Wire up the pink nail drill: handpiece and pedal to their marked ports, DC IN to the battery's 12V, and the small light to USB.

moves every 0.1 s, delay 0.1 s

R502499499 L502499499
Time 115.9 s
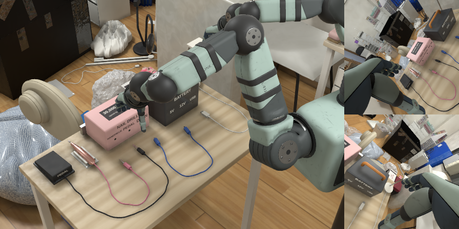C541 R531717581501600500450500587080t513490603i518589604m503590605r489590602e609657545 L472707489500600501550501413081t513510603i518411604m503410605r489410602e539639482

Lm500501500
Li498500500m500516499r500509501
Li497500500m500537488r500536496
Li496500500m501547468r502554473
Li497500500m502535463r502544457
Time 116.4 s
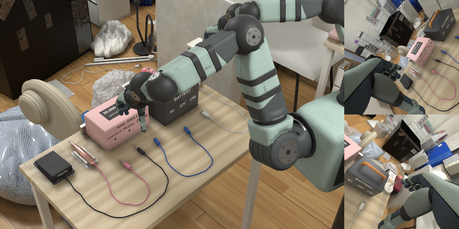C541 R531717581501600500450500587080t513490603i518589604m503590605r489590602e609657545 L472707488500600501550501413073t513510603i515411604m503438599r489435602e539639482

Lr502520462
hold
Lm500501494r500501494
Lr500499496
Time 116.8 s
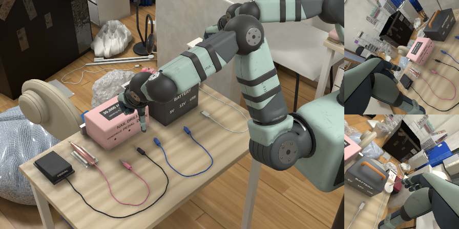C541 R531717581501600500450500587080t513490603i518589604m503590605r489590602e609657545 L472707488500600501550501413060t513511603i513411604m505464566r491467559e539639482

L501501501500499500500t500497501i500503501m500500497
L501504502501497499500t500493501i500507501
L501510504501494498500t500490501i500510501
L500516506502490497500t500489500i500510500
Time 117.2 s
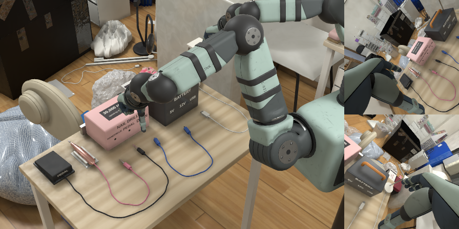C541 R531717581501600500450500587080t513490603i518589604m503590605r489590602e609657545 L472708489501600502552501415053t513506604i513417605m505464563r491466556e539639482

L499521509503487496500t500489500i500510500
L498525511504484495500t500489500i500510500
L498528512505483495500t500489500i500511500
L499529511506483495500t500489500i500511500
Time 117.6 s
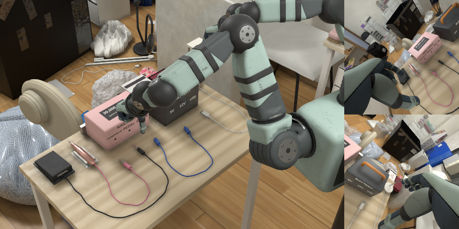C541 R531717581501600500450500587080t513490603i518589604m503590605r489590602e609657545 L471717493506600506566500425035t513494605i513428605m505464563r491466556e537642487

L499529511506482496500t500490500i500510500
L499529512505482496500t500493500i500504500
L499530513504482497500t500498500i499503500e494517523
L499531513504482498500t500501500i499500500e495519526
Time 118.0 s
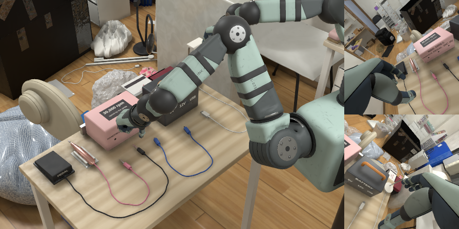C541 R531717581501600500450500587080t513490603i518589604m503590605r489590602e609657545 L470731499510598517585500447017t513481605i513440605m505464563r491466556e534646493

L499532513504481499500t501491498i501511498m500500499r500500499
L499532513503481499500t500499500i500501500m500499500
L499532513502481500500t500493499i501506499
L499532513502481500500t499503501i499496501
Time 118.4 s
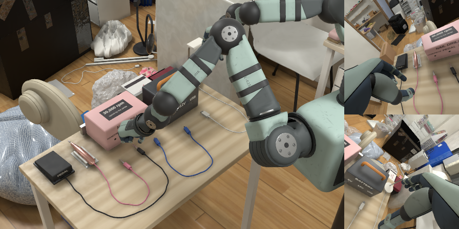C541 R531717581501600500450500587080t513490603i518589604m503590605r489590602e609657545 L469745505507597525596500472011t513478604i513444605m505463562r491466555e533654504

L499531514503481500500r500500501
L499530513504482500500
L499529512506482501500
L499528511507482501500e509526519
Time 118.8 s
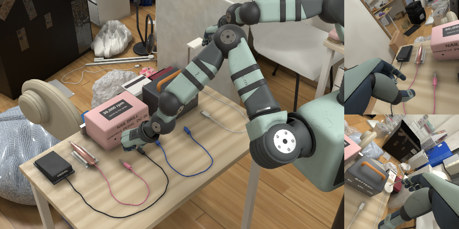C541 R531717581501600500450500587080t513490603i518589604m503590605r489590602e609657545 L468759511500595530600500499015t512480605i513442605m505463563r491466556e536666516

L499526510508482501500m500501500e504517511
L499523509509483502500e498511505
L499522508510483503500e495510504
L500521508510484504500e496515506
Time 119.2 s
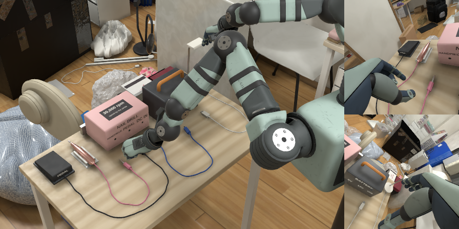C541 R531717581501600500450500587080t513490603i518589604m503590605r489590602e609657544 L466770516490591541597500524015t512480605i513442605m505464563r491466556e537674522

L500520508511485505500e495517506
L500519508511485505500e498522508
L500518507511485506500e497525508
R502499500 L501518506511485507500e494526506
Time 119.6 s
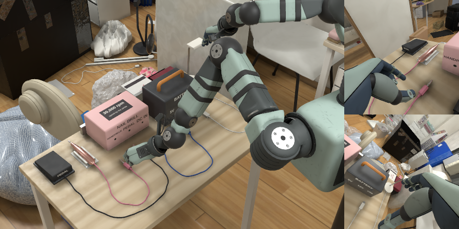C541 R531717581501600500450500587080t513490603i518589604m503590605r489590602e609657545 L466779520475582551590500544015t512480605i513442605m505464563r491466556e536681524

L500518506511485507500
L499518507511486508500
L499517508509488508500
L500515506507490506500e494526501
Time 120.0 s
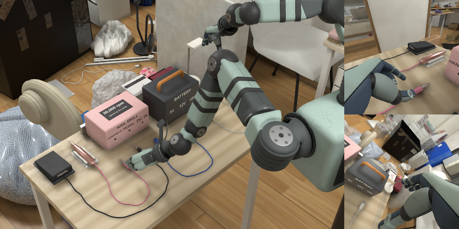C541 R531717581501600500450500587080t513490603i518589604m503590605r489590602e609657545 L465787523456571556579500562015t512480605i513442605m505464563r491466556e535692527

L500511504505493505500e490518498
L499508502503495503500
L499505501502497502500
hold
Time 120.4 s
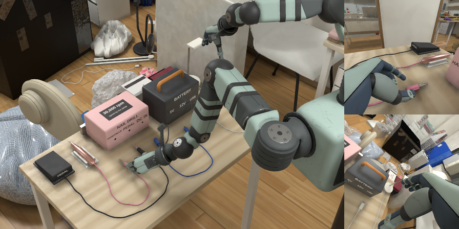C541 R531717581501600500450500587080t513490603i518589604m503590605r489590602e609656545 L464791525447565555572500569015t512480605i513442605m505464563r491466556e533701527

L501499500
hold
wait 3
L502498500
hold
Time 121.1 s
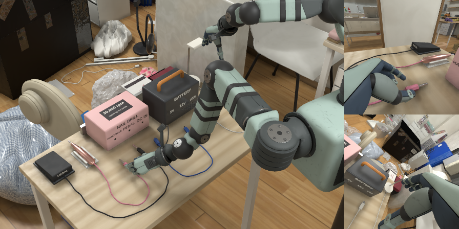C541 R531717581501600500450500587080t513490603i518589604m503590605r489590602e609657545 L463792525446564555572500570015t512480605i513442605m505464563r491466556e532702527

L502498499
hold
hold
hold
L499501500
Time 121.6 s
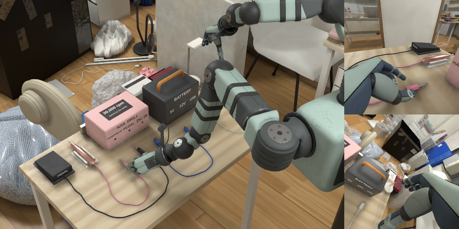C541 R531717581501600500450500587080t513490603i518589604m503590605r489590602e609657545 L464791525446564555572500570015t512480605i513442605m505464563r491466556e533702527

L498503500500501500500
L497504500
L498504501
L498504501500501499500
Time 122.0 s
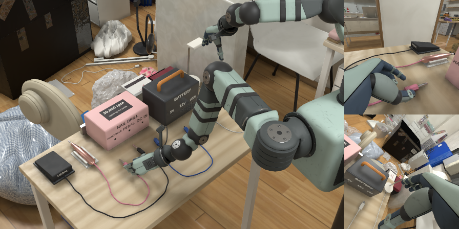C541 R531717581501600500450500587080t513490603i518589604m503590605r489590602e609657545 L463793525447564556572500569015t512480605i513442605m505464563r491466556e532703527

L499503501
L498503501
L499504501
L499504501
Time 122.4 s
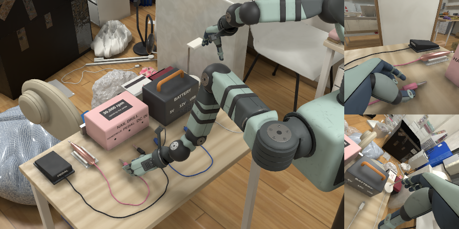C541 R531717581501600500450500587080t513490603i518589604m503590605r489590602e609656545 L461795526448564556573500568015t512480605i513442605m505464563r491466556e531704527

L499504501
L500504500
L501503500
L501502500
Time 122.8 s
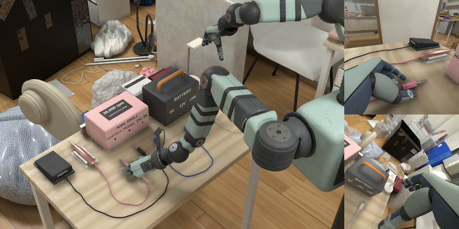C541 R531717581501600500450500587080t513490603i518589604m503590605r489590602e609656545 L461797526448565556573500568015t512480605i513442605m505464563r491466556e530706526

L501502500
L501503500
L501503500
L501498500
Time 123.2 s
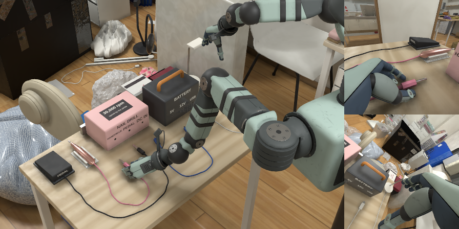C541 R531717581501600500450500587080t513490603i518589604m503590605r489590602e609656545 L460798526448564556573500568015t514480605i513442605m505464563r491466556e530708526

L501498500
hold
hold
L502499499
hold
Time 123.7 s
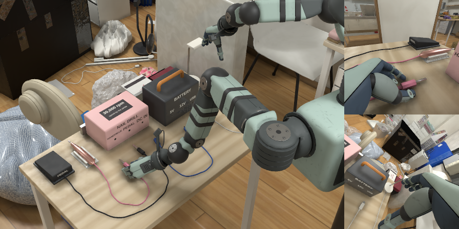C541 R531717581501600500450500587080t513490603i518589604m503590605r489590602e609657545 L460798527448564556573500568015t513480605i513442605m505464563r491466556e530707526

hold
hold
L501500500
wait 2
L501500499t499497500i500503500
Lt499494500i500506500
hold
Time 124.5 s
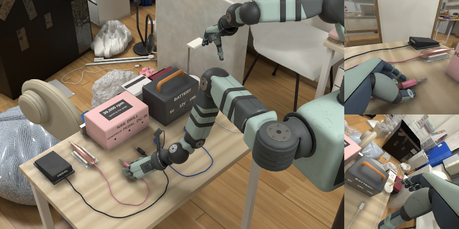C541 R531717581501600500450500587080t513490603i518589604m503590605r489590602e609657545 L460798526448564556573500568014t513480605i513442606m505464563r491466556e530708526

Lt499494500i500506500
Lt499494500i501506500
Lt499494500i501506500
Li501505500
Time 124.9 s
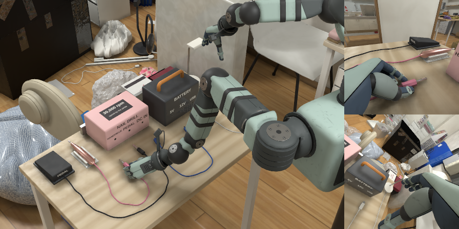C541 R531717581501600500450500587080t513490603i518589604m503590605r489590602e609657545 L460798526448564556573500568004t514473605i513449606m505464563r491466556e530708526

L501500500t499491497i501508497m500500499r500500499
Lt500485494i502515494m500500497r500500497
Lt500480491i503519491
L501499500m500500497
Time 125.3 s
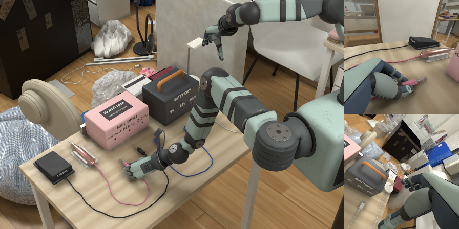C541 R531717581501600500450500587080t513490603i518589604m503590605r489590602e609657545 L460798526448564556573500568002t514472605i513451606m505464561r491466554e530708526

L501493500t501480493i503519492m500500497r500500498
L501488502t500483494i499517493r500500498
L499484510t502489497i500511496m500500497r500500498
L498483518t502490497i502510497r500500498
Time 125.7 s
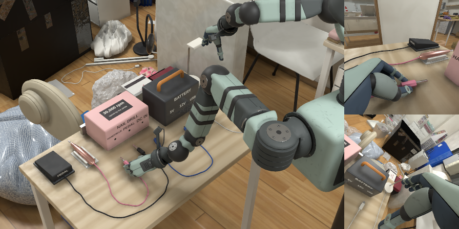C541 R531717581501600500450500587080t513490603i518589604m503590605r489590602e609657545 L460796527448565556573500568002t512472604i513451606m505464557r491466552e530706526

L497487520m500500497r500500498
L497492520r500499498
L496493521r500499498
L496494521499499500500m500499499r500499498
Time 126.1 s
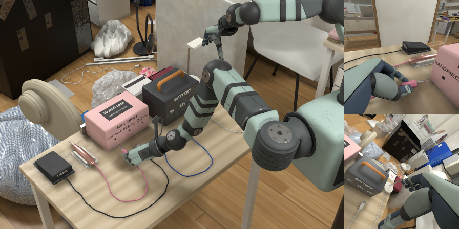C541 R531717581501600500450500587080t513490603i518589604m503590605r489590602e609656545 L458791536448564556573500568001t512471604i514452606m505464554r491465549e531701527

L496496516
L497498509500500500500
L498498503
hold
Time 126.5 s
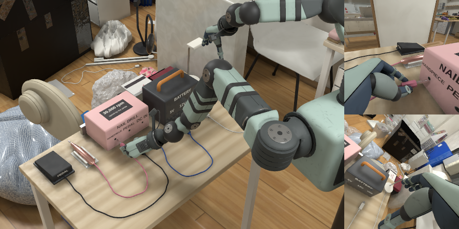C541 R531717581501600500450500587080t513490603i518589604m503590605r489590602e609656545 L456790542448565555573500569002t512471604i514451606m505463554r491465548e531701527

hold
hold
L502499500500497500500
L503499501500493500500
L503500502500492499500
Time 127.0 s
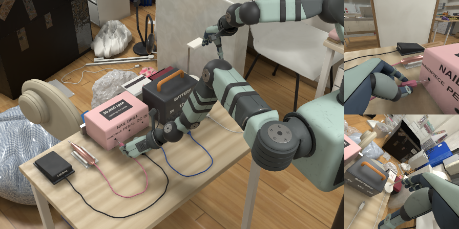C541 R531717581501600500450500587080t513490603i518589604m503590605r489590602e609656545 L456790542447565554571500570003t512472605i514451606m505463554r491465548e531701527

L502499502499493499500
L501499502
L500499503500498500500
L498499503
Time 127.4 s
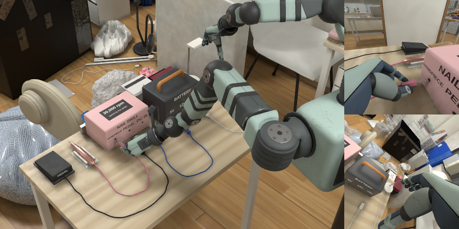C541 R531717581501600500450500587080t513490603i518589604m503590605r489590602e609656545 L456790543443566549565500576003t512472605i514451606m505463554r491465548e532702527

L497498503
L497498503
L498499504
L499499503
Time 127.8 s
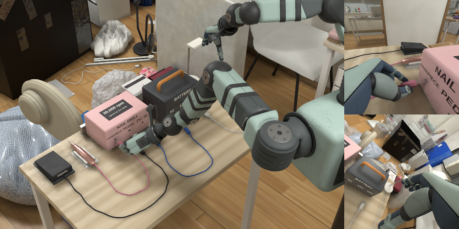C541 R531717581501600500450500587080t513490603i518589604m503590605r489590602e609656545 L455790544442566548564500577003t512472605i514451606m505463554r491465548e531702527

hold
hold
Lt502488496i502512495r500499500
L500499500t502483494i502517493
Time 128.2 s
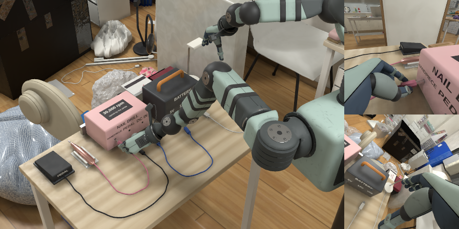C541 R531717581501600500450500587080t513490603i518589604m503590605r489590602e609656545 L454790545442566548564500577003t512472605i514451606m505463554r491465548e531703527

L500499501m500500499
L499499501t503482494i503517493r500500499
L499499502
L498499503t504479492i504520491
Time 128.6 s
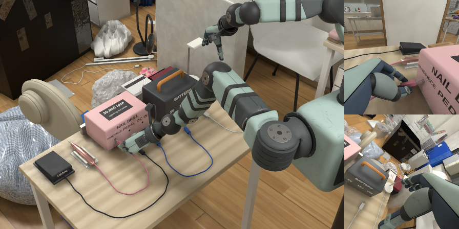C541 R531717581501600500450500587080t513490603i518589604m503590605r489590602e609656545 L454790545442566548564500577002t511472604i513451606m505463553r491464547e531703527

L498499505t505476490i505524489
L498499506t506473488i505527486
L497499507t507471486i506529484
L497499508t508468484i507532481
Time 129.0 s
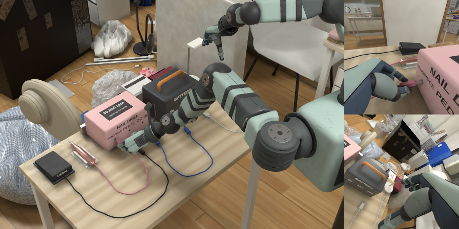C541 R531717581501600500450500587080t513490603i518589604m503590605r489590602e609657545 L453790546442566548564500577001t510471604i513451606m505463553r491464547e531704527

L497500507t507467482i507533479
L498499507
L497499508i507533480
L495500509
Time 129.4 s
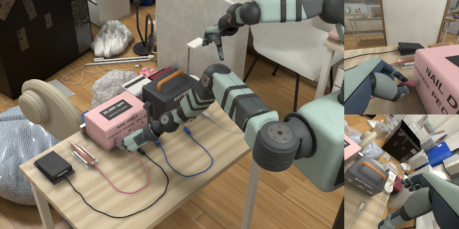C541 R531717581501600500450500587080t513490603i518589604m503590605r489590602e609657545 L452790547442566547563500577001t510470604i513451606m505463553r491464547e531705527

L495500510
L495500510
L494500511
L493500511
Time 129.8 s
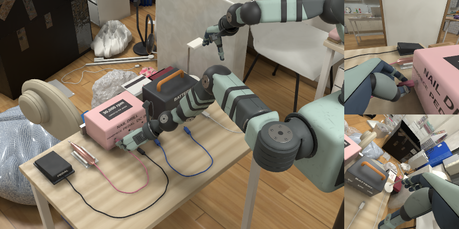C541 R531717581501600500450500587080t513490603i518589604m503590605r489590602e609657545 L452790548442566547563500578000t509469603i513450606m505463553r491464547e530706526

L495500509
L496500508
L495500509
L494500511
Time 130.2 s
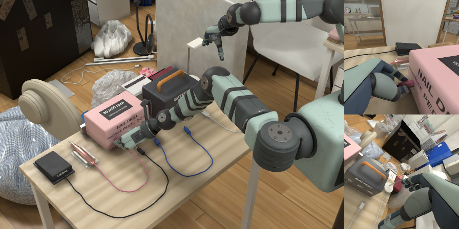C541 R531717581501600500450500587080t513490603i518589604m503590605r489590602e609657545 L450790550442566547563500578000t509469603i513450606m505463553r491464547e530707526

L493500512
L492501512
L491501512t510470484
L491501513
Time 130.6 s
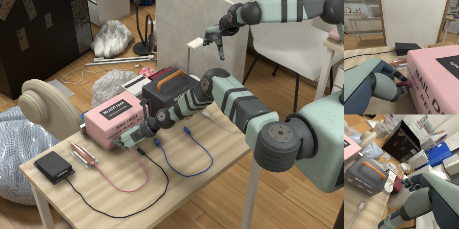C541 R531717580501600500450500587080t513490603i518589604m503590605r489590602e609657545 L449790551442567547563500578000t506468603i513449606m505463553r491464547e530708526

L492500512
L500501501500501500500
hold
L499501502501501501500
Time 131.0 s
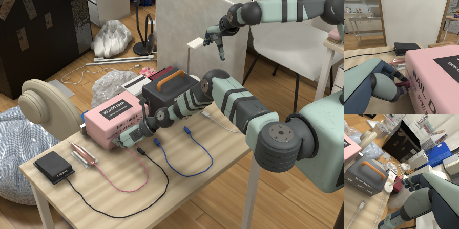C541 R531717581501600500450500587080t513490603i518589604m503590605r489590602e609657545 L449790551442567546563500578000t505468602i513449606m505463553r491464547e529708526

L500500503
hold
hold
L500500500500500500500
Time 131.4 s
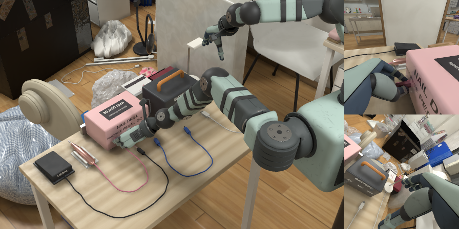C541 R531717581501600500450500587080t513490603i518589604m503590605r489590602e609657545 L449790551442566547563500578000t506468603i514450606m505463553r491464547e529707526

hold
L500500500
hold
L501499499500500500500
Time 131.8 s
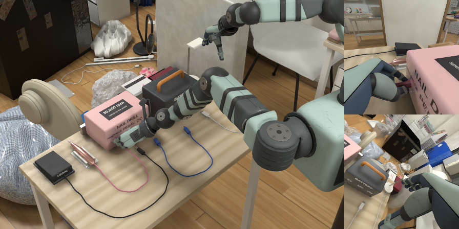C541 R531717581501600500450500587080t513490603i518589604m503590605r489590602e609657545 L449790551442567546562500578000t506468603i514450606m505463553r491464547e530707526

hold
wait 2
Lt508473487i505530484
L501500501500501500500t504488496i502514495
L500500503501502501500t500501500i500499500
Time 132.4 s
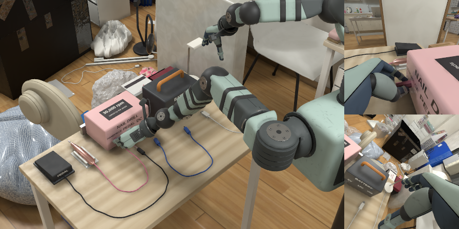C541 R531717581501600500450500587080t513490603i518589604m503590605r489590602e609656545 L449790551442567546562500578000t506468603i514450606m505463553r491464547e530707526

L500500503501502501500
Lt501501500
L501500501500501500500t501501500i500501500
L501500501t501502500i500499500
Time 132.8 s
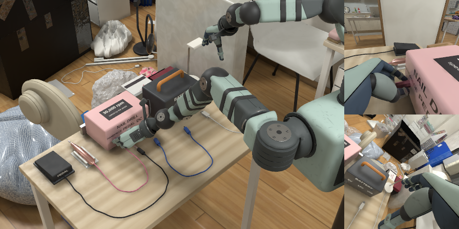C541 R531717581501600500450500587080t513490603i518589604m503590605r489590602e609657545 L449790551442566548563500577003t505470603i514447606m505463553r491464547e529707526

Lt502507500i500495499m500500502r500501502
L501500501t504507501i499494499m500500503r500501504
Lt505505501i499495499m500500505r500501505
Li499496499m500500505r500501506
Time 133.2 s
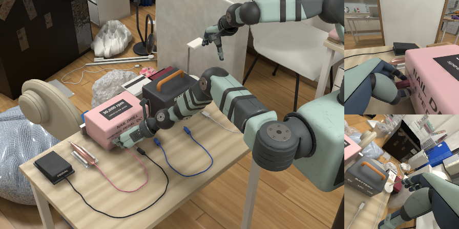C541 R531717581501600500450500587080t513490603i518589604m503590605r489590602e609657545 L449790552442566548564500577009t508475603i513444605m505463554r491465548e530707526

Lt505503501i499500500m500500505r500501507
L501499499i500502500m500500502r500501507
L503495498t506503502m500500502r500500506
L506491497t506503501i500502500m500500502
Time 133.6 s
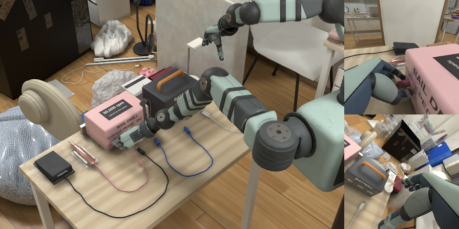C541 R531717581501600500450500587080t513490603i518589604m503590605r489590602e609657545 L449790552442566548564500577011t509476603i512441605m505463560r491466555e530707526

L516486496500501501500t506503501
L527484495500503501500r500500498
L534487496501504501500t499500500m500500501r500500496
L537493498501504501500t497499500
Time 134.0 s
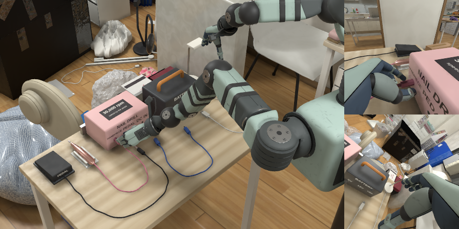C541 R531717581501600500450500587080t513490603i518589604m503590605r489590602e609656545 L455786550443566549566500575014t516480605i513443605m505463562r491466559e533700527

L532500498501504500500e507494502
L524503496500503500500e503499501
L518505493500503501500e503501501
L517507491501503501500e504505502
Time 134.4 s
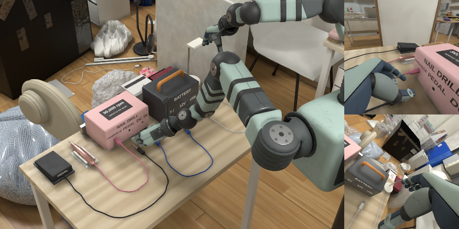C541 R531717581501600500450500587080t513490603i518589604m503590605r489590602e609657545 L468785550446565553570500572013t513479605i512443605m506463562r491466556e537695528

L513512487501503500500e502510502
L506517484500503500500
L500516488
L498512495500501500500
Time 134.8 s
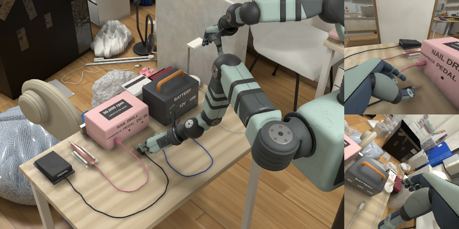C541 R531717581501600500450500587080t513490603i518589604m503590605r489590602e609656545 L473790545448564556573500568013t513479605i512443605m506463562r491466556e538699529

L499506500
hold
hold
hold
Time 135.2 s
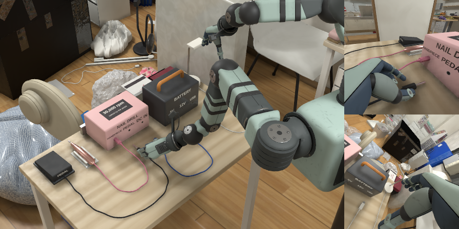C541 R531717581501600500450500587080t513490603i518589604m503590605r489590602e609656545 L473794544448564557574500567013t513479605i512443605m506463562r491466556e537702529

L500501499
L499503499500499501500
L499504499
L499504500
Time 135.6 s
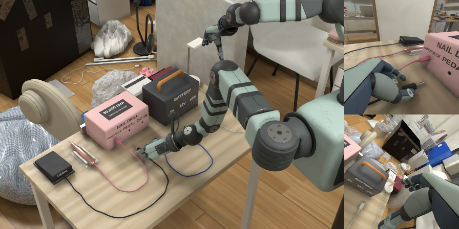C541 R531717581501600500450500587080t513490603i518589604m503590605r489590602e609656545 L472795544448564556573500568013t513479605i512443605m506463562r491466556e537703529

L499504500500499500500
L500505500
L501505500
L501504500
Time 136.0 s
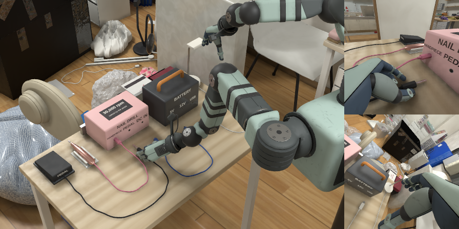C541 R531717581501600500450500587080t513490603i518589604m503590605r489590602e609656545 L471797544447564556573500569013t513479605i512443605m506463562r491466556e536706529

L501503499
L501502499
L501502499
L501499500t498499499
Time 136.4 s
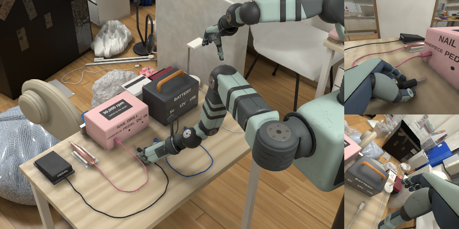C541 R531717581501600500450500587080t513490603i518589604m503590605r489590602e609656545 L471798544447564556573500569013t514479605i513443605m506463562r491466556e536707529

hold
hold
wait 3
L501500499
hold
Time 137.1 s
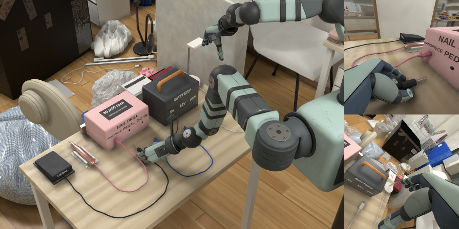C541 R531717581501600500450500587080t513490603i518589604m503590605r489590602e609656545 L471798544447564556573500569012t513478604i513443605m506463562r491466556e536707529

Li500501500
L501501500t500493499i501507499m500500499r500500499
Lt501487497i502513497m500500497r500500497
Lt500485496i502514496
Lt500492498i501508498m500500497
L501499499t499496499i500503499m500500497r500500498
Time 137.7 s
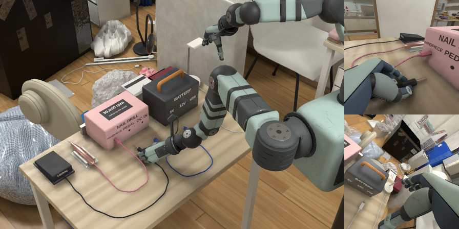C541 R531717581501600500450500587080t513490603i518589604m503590605r489590602e609656545 L472799544447564556573500569003t514472603i514450604m506463560r491466554e536708529

Lt499491497i501509497r500500498
Lt500488496i502511496m500500497r500500498
L501494500t500490497i502510497r500500498
L503489501t500492498i501508498m500500498r500500498
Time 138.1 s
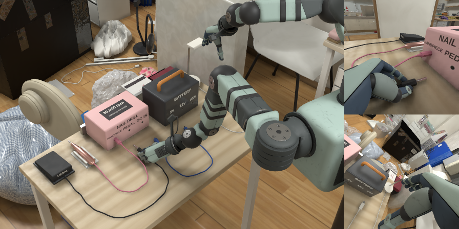C541 R531717581501600500450500587080t513490603i518589604m503590605r489590602e609657545 L472798544447564556573500569002t514472603i514450604m506463556r492466551e536708529

L507483505t499496499i500504499m500500498r500499498
L512480509t500496499m500500498r500499498e504484501
L509484511i501505498m500499498e499487499
L503491510t501494499i501506498r500499499e495495498
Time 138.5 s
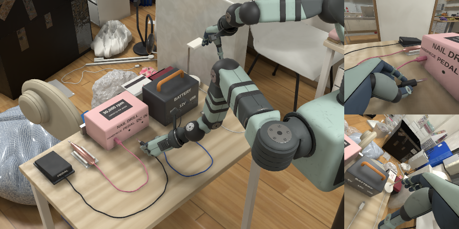C541 R531717581501600500450500587080t513490603i518589604m503590605r489590602e609656545 L475792547447564556573500569003t513472603i513449605m506463554r491465548e538702529

L494495509
L489497508
L489497507
L493498506
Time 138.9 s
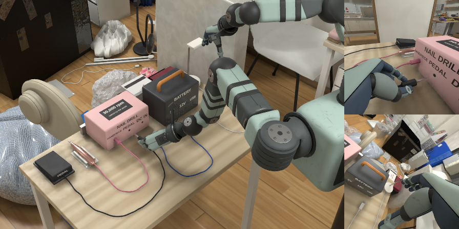C541 R531717581501600500450500587080t513490603i518589604m503590605r489590602e609656545 L471790551447564556572500569004t513472604i513450604m506462553r491464548e535700528

L497498504
L499499501
hold
hold
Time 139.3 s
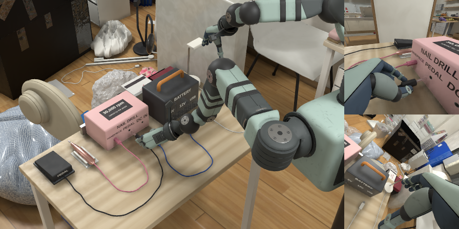C541 R531717581501600500450500587080t513490603i518589604m503590605r489590602e609656545 L470790552447564556572500569004t513472604i513450604m506462553r491464548e535701528

hold
L500499501499500499500
L499500503
L498499504
L498500503
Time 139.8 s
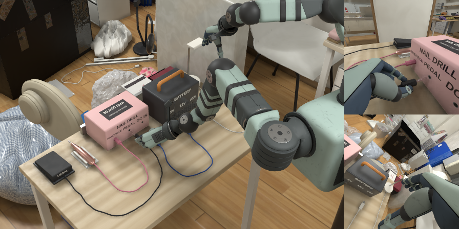C541 R531717581501600500450500587080t513490603i518589604m503590605r489590602e609656545 L469790553448565555573500569004t513472604i513450604m506462553r491464548e534701528

L498499503
L498499503
L498498503
L498499503
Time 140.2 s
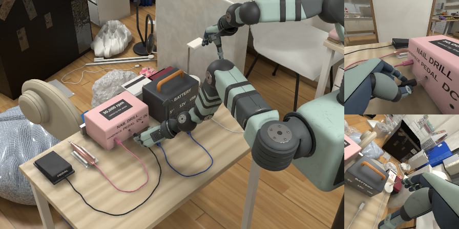C541 R531717581501600500450500587080t513490603i518589604m503590605r489590602e609656545 L467790555448565555572500569004t513472604i513450604m506462553r491464548e534702528

L497499504
L498499504
L499499502
L500498501500500500500
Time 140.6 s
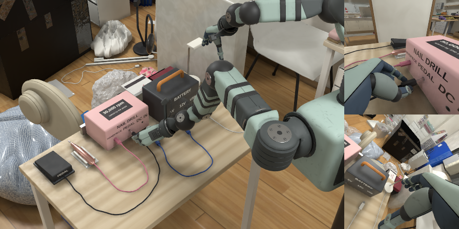C541 R531717581501600500450500587080t513490603i518589604m503590605r489590602e609656545 L466790556447565555572500569003t513472604i513450604m506462553r491464548e534702528

Lt501491497i501508498r500499499
L501499500t501489496i502510497
Lt501488496i502512496
L501499500t502486495i503515495
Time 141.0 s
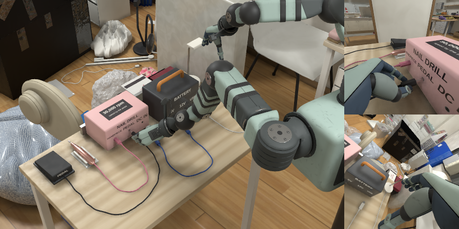C541 R531717581501600500450500587080t513490603i518589604m503590605r489590602e609656545 L466790556448565555572500569003t513471604i513449605m506462553r491463547e533702528

L500499501t501487496i502514495
L499499502
L499499503t502483494i502517493
L498499503t503480491i504520491
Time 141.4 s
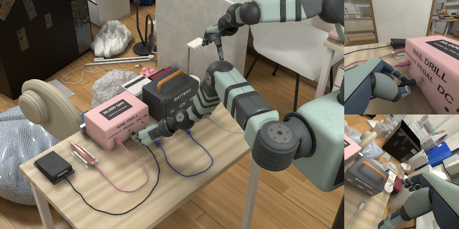C541 R531717581501600500450500587080t513490603i518589604m503590605r489590602e609656545 L466790557448565555572500569002t512471604i513450605m506462553r491463547e533703528

L498499504t504477490i505523489
L497499506t504474488i505526487
L497499507t505472485i506529484
L497499508t506471484i507530483
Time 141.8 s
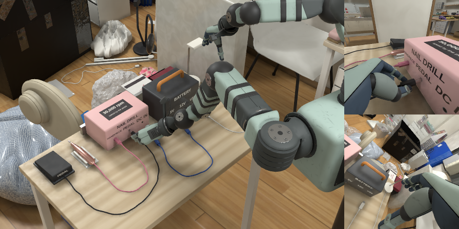C541 R531717581501600500450500587080t513490603i518589604m503590605r489590602e609657545 L465790558447565555572500569001t512470604i513450605m506462553r491463547e533703528

L498500507t505471484
L497499508
L496499509
L495500510
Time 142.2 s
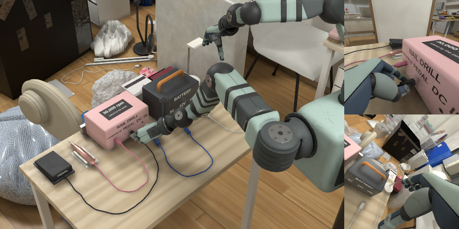C541 R531717580501600500450500587080t513490603i518589604m503590605r489590602e609657545 L464790559447566554572501570001t512469603i513450605m506462553r491463547e533704528

L494500510
L493499511
L493500512
L492500512
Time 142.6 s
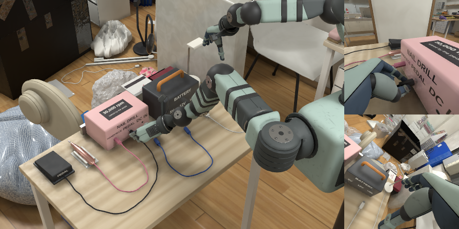C541 R531717581501600500450500587080t513490603i518589604m503590605r489590602e609657545 L463790560447566554572501570000t511469603i513449605m506462553r491463547e533705528

L495500509t505473485
L495500509
L494500511
L493500512
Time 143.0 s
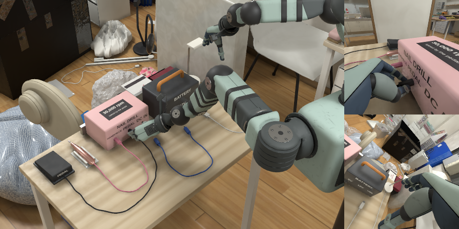C541 R531717580501600500450500587080t513490603i518589604m503590605r489590602e609657545 L462790561447566554572501570000t510468602i513449605m506462553r491463547e533706527

L492500512
L493500511
hold
L500500501500500500500
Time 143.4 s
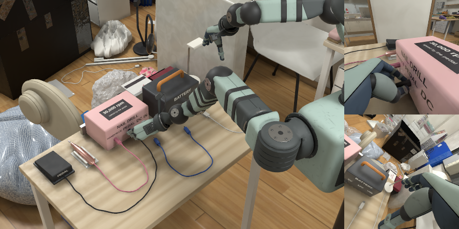C541 R531717581501600500450500587080t513490603i518589604m503590605r489590602e609657545 L461790562447566553571501570000t508468602i513448605m506462553r491463547e533707527

L501501501501501500500
hold
L500500503
hold
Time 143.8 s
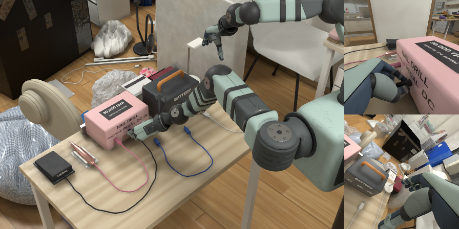C541 R531717581501600500450500587080t513490603i518589604m503590605r489590602e609657545 L461790562447566554572500570000t509468602i513449605m506462553r491463547e532706527

hold
L501500504t506479491i505525489
L501500503t502493497i502509497
Lt500501500i500500499
L502500502i500500499
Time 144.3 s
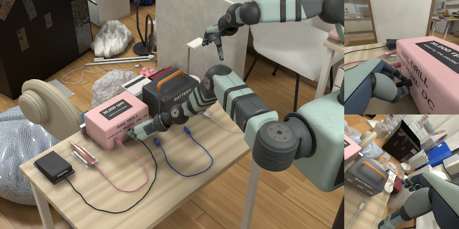C541 R531717581501600500450500587080t513490603i518589604m503590605r489590602e609657545 L461790562447566554572500570001t508468602i513448605m506462553r491463547e533706527

L504496499t501501500i499500500
L509490496501502500500t500501500i500501500
L519485491500505501500t500503500i500499500
L530483487500507501500t500504500i501499499
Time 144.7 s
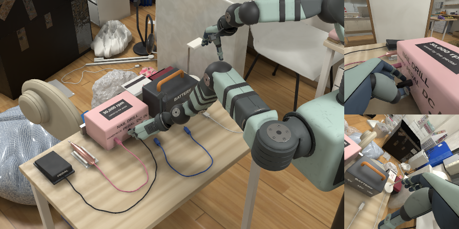C541 R530717581501600500450500587080t513490603i518589604m503590605r489590602e609657545 L463788562449565556573500568004t509470602i512445606m506462553r491463547e533703528

L539489485501509501500i500498500
L542497485501511501500t502504501i500499500m500501504r500501504
L536506488500510500500t503504502m500500505e510498503
L528511490500509500500t503504502m500500505r500501504e502509502
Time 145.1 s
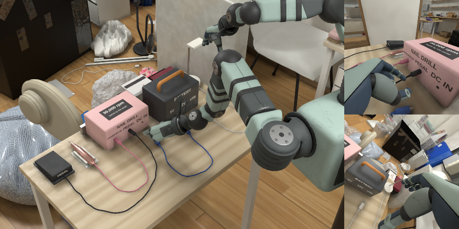C541 R531717581501600500450500587080t513490603i518589604m503590605r489590602e609656545 L480785556457564563582500557009t510474602i513443605m506463555r492464549e538694529

L521516491501508501500m500500503r500501504e499516502
L517518493501507500500m499500503r500501504e496519501
L511515497500505500500r500501504e492517499
L504511500e491514498
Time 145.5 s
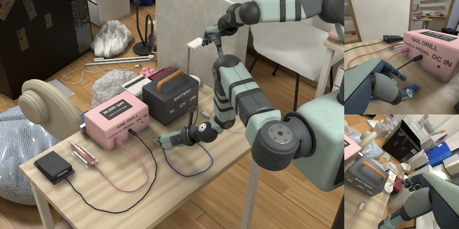C541 R531717581501600500450500587080t513490603i518589604m503590605r489590602e609656545 L489791553464564568588500547012t512478604i513443605m505463559r492466554e538699529

L500505501t501500500m500500502e495509499
L500501500
hold
Lm500500501
L501499500
L499500500
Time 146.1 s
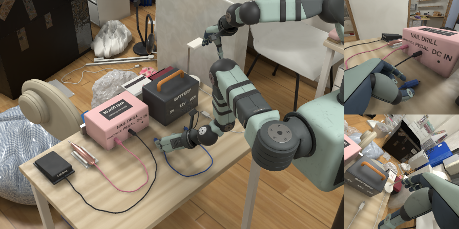C541 R531717581501600500450500587080t513490603i518589604m503590605r489590602e609656545 L489794554464564568589500546012t513478604i513443605m505463561r492466555e536702529

L497502500
L496502499
L496502499
L496502500
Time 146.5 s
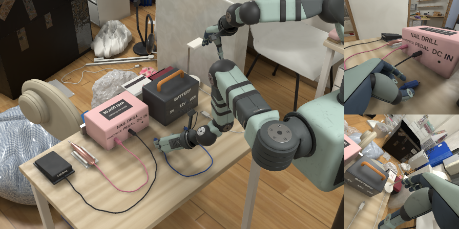C541 R531717581501600500450500587080t513490603i518589604m503590605r489590602e609656545 L487794554464564568589500547012t513478604i513443605m505463562r492466555e536702529

L497503500
L498503500
L498504501
L499504501
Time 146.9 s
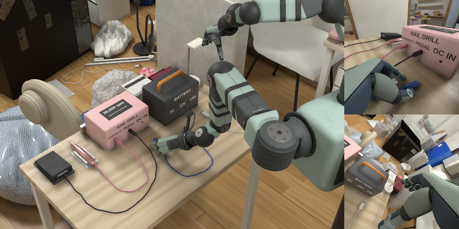C541 R531717581501600500450500587080t513490603i518589604m503590605r489590602e609656545 L485796554464564568588500547012t513478604i513443605m505463562r492466555e535704528

L500504501
L501503500
L501503499
L501499500
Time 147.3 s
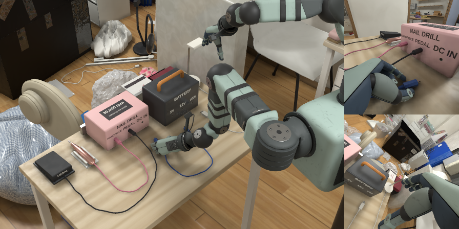C541 R531717581501600500450500587080t513490603i518589604m503590605r489590602e609656545 L485798555464564568588500547012t513478604i513443605m505463562r492466555e534706528

L501498500
hold
L501499499
hold
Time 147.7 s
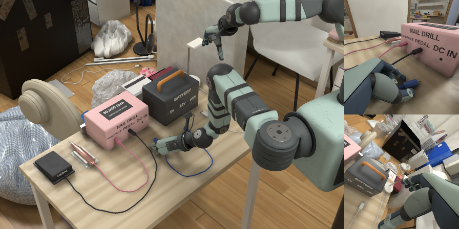C541 R531717581501600500450500587080t513490603i518589604m503590605r489590602e609656545 L485798555464564568588500547012t513478604i513443605m505463562r492466555e534706528

hold
L502500499
hold
L501500500
L501500500
Lt499496499i500505499m500500499r500500499
Lt500493498i501508498m500500497r500500497
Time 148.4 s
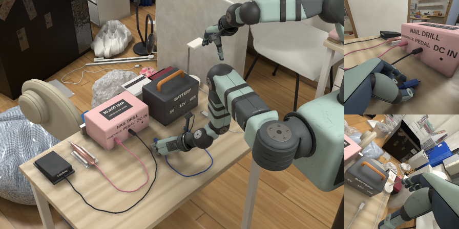C541 R531717581501600500450500587080t513490603i518589604m503590605r489590602e609656545 L485798555464564568588500547011t514477604i513443605m505463562r492466555e534706528

Lt500490498i501510498
Lt500489497i501510497m500500497
L501498499t500494499i501505499m500500497r500500498
L501493500t499496499i500504499r500500498
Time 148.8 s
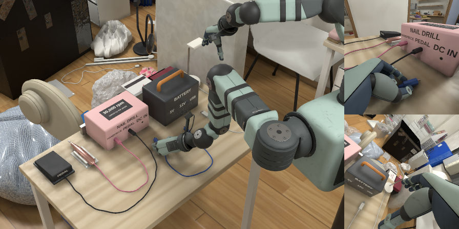C541 R531717581501600500450500587080t513490603i518589604m503590605r489590602e609656545 L485798555464564568588500547003t514472603i513449604m505463559r492466553e534706528

L503487502500498500500m500500497r500500498
L508482507500494500500r500500498
L513481513500491500500i501505499m500500498r500500498
L509485516500490500500
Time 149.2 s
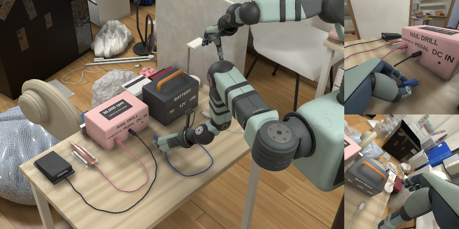C541 R531717581501600500450500587080t513490603i518589604m503590605r489590602e609656545 L486794556462564567587500550003t513472603i513449604m505463555r492466550e535702529

L501491515500490500500t501495499m500499498r500499498
L492496512500491500500
L485499509500493500500
L482499508500493500500
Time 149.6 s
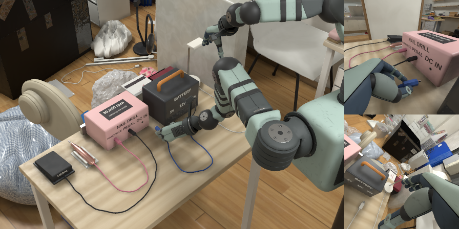C541 R531717581501600500450500587080t513490603i518589604m503590605r489590602e609656545 L486790562453564560579500562004t513472603i513449605m505462553r492465548e538701529

L483498508500493500500
L487499507500495500500
L492499506500497500500
L497499504
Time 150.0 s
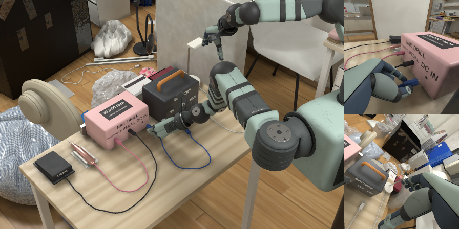C541 R531717581501600500450500587080t513490603i518589604m503590605r489590602e609656545 L479790565447564555572500569004t513472603i513449605m505462553r492465548e537705529

L500499501
hold
hold
hold
L499499501
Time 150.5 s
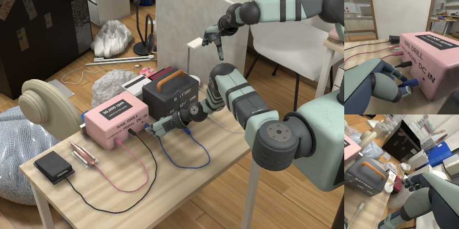C541 R531717581501600500450500587080t513490603i518589604m503590605r489590602e609656545 L477790567447565555572500570004t513472603i513449605m505462553r492465548e537706529

L498499502500499501500
L499499501
L500499501
L499498501
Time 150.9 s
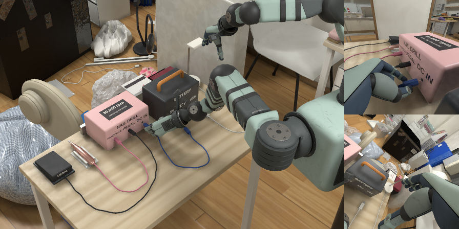C541 R531717581501600500450500587080t513490603i518589604m503590605r489590602e609656545 L476790567446564554571500570004t513472603i513449605m505462553r492465548e537707529

L499499501
L499499501
L500499501
L500499502501500500500
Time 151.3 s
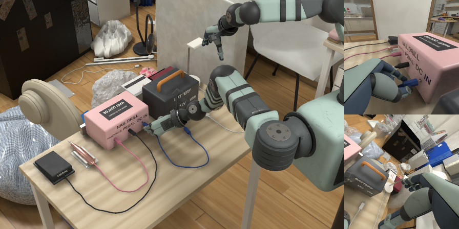C541 R531717581501600500450500587080t513490603i518589604m503590605r489590602e609656545 L476790568446564554571501570004t513472603i513449605m505462553r492465548e537708529

hold
L500499501t502494499i501507498r500499499
Lt502492498i501509497
Lt503490497i502511496
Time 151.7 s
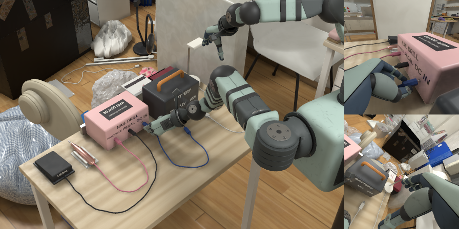C541 R531717581501600500450500587080t513490603i518589604m503590605r489590602e609656545 L476790569446564555571500570003t513472604i513449605m505462553r492464547e537708529

Lt503488496i502512496
Lt504480492i504520491
Lt504472486i505527485
Li506527485
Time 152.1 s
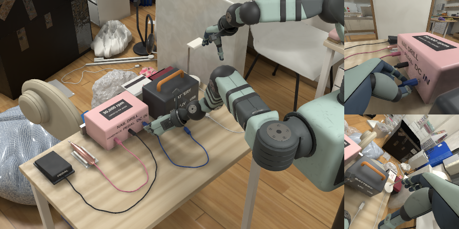C541 R531717581501600500450500587080t513490603i518589604m503590605r489590602e609656545 L476790569446564555571500570002t514471603i513450604m505462553r492464547e537708529

L500499502t504472486i506528485
L499499503
L499498503
L499498504
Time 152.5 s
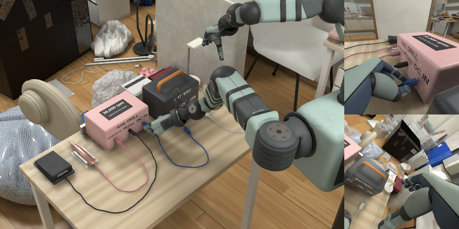C541 R531717581501600500450500587080t513490603i518589604m503590605r489590602e609656545 L475790569446564554571500571001t513470603i513450604m505462553r492464547e537708529

L499498505
L498498505
L498498505
L498498505
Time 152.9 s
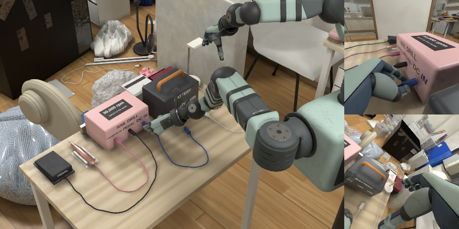C541 R531717581501600500450500587080t513490603i518589604m503590605r489590602e609657545 L475790569446564554571500571001t513470603i513450604m505462553r492464547e537709529

hold
hold
hold
L497499505
L497499506
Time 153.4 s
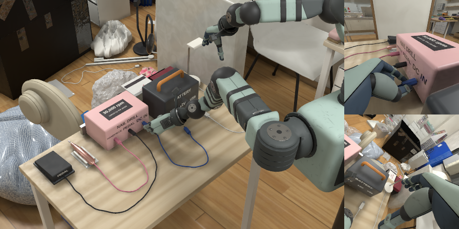C541 R531717581501600500450500587080t513490603i518589604m503590605r489590602e609657545 L475790570446564554571500571001t513470603i513450604m505462553r492464547e537709529

L497498506
L496498507
L496498508
L496498508
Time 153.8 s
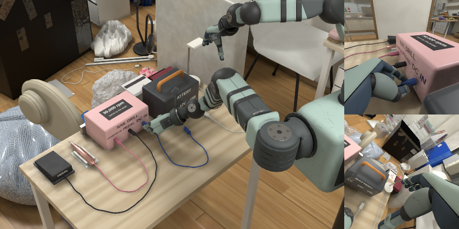C541 R531717581501600500450500587080t513490603i518589604m503590605r489590602e609657545 L475790570446565554570500571001t512469603i513450605m505462553r492464547e537710529

L496498509
hold
Lt504473486
L498498506
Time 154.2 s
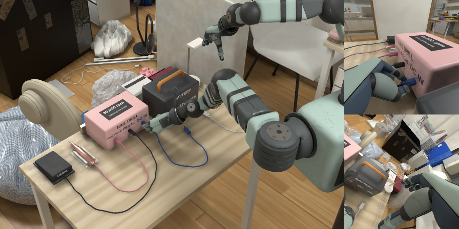C541 R531717581501600500450500587080t513490603i518589604m503590605r489590602e609657545 L474790571445564554570500571001t512469603i513449605m505462553r492464547e537711529

hold
hold
L499499503t503486495i503516494
L501499501t501500500i500501500
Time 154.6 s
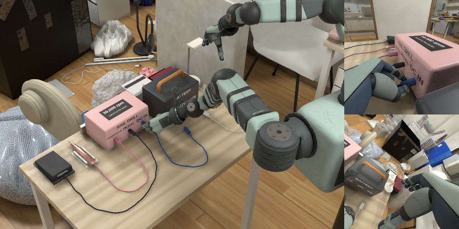C541 R531717581501600500450500587080t513490603i518589604m503590605r489590602e609657545 L474790571446564554570500571001t511469603i513449605m505462553r492464547e537710529

L501499499t500501500i500499500
L502498498
L503495497t500501500
L505490495t500501500i500500499
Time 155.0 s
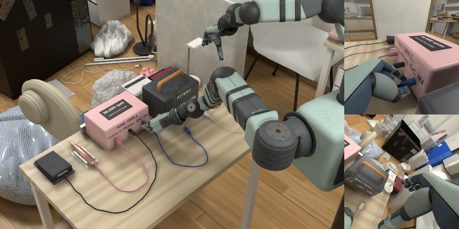C541 R531717581501600500450500587080t513490603i518589604m503590605r489590602e609657545 L475790571446564555571500570004t511470603i513446605m505462553r492464547e537709529

L507480493500502500500t500505500i500497500
L509472491500505500500t501510501i500492500m500499503r500501504
L508463490500508500500i500494500m500501505r500502505
L508457490500511500500t501507501i500497500m500500505r500502506
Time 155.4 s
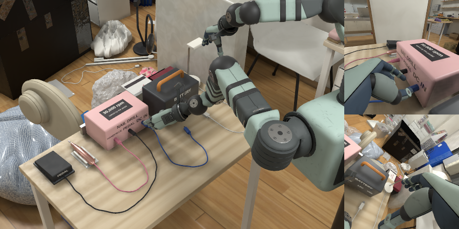C541 R531717581501600500450500587080t513490603i518589604m503590605r489590602e609656545 L478781568449564557575500567013t512477603i513441605m505462554r492465549e536699529

L507456490500512500500m500500505r500501505
L506459491500511500500m500501504
L505465492499509500500m500501503r500500502
L505473494499507500500m500501502
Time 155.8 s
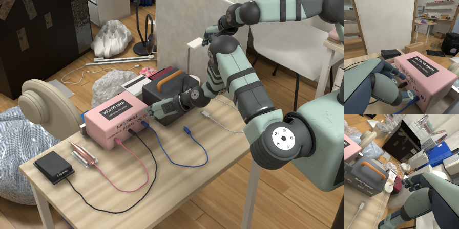C541 R531717581501600500450500587080t513490603i518589604m503590605r489590602e609656545 L480763565459564565585500553018t512482604i513440605m505463560r492466555e534678522

L504482496500504500500
L502489498500503500500m500500501
L501494499
Le503499501
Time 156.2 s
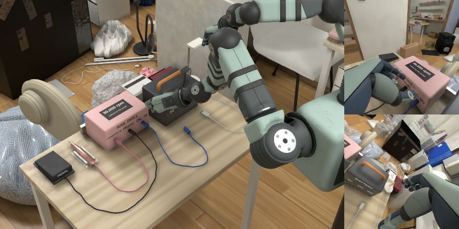C541 R531717581501600500450500587080t513490603i518589604m503590605r489590602e609656545 L481757564463564567588500548018t512482604i513440605m505464562r492466555e534669518

hold
hold
B500499500
B501493500
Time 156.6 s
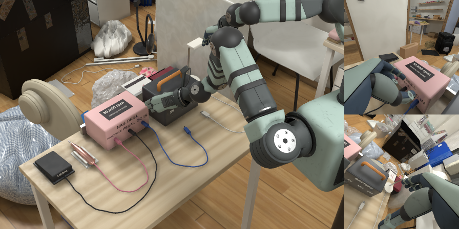C541 R531717581501600500450500587080t513490603i518589604m503590605r489590602e609656545 L481756564463564567588500548018t512482604i513440605m505463562r492466555e535668518

B502482499
B504468499
B506456498
B507446497
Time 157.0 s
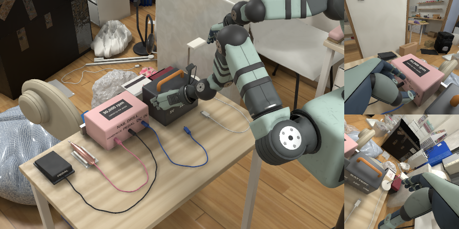C541 R538717586501600500450500587080t513490603i518589604m503590605r489590602e615656549 L488756569464564568588500548018t512482604i513440605m505463562r492466555e541669522

B507440497
B508436498
B508437498
B507440497
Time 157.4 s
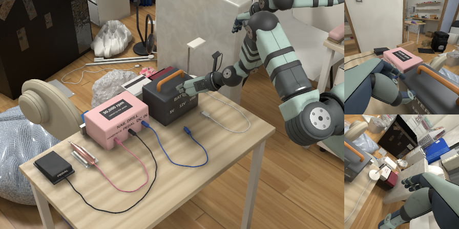C541 R561717603501600500451500587080t513490603i518589604m503590605r489590602e636656564 L511756586464564568588500547018t512482604i513440605m505463562r492466555e561669538

L500499498 B506447497
B505455498
B504467499
B503480499
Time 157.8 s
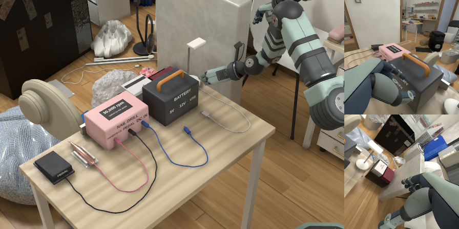C541 R580717617501600500451500587080t513490603i518589604m503590605r489590602e655656578 L530756600464564568589501546018t512482604i513440605m505463562r492466555e580668552

hold
hold
hold
hold
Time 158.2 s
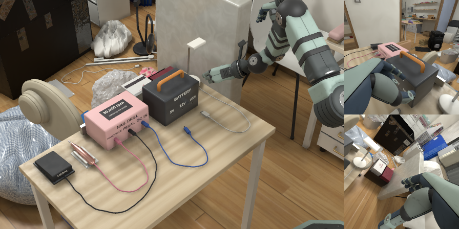C541 R581717618501600500451500587080t513490603i518589604m503590605r489590602e659656580 L531756602464564568589500546018t512482604i513440605m505463562r492466555e584668555

hold
hold
hold
hold
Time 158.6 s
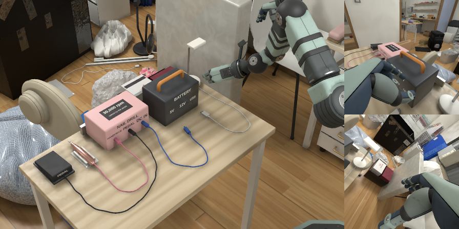C541 R581717619501600500452500587080t513490603i518589604m503590605r489590602e659656581 L532756602464564568589500546018t512482604i513440605m505463562r492466555e584668555

hold
hold
L500502496
L498507491t500497500i500503500
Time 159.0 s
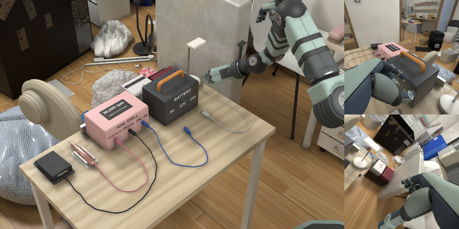C541 R581717618501600500451500587080t513490603i518589604m503590605r489590602e659656581 L531756602464564568589500546018t512482604i513440605m505463562r492466555e584668555

L495515483t500496500i500504500
L491523476t501486497i501514497m500500498r500500498
L488529469t500499500i500501500m500500501r500500501
L486533464t501495499i501506499m499500500r500500501
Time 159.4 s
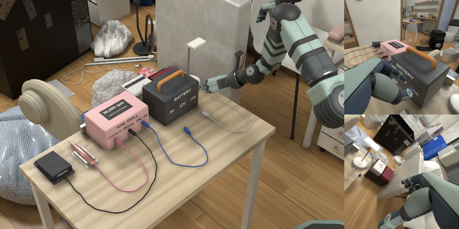C541 R581717618501600500451500587080t513490603i518589604m503590605r489590602e659656581 L528764594465564568589500546005t513474603i513448604m505463561r492466554e581672556

L486535463t499505501i499495501m500500501
L486536464t500503501
L487534464500499500500
L487532466
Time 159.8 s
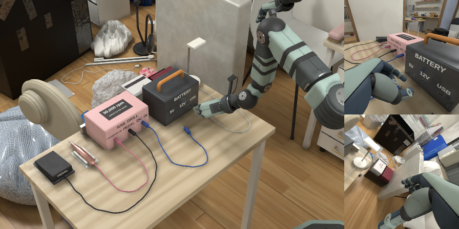C541 R581717618501600500451500587080t513490603i518589604m503590605r489590602e659656581 L522779578464564568589500546010t513477604i513445605m505463562r492466556e572684556

L489528472
L492523480
L495516491
L498510498
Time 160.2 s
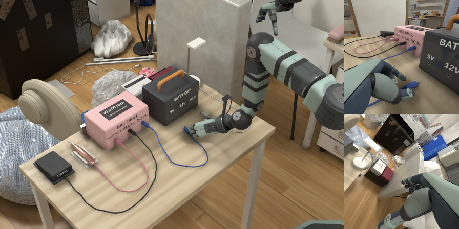C541 R581717618501600500451500587080t513490603i518589604m503590605r489590602e659656581 L517790568464564568588500547011t513478604i513444605m505463562r492466556e566696555

L500504501
L501501500
hold
hold
hold
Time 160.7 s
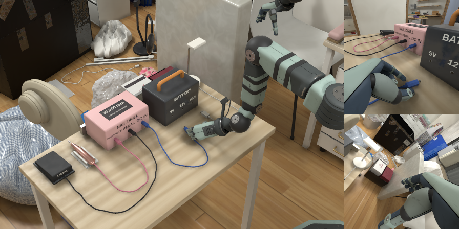C541 R581717618501600500451500587080t513490603i518589604m503590605r489590602e659656581 L516793568464564568588500547011t513478604i513444605m505463562r492466556e565699555

L500500500
L498501501
L496502500
L496502500
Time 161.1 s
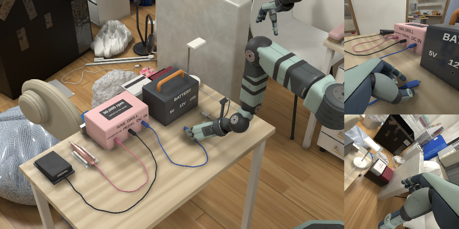C541 R581717618501600500451500587080t513490603i518589604m503590605r489590602e659656581 L515794568464564568588500547011t513478604i513444605m505463562r492466556e565699555

L497502500
L497502501
L497503501
L498503501
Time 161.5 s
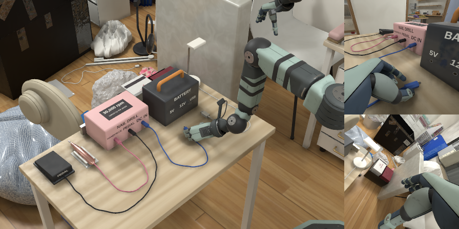C541 R581717618501600500451500587080t513490603i518589604m503590605r489590602e659656581 L513795569464564568588500547011t513478604i513444605m505463562r492466556e564700554

L499504501
L500503502
L501503501
L501503501
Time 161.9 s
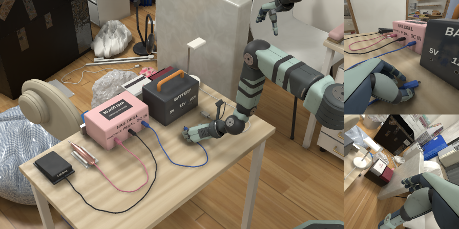C541 R581717618501600500451500587080t513490603i518589604m503590605r489590602e659656581 L512797569464564568588500547011t513478604i513444605m505463562r492466556e564702554

L501503500
L501503499
L501499500
L501498500
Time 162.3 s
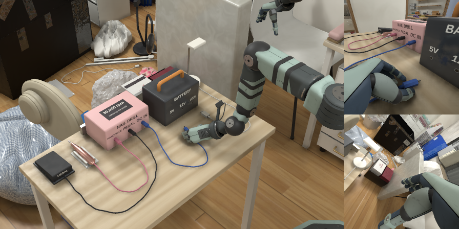C541 R581717618501600500451500587080t513490603i518589604m503590605r489590602e659656581 L512798570464564568588500547011t514478604i513444605m505463562r492466556e564704554

Lt498501500i500499501
hold
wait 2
L502500499
L502501499
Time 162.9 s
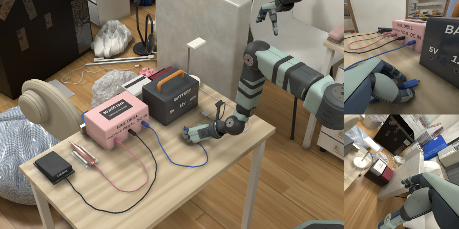C541 R581717618501600500451500587080t513490603i518589604m503590605r489590602e659656581 L512798570464564568588500547012t513478604i513443606m505463562r492466556e564703554

hold
Li500501499
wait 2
Lt498499500i499501500
Lt499496500i500503500
hold
Lt499496500i500504500
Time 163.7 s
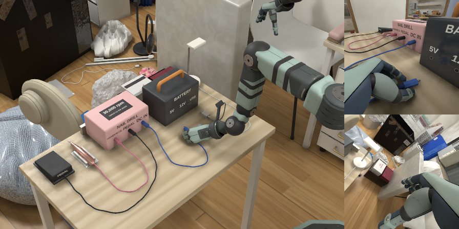C541 R581717618501600500451500587080t513490603i518589604m503590605r489590602e659656581 L513798570464564568588500547011t514477604i513444605m505463562r492466556e564703554

Lt499496500i500504500
Lt499496500i500504500
Lt498495500i500505500
Lt498499500i500505500
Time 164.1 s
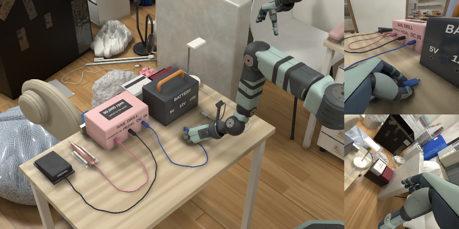C541 R581717618501600500451500587080t513490603i518589604m503590605r489590602e659656581 L512798570464564568588500547005t514473605i513448605m505463562r492466556e564703554

Lt499494498i501506498r500500499
Lt500487495i502513495m500500497r500500497
L501500500t501481492i503517492
L501495500500499500500
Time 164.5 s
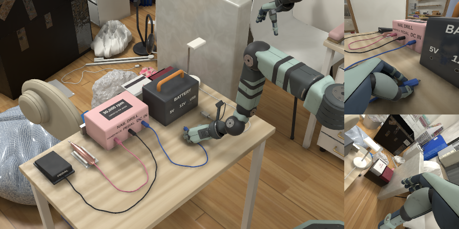C541 R581717618501600500451500587080t513490603i518589604m503590605r489590602e659656581 L513798570464564568588500547003t514472605i513450605m505463562r492466555e564703554

L502489501500498500500t501481493i503517493m500500497r500500498
L505484506500496500500t500487496i502512496r500500498
L508484510500493500500t500492498i501508498m500500497r500500498
L509488513500491500500m500500497r500500498
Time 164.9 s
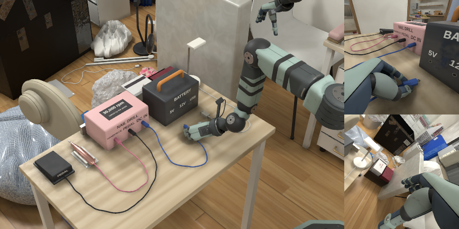C541 R581717618501600500451500587080t513490603i518589604m503590605r489590602e659656581 L513795571462564567587500550002t514471604i513450605m506463558r492466552e565700554

L508493514500490500500r500500498
L508496515500491500500m500500498r500499498
L507496516500492500500
L505496517500491501500
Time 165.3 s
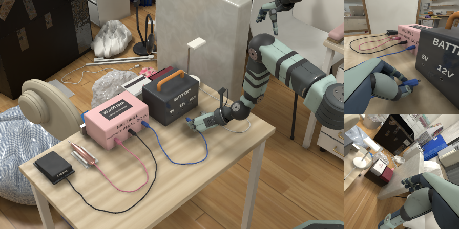C541 R581717618501600500451500587080t513490603i518589604m503590605r489590602e659656581 L516791576454565561579500561002t513472604i513450606m506463555r492466549e568698557

L503496518500491501500m500499498r500499499
L501497515500494500500
L498497510500497500500
L498498504
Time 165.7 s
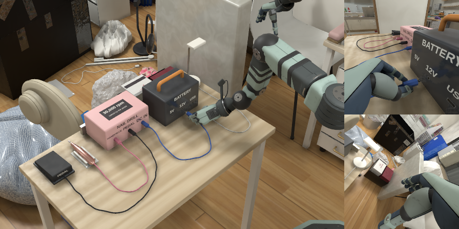C541 R581717618501600500451500587080t513490603i518589604m503590605r489590602e659656581 L516790583447565555572500570003t513471604i513450606m506462553r492465548e572700559

L500499501500499500500
hold
hold
hold
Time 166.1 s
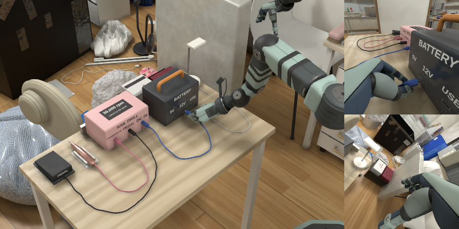C541 R581717618501600500451500587080t513490603i518589604m503590605r489590602e659656581 L515790585446565554571500571003t513471604i513450606m506462553r492464548e572700560

L500499501
L498499502500501501500
L497499503
L497499503
L498499503
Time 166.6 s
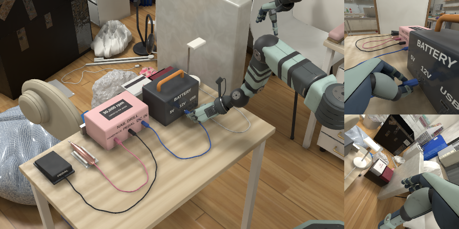C541 R581717618501600500451500587080t513490603i518589604m503590605r489590602e659656581 L515790585446564554571501570003t513471604i513450606m506462553r492464548e572701560

L499499502501500500500
L499499502
Lt502492498r500499499
L500498501
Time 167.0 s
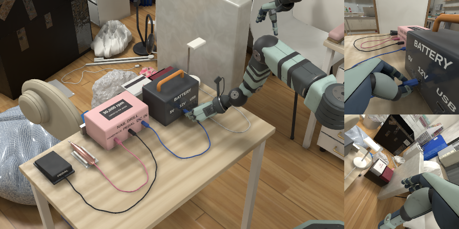C541 R581717618501600500451500587080t513490603i518589604m503590605r489590602e659656581 L513790587446564555571500570003t513471604i513450606m506462553r492464548e572702560

L500498502
Lt502491497i502509497
Lt502489496i502511496
Lt502487496i502513495
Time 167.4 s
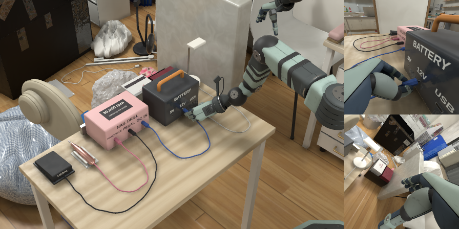C541 R581717618501600500451500587080t513490603i518589604m503590605r489590602e659656581 L513790587446564555571500570003t514471605i513450606m506462553r492463547e572702560

Lt502486495i502515494
Lt502484494i503516493
Lt502482493i503517493
hold
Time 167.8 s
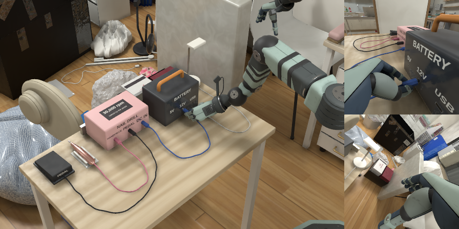C541 R581717618501600500451500587080t513490603i518589604m503590605r489590602e659656581 L513790587446564555571500570002t514471604i513450605m506462553r492463547e572702560

hold
hold
hold
hold
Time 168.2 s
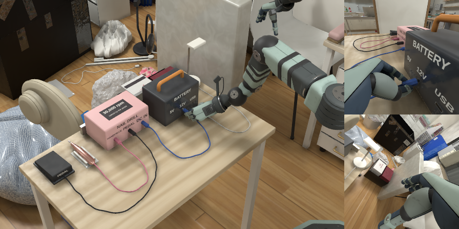C541 R581717618501600500451500587080t513490603i518589604m503590605r489590602e659656581 L513790587446564555571500570002t514471604i513450605m506462553r492463547e572702560

hold
hold
hold
hold
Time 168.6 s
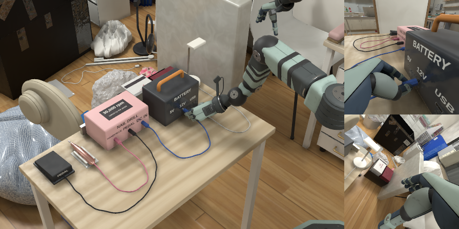C541 R581717618501600500451500587080t513490603i518589604m503590605r489590602e659656581 L513790587446564555571500570000t515468604i513451605m506462552r492463547e572702560

Lt500486495i503517493
hold
hold
hold
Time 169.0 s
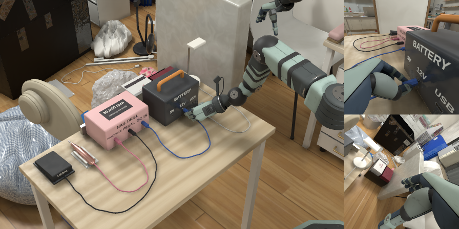C541 R581717618501600500451500587080t513490603i518589604m503590605r489590602e659656581 L513790587446564555571500570000t515469604i513451605m506462552r492463547e572702560

hold
hold
hold
hold
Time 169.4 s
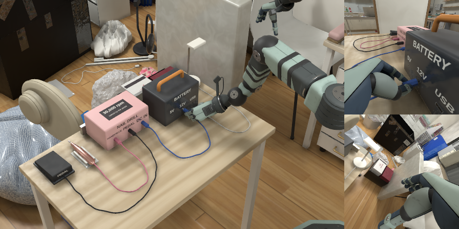C541 R581717618501600500451500587080t513490603i518589604m503590605r489590602e659656581 L513790587446564555571500570000t515469604i513452605m506462552r492463547e572702560

hold
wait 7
Lt500484493
hold
hold
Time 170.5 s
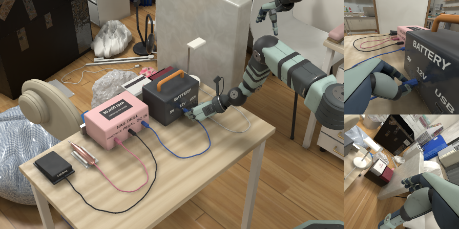C541 R581717618501600500451500587080t513490603i518589604m503590605r489590602e659656581 L513790587446564555571500570000t515470604i513452605m506462552r492463547e572702560

hold
Lt501477489i505523488
Lt502471485i506528483
L501499501i506529483
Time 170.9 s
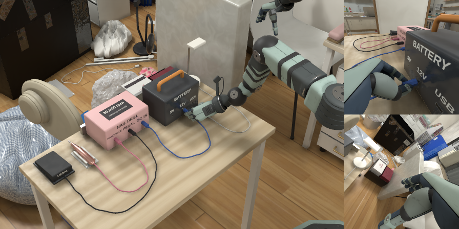C541 R581717618501600500451500587080t513490603i518589604m503590605r489590602e659656581 L513790587446564555571500570000t515469604i513452605m506462552r492463547e572702560

L501499502
L500499503
L500498503
L500498504
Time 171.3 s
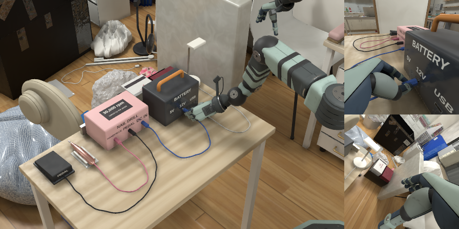C541 R581717618501600500451500587080t513490603i518589604m503590605r489590602e659656581 L512790588446564555571500570000t516469604i514452604m506462552r492463547e572702560

L500499504
L499499505
hold
L499498505
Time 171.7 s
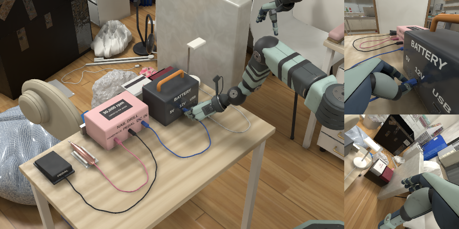C541 R581717618501600500451500587080t513490603i518589604m503590605r489590602e659656581 L512790588446564554571500570000t516469604i514452604m506462552r492463547e572702560

hold
hold
hold
L498499504
L498499505
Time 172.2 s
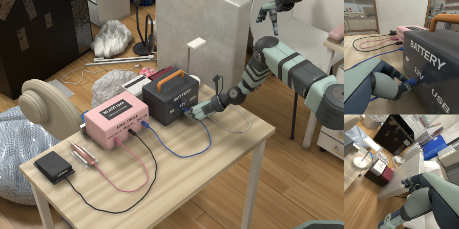C541 R581717618501600500451500587080t513490603i518589604m503590605r489590602e659656581 L512790588446564554571500571000t516469604i513452605m506462552r492463547e572702560

L497498505
L497498506t500471485
L497498507
L497499507
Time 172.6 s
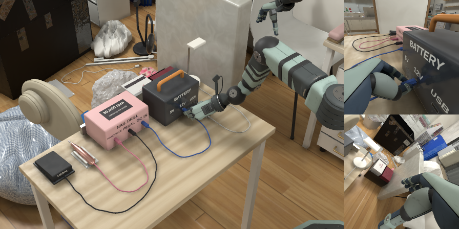C541 R581717618501600500451500587080t513490603i518589604m503590605r489590602e659657581 L512790589446564554571500571000t515469604i513451605m506462552r492463547e572703560

L497499507
L497499508
L497499508
L498500508
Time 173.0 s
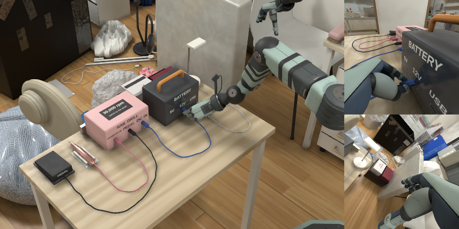C541 R581717618501600500451500587080t513490603i518589604m503590605r489590602e659657581 L511790589446564554571500571000t512469604i513449605m506462552r492463547e572703560

hold
Lt505472486i507532482
hold
hold
L500499504t503483493i504519492
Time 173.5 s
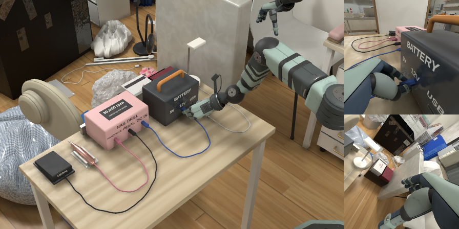C541 R581717618501600500451500587080t513490603i518589604m503590605r489590602e658657581 L511790590445564554571501571001t512469604i513449605m506462552r492463547e572703560

L501499501t500498500i500502500
L501499500t499500500i499500500
L502498498t499501500i497500500
L505495496i499500499
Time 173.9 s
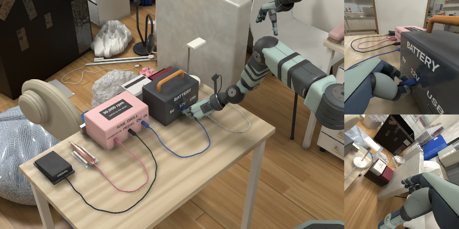C541 R581717619501600500452500587080t513490603i518589604m503590605r489590602e659657581 L511790590446564555571500570003t511470604i513447606m506462552r492463547e572703560

L509490495t500501499i499500499
L518485497t500504499i499497499
L529485500t501509500i500493499m500501504r500501504
L537491504t501508501i500495500r500503505
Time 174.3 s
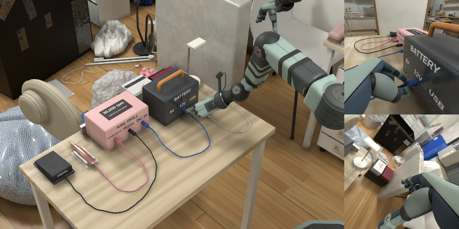C541 R581717618501600500451500587080t513490603i518589604m503590605r489590602e659656581 L516786589446564555571500570007t511473603i513445605m506462553r492463547e573698560

L540499507m500501507r500502506
L533507505500499500500m500501506r500501504
L524511501m500500505r500500503
L519513500500499500500m500500502r500500502
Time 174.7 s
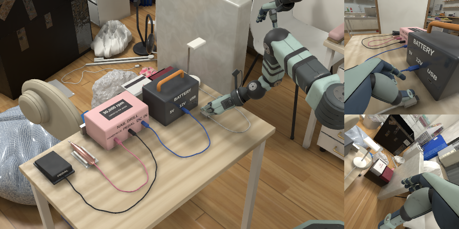C541 R581717618501600500451500587080t513490603i518589604m503590605r489590602e659656581 L530786591446564555571500570014t512480604i513441605m506464559r492466553e580698564

L516514500500499500500m499499501
L509512501
L503509502m500500501
L500505501
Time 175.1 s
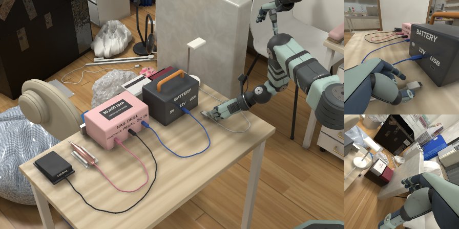C541 R581717618501600500451500587080t513490603i518589604m503590605r489590602e659656581 L536792592445564554570500571015t512480604i513441605m505463562r492466555e584704566

hold
hold
hold
L500499500
L498501499
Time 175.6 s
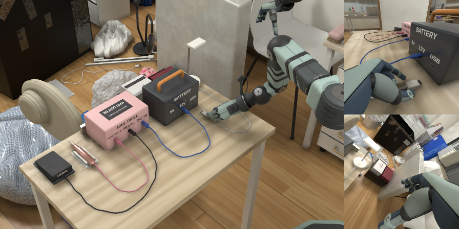C541 R581717618501600500451500587080t513490603i518589604m503590605r489590602e659656581 L535793592446564554570500571015t512480604i513441605m506464562r492466555e584705566

L496502499500501500500
L496502499
L496502499500501501500
L496502499
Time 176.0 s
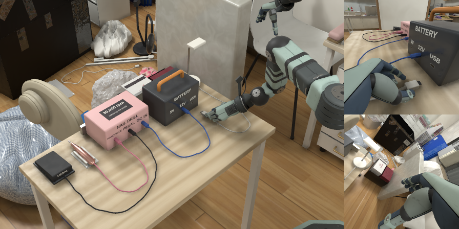C541 R581717618501600500451500587080t513490603i518589604m503590605r489590602e659656581 L534794592446564555571500571015t512480604i513441605m506464562r492466555e583706565

L497502499500501500500
L497503499
L498504500500501500500
L499504501
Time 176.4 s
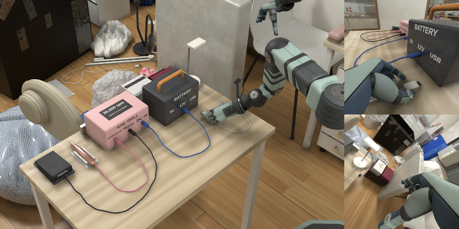C541 R581717618501600500451500587080t513490603i518589604m503590605r489590602e659656581 L532796592447564555572500570015t512480604i513441605m506464562r492466555e583707565

L500504501
L501503500
L501503500
L501503500
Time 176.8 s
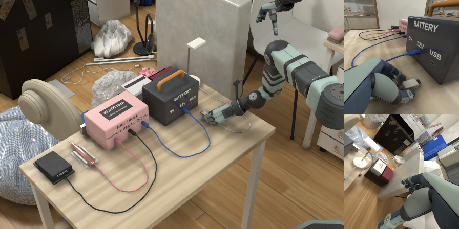C541 R581717618501600500451500587080t513490603i518589604m503590605r489590602e659656581 L531798592447564555572500569015t512480604i513441605m506464562r492466555e583709565

L501499499
hold
hold
hold
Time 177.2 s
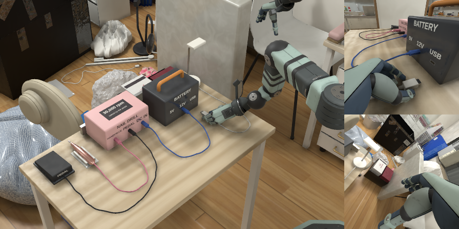C541 R581717618501600500451500587080t513490603i518589604m503590605r489590602e659656581 L531798592447564555572500569015t513480604i513441605m506464562r492466555e583710565

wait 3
L501500500
hold
hold
L501500499
Lt499501500
Lt499497500i500503500
Lt499496500i500504500
Li500505500
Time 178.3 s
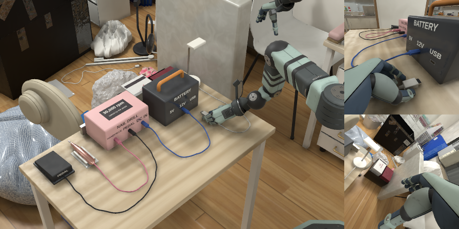C541 R581717618501600500451500587080t513490603i518589604m503590605r489590602e659656581 L531798592447564555572500569014t513479604i513441605m506464562r492466555e583710565

Lt499495500i500505500
Li500505500
Lt499496500i500505500
Lt499499499i500502499
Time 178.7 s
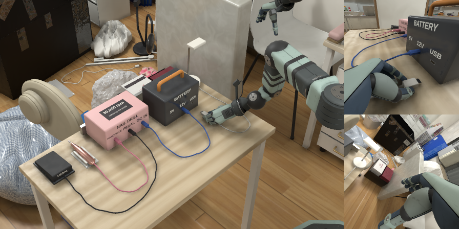C541 R581717618501600500451500587080t513490603i518589604m503590605r489590602e659656581 L531798592447564555572500569007t514475605i513447606m506464562r492466555e583710565

Lt500492497i501508497m500500499
Lt500485495i502514495m500500497r500500497
Lt500486496i502512496
L501496500t500490497i502510497m500500497
L501490500t500488496i502512496m500500497r500500498
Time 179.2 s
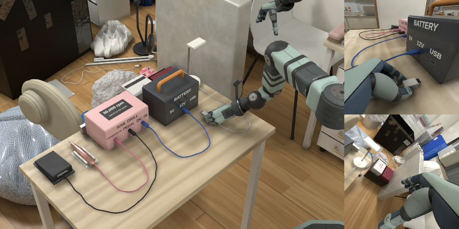C541 R581717618501600500451500587080t513490603i518589604m503590605r489590602e659656581 L531798592447564555572500569005t514474604i513448605m506464561r492466553e583710565

L501483500t500493498i501507498r500500498
L502480500m500500497r500500498
L497482501r500500498
L487488501499500500500m500500497r500500498
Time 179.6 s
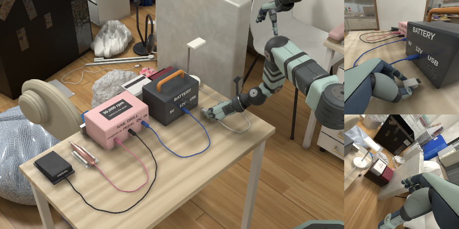C541 R581717618501600500451500587080t513490603i518589604m503590605r489590602e659656581 L531793593447564555572500569006t513474604i513448605m506463557r492466550e582705565

L483494502
L486497504
L492498504m500499499r500499499
hold
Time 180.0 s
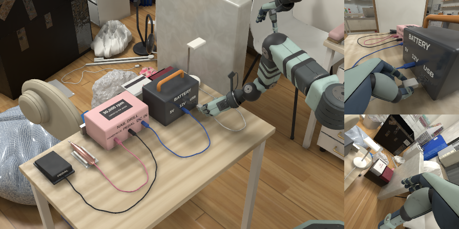C541 R581717618501600500451500587080t513490603i518589604m503590605r489590602e659656581 L526790594447565555572501569006t513474604i513448605m506463554r492466549e579702564

hold
hold
Lm500500499r500499499
L500499500
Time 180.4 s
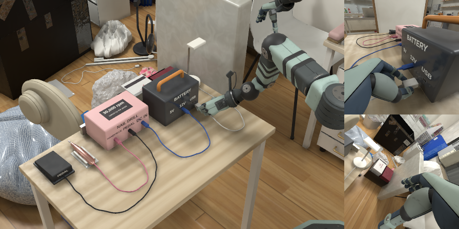C541 R581717618501600500451500587080t513490603i518589604m503590605r489590602e659656581 L525789594447565555572501569006t513474604i513448605m506462553r492465548e579702563

L499500502500499499500
L499500504500498499500
L498499504500498499500
L498499503
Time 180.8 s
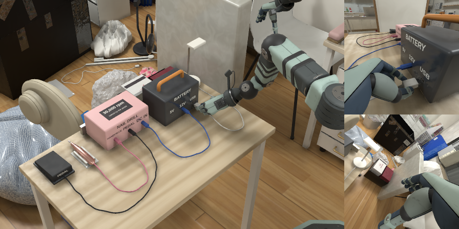C541 R581717618501600500451500587080t513490603i518589604m503590605r489590602e659656581 L524790596447565554571500571006t513474604i513448605m506463553r492464547e579703563

L499499502
L499499502
hold
L500499501
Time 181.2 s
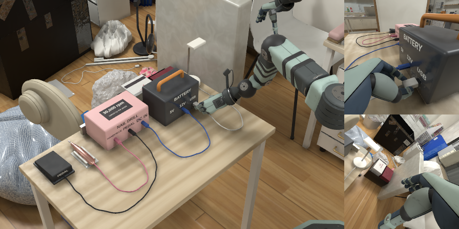C541 R581717618501600500451500587080t513490603i518589604m503590605r489590602e659656581 L523790597447566553570500571006t513474604i513448605m506463553r492464547e579703563

L500499502
L500499502
Lt502491498i502509497
Lt502489497i502511496
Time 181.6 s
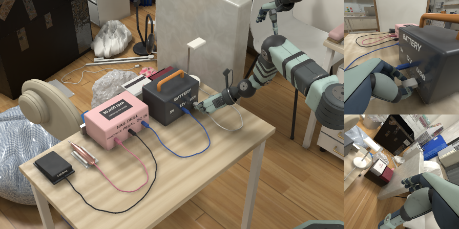C541 R581717618501600500451500587080t513490603i518589604m503590605r489590602e659656581 L523790597446565553570500571006t512474604i513448605m506463553r492464547e579704563

Lt502487496i502513495
Lt502486496i502515495
Lt504476490i505524489m500500501
Lt506466482i507533481
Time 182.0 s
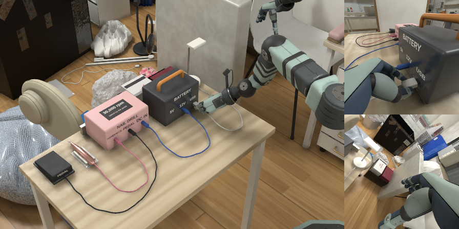C541 R581717618501600500451500587080t513490603i518589604m503590605r489590602e659656581 L523790597447566553570500571005t512473604i513448605m506463552r492464547e579704563

L500498502t506466481
Li508533480
L499499503
L499499504i508534480m500500499
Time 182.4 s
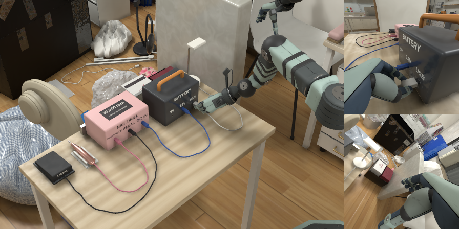C541 R581717618501600500451500587080t513490603i518589604m503590605r489590602e659656581 L522790597447566553570500571004t512472603i513448605m506463553r492464547e579704564

L499499504
L499499505501500501500
L498499506
L498498507
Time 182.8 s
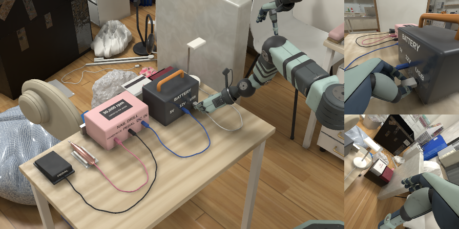C541 R581717618501600500451500587080t513490603i518589604m503590605r489590602e659656581 L522790598446565553570500572003t512471603i513448605m506463552r492464547e579704564

hold
hold
hold
L498499506
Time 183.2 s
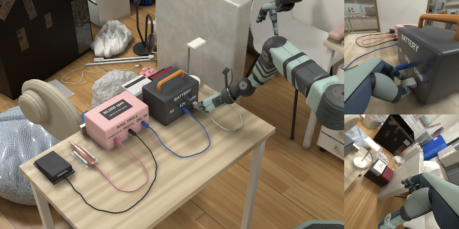C541 R581717618501600500451500587080t513490603i518589604m503590605r489590602e659657581 L522790598446565553570500572003t511471603i513447605m506463552r492464547e580705564

L498499507
L498499508
L497498508t508469483
L497498509
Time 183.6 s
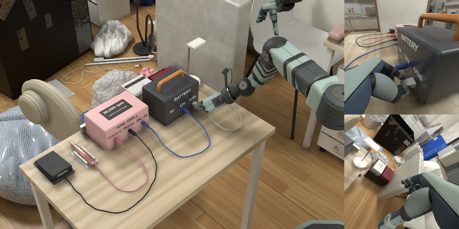C541 R581717618501600500451500587080t513490603i518589604m503590605r489590602e659657581 L522790598446565553570500572003t511470603i513447605m506463552r492464547e580705564

L497498509
L497499509
hold
L498499506
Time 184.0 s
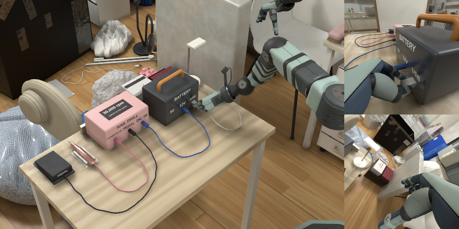C541 R581717618501600500451500587080t513490603i518589604m503590605r489590602e658657581 L521790600446565553570500572003t512471603i513447605m506463552r492464547e580706564

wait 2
L499499504t503483493i503520492
L501499501t500501500i500501500
L501499499i500499500
L502499498
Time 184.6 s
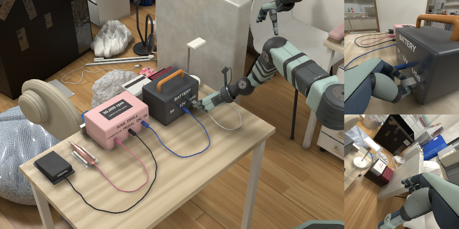C541 R581717618501600500451500587080t513490603i518589604m503590605r489590602e659657581 L521790599446565553570500571005t512472603i512446605m506463552r492464547e580705564

L504494496t501500500
L507487494t500501500i500500499
L511477489t500505500i500496500
L515468485t500510501i500492500m500501505r500501504
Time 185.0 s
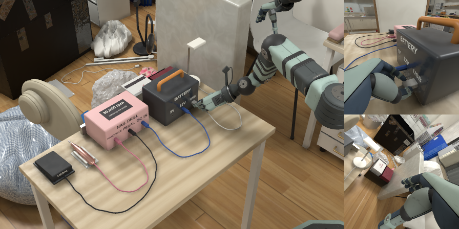C541 R581717619501600500451500587080t513490603i518589604m503590605r489590602e659656581 L522787599446565554570500571007t512473603i512445605m506463552r492464547e579702564

L518460482t500512501i500489500
L519458480t500512501i500490500m500500505r500501504
L517462482i500494500m499500505r500501504e507463492
L514469486500499500500i500498500m499500505r500501504e514467494
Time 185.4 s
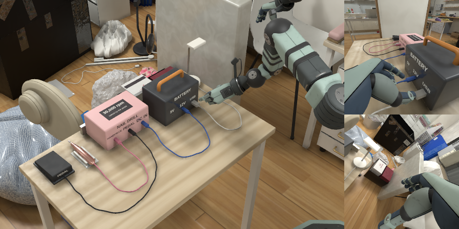C541 R581717618501600500451500587080t513490603i518589604m503590605r489590602e659656581 L529772592446565554571499571024t512485604i512434605m506464557r492465551e579685561

L510479490e513479497
L507487494r500500502
L503494497
hold
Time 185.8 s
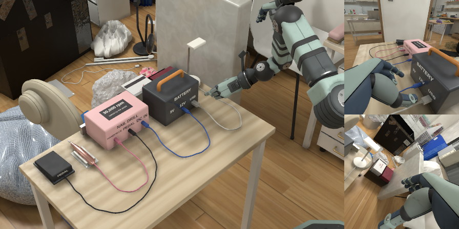C541 R581717618501600500451500587080t513490603i518589604m503590605r489590602e659656581 L533763587446565554570499571029t512489605i512432605m505464562r492466555e584675559

L501499499
hold
hold
hold
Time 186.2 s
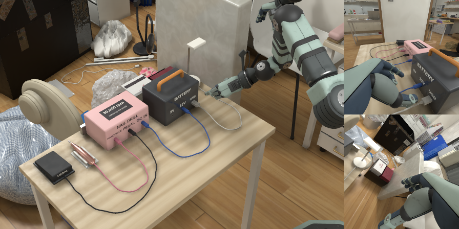C541 R581717618501600500451500587080t513490603i518589604m503590605r489590602e659656581 L534762587446565554570499571029t512489605i512432605m505464562r492466555e584675558

hold
hold
hold
hold
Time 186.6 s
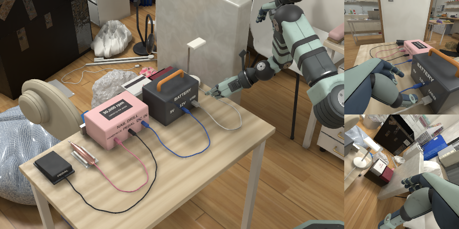C541 R581717618501600500451500587080t513490603i518589604m503590605r489590602e659656581 L534762587446565554570499571029t512489605i512432605m505464562r492466555e584675558

hold
hold
hold
hold
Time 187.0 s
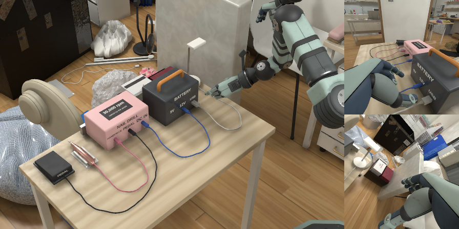C541 R581717618501600500451500587080t513490603i518589604m503590605r489590602e659656581 L534762587446565554570499571029t512489605i512432605m505464562r492466555e584675558

done
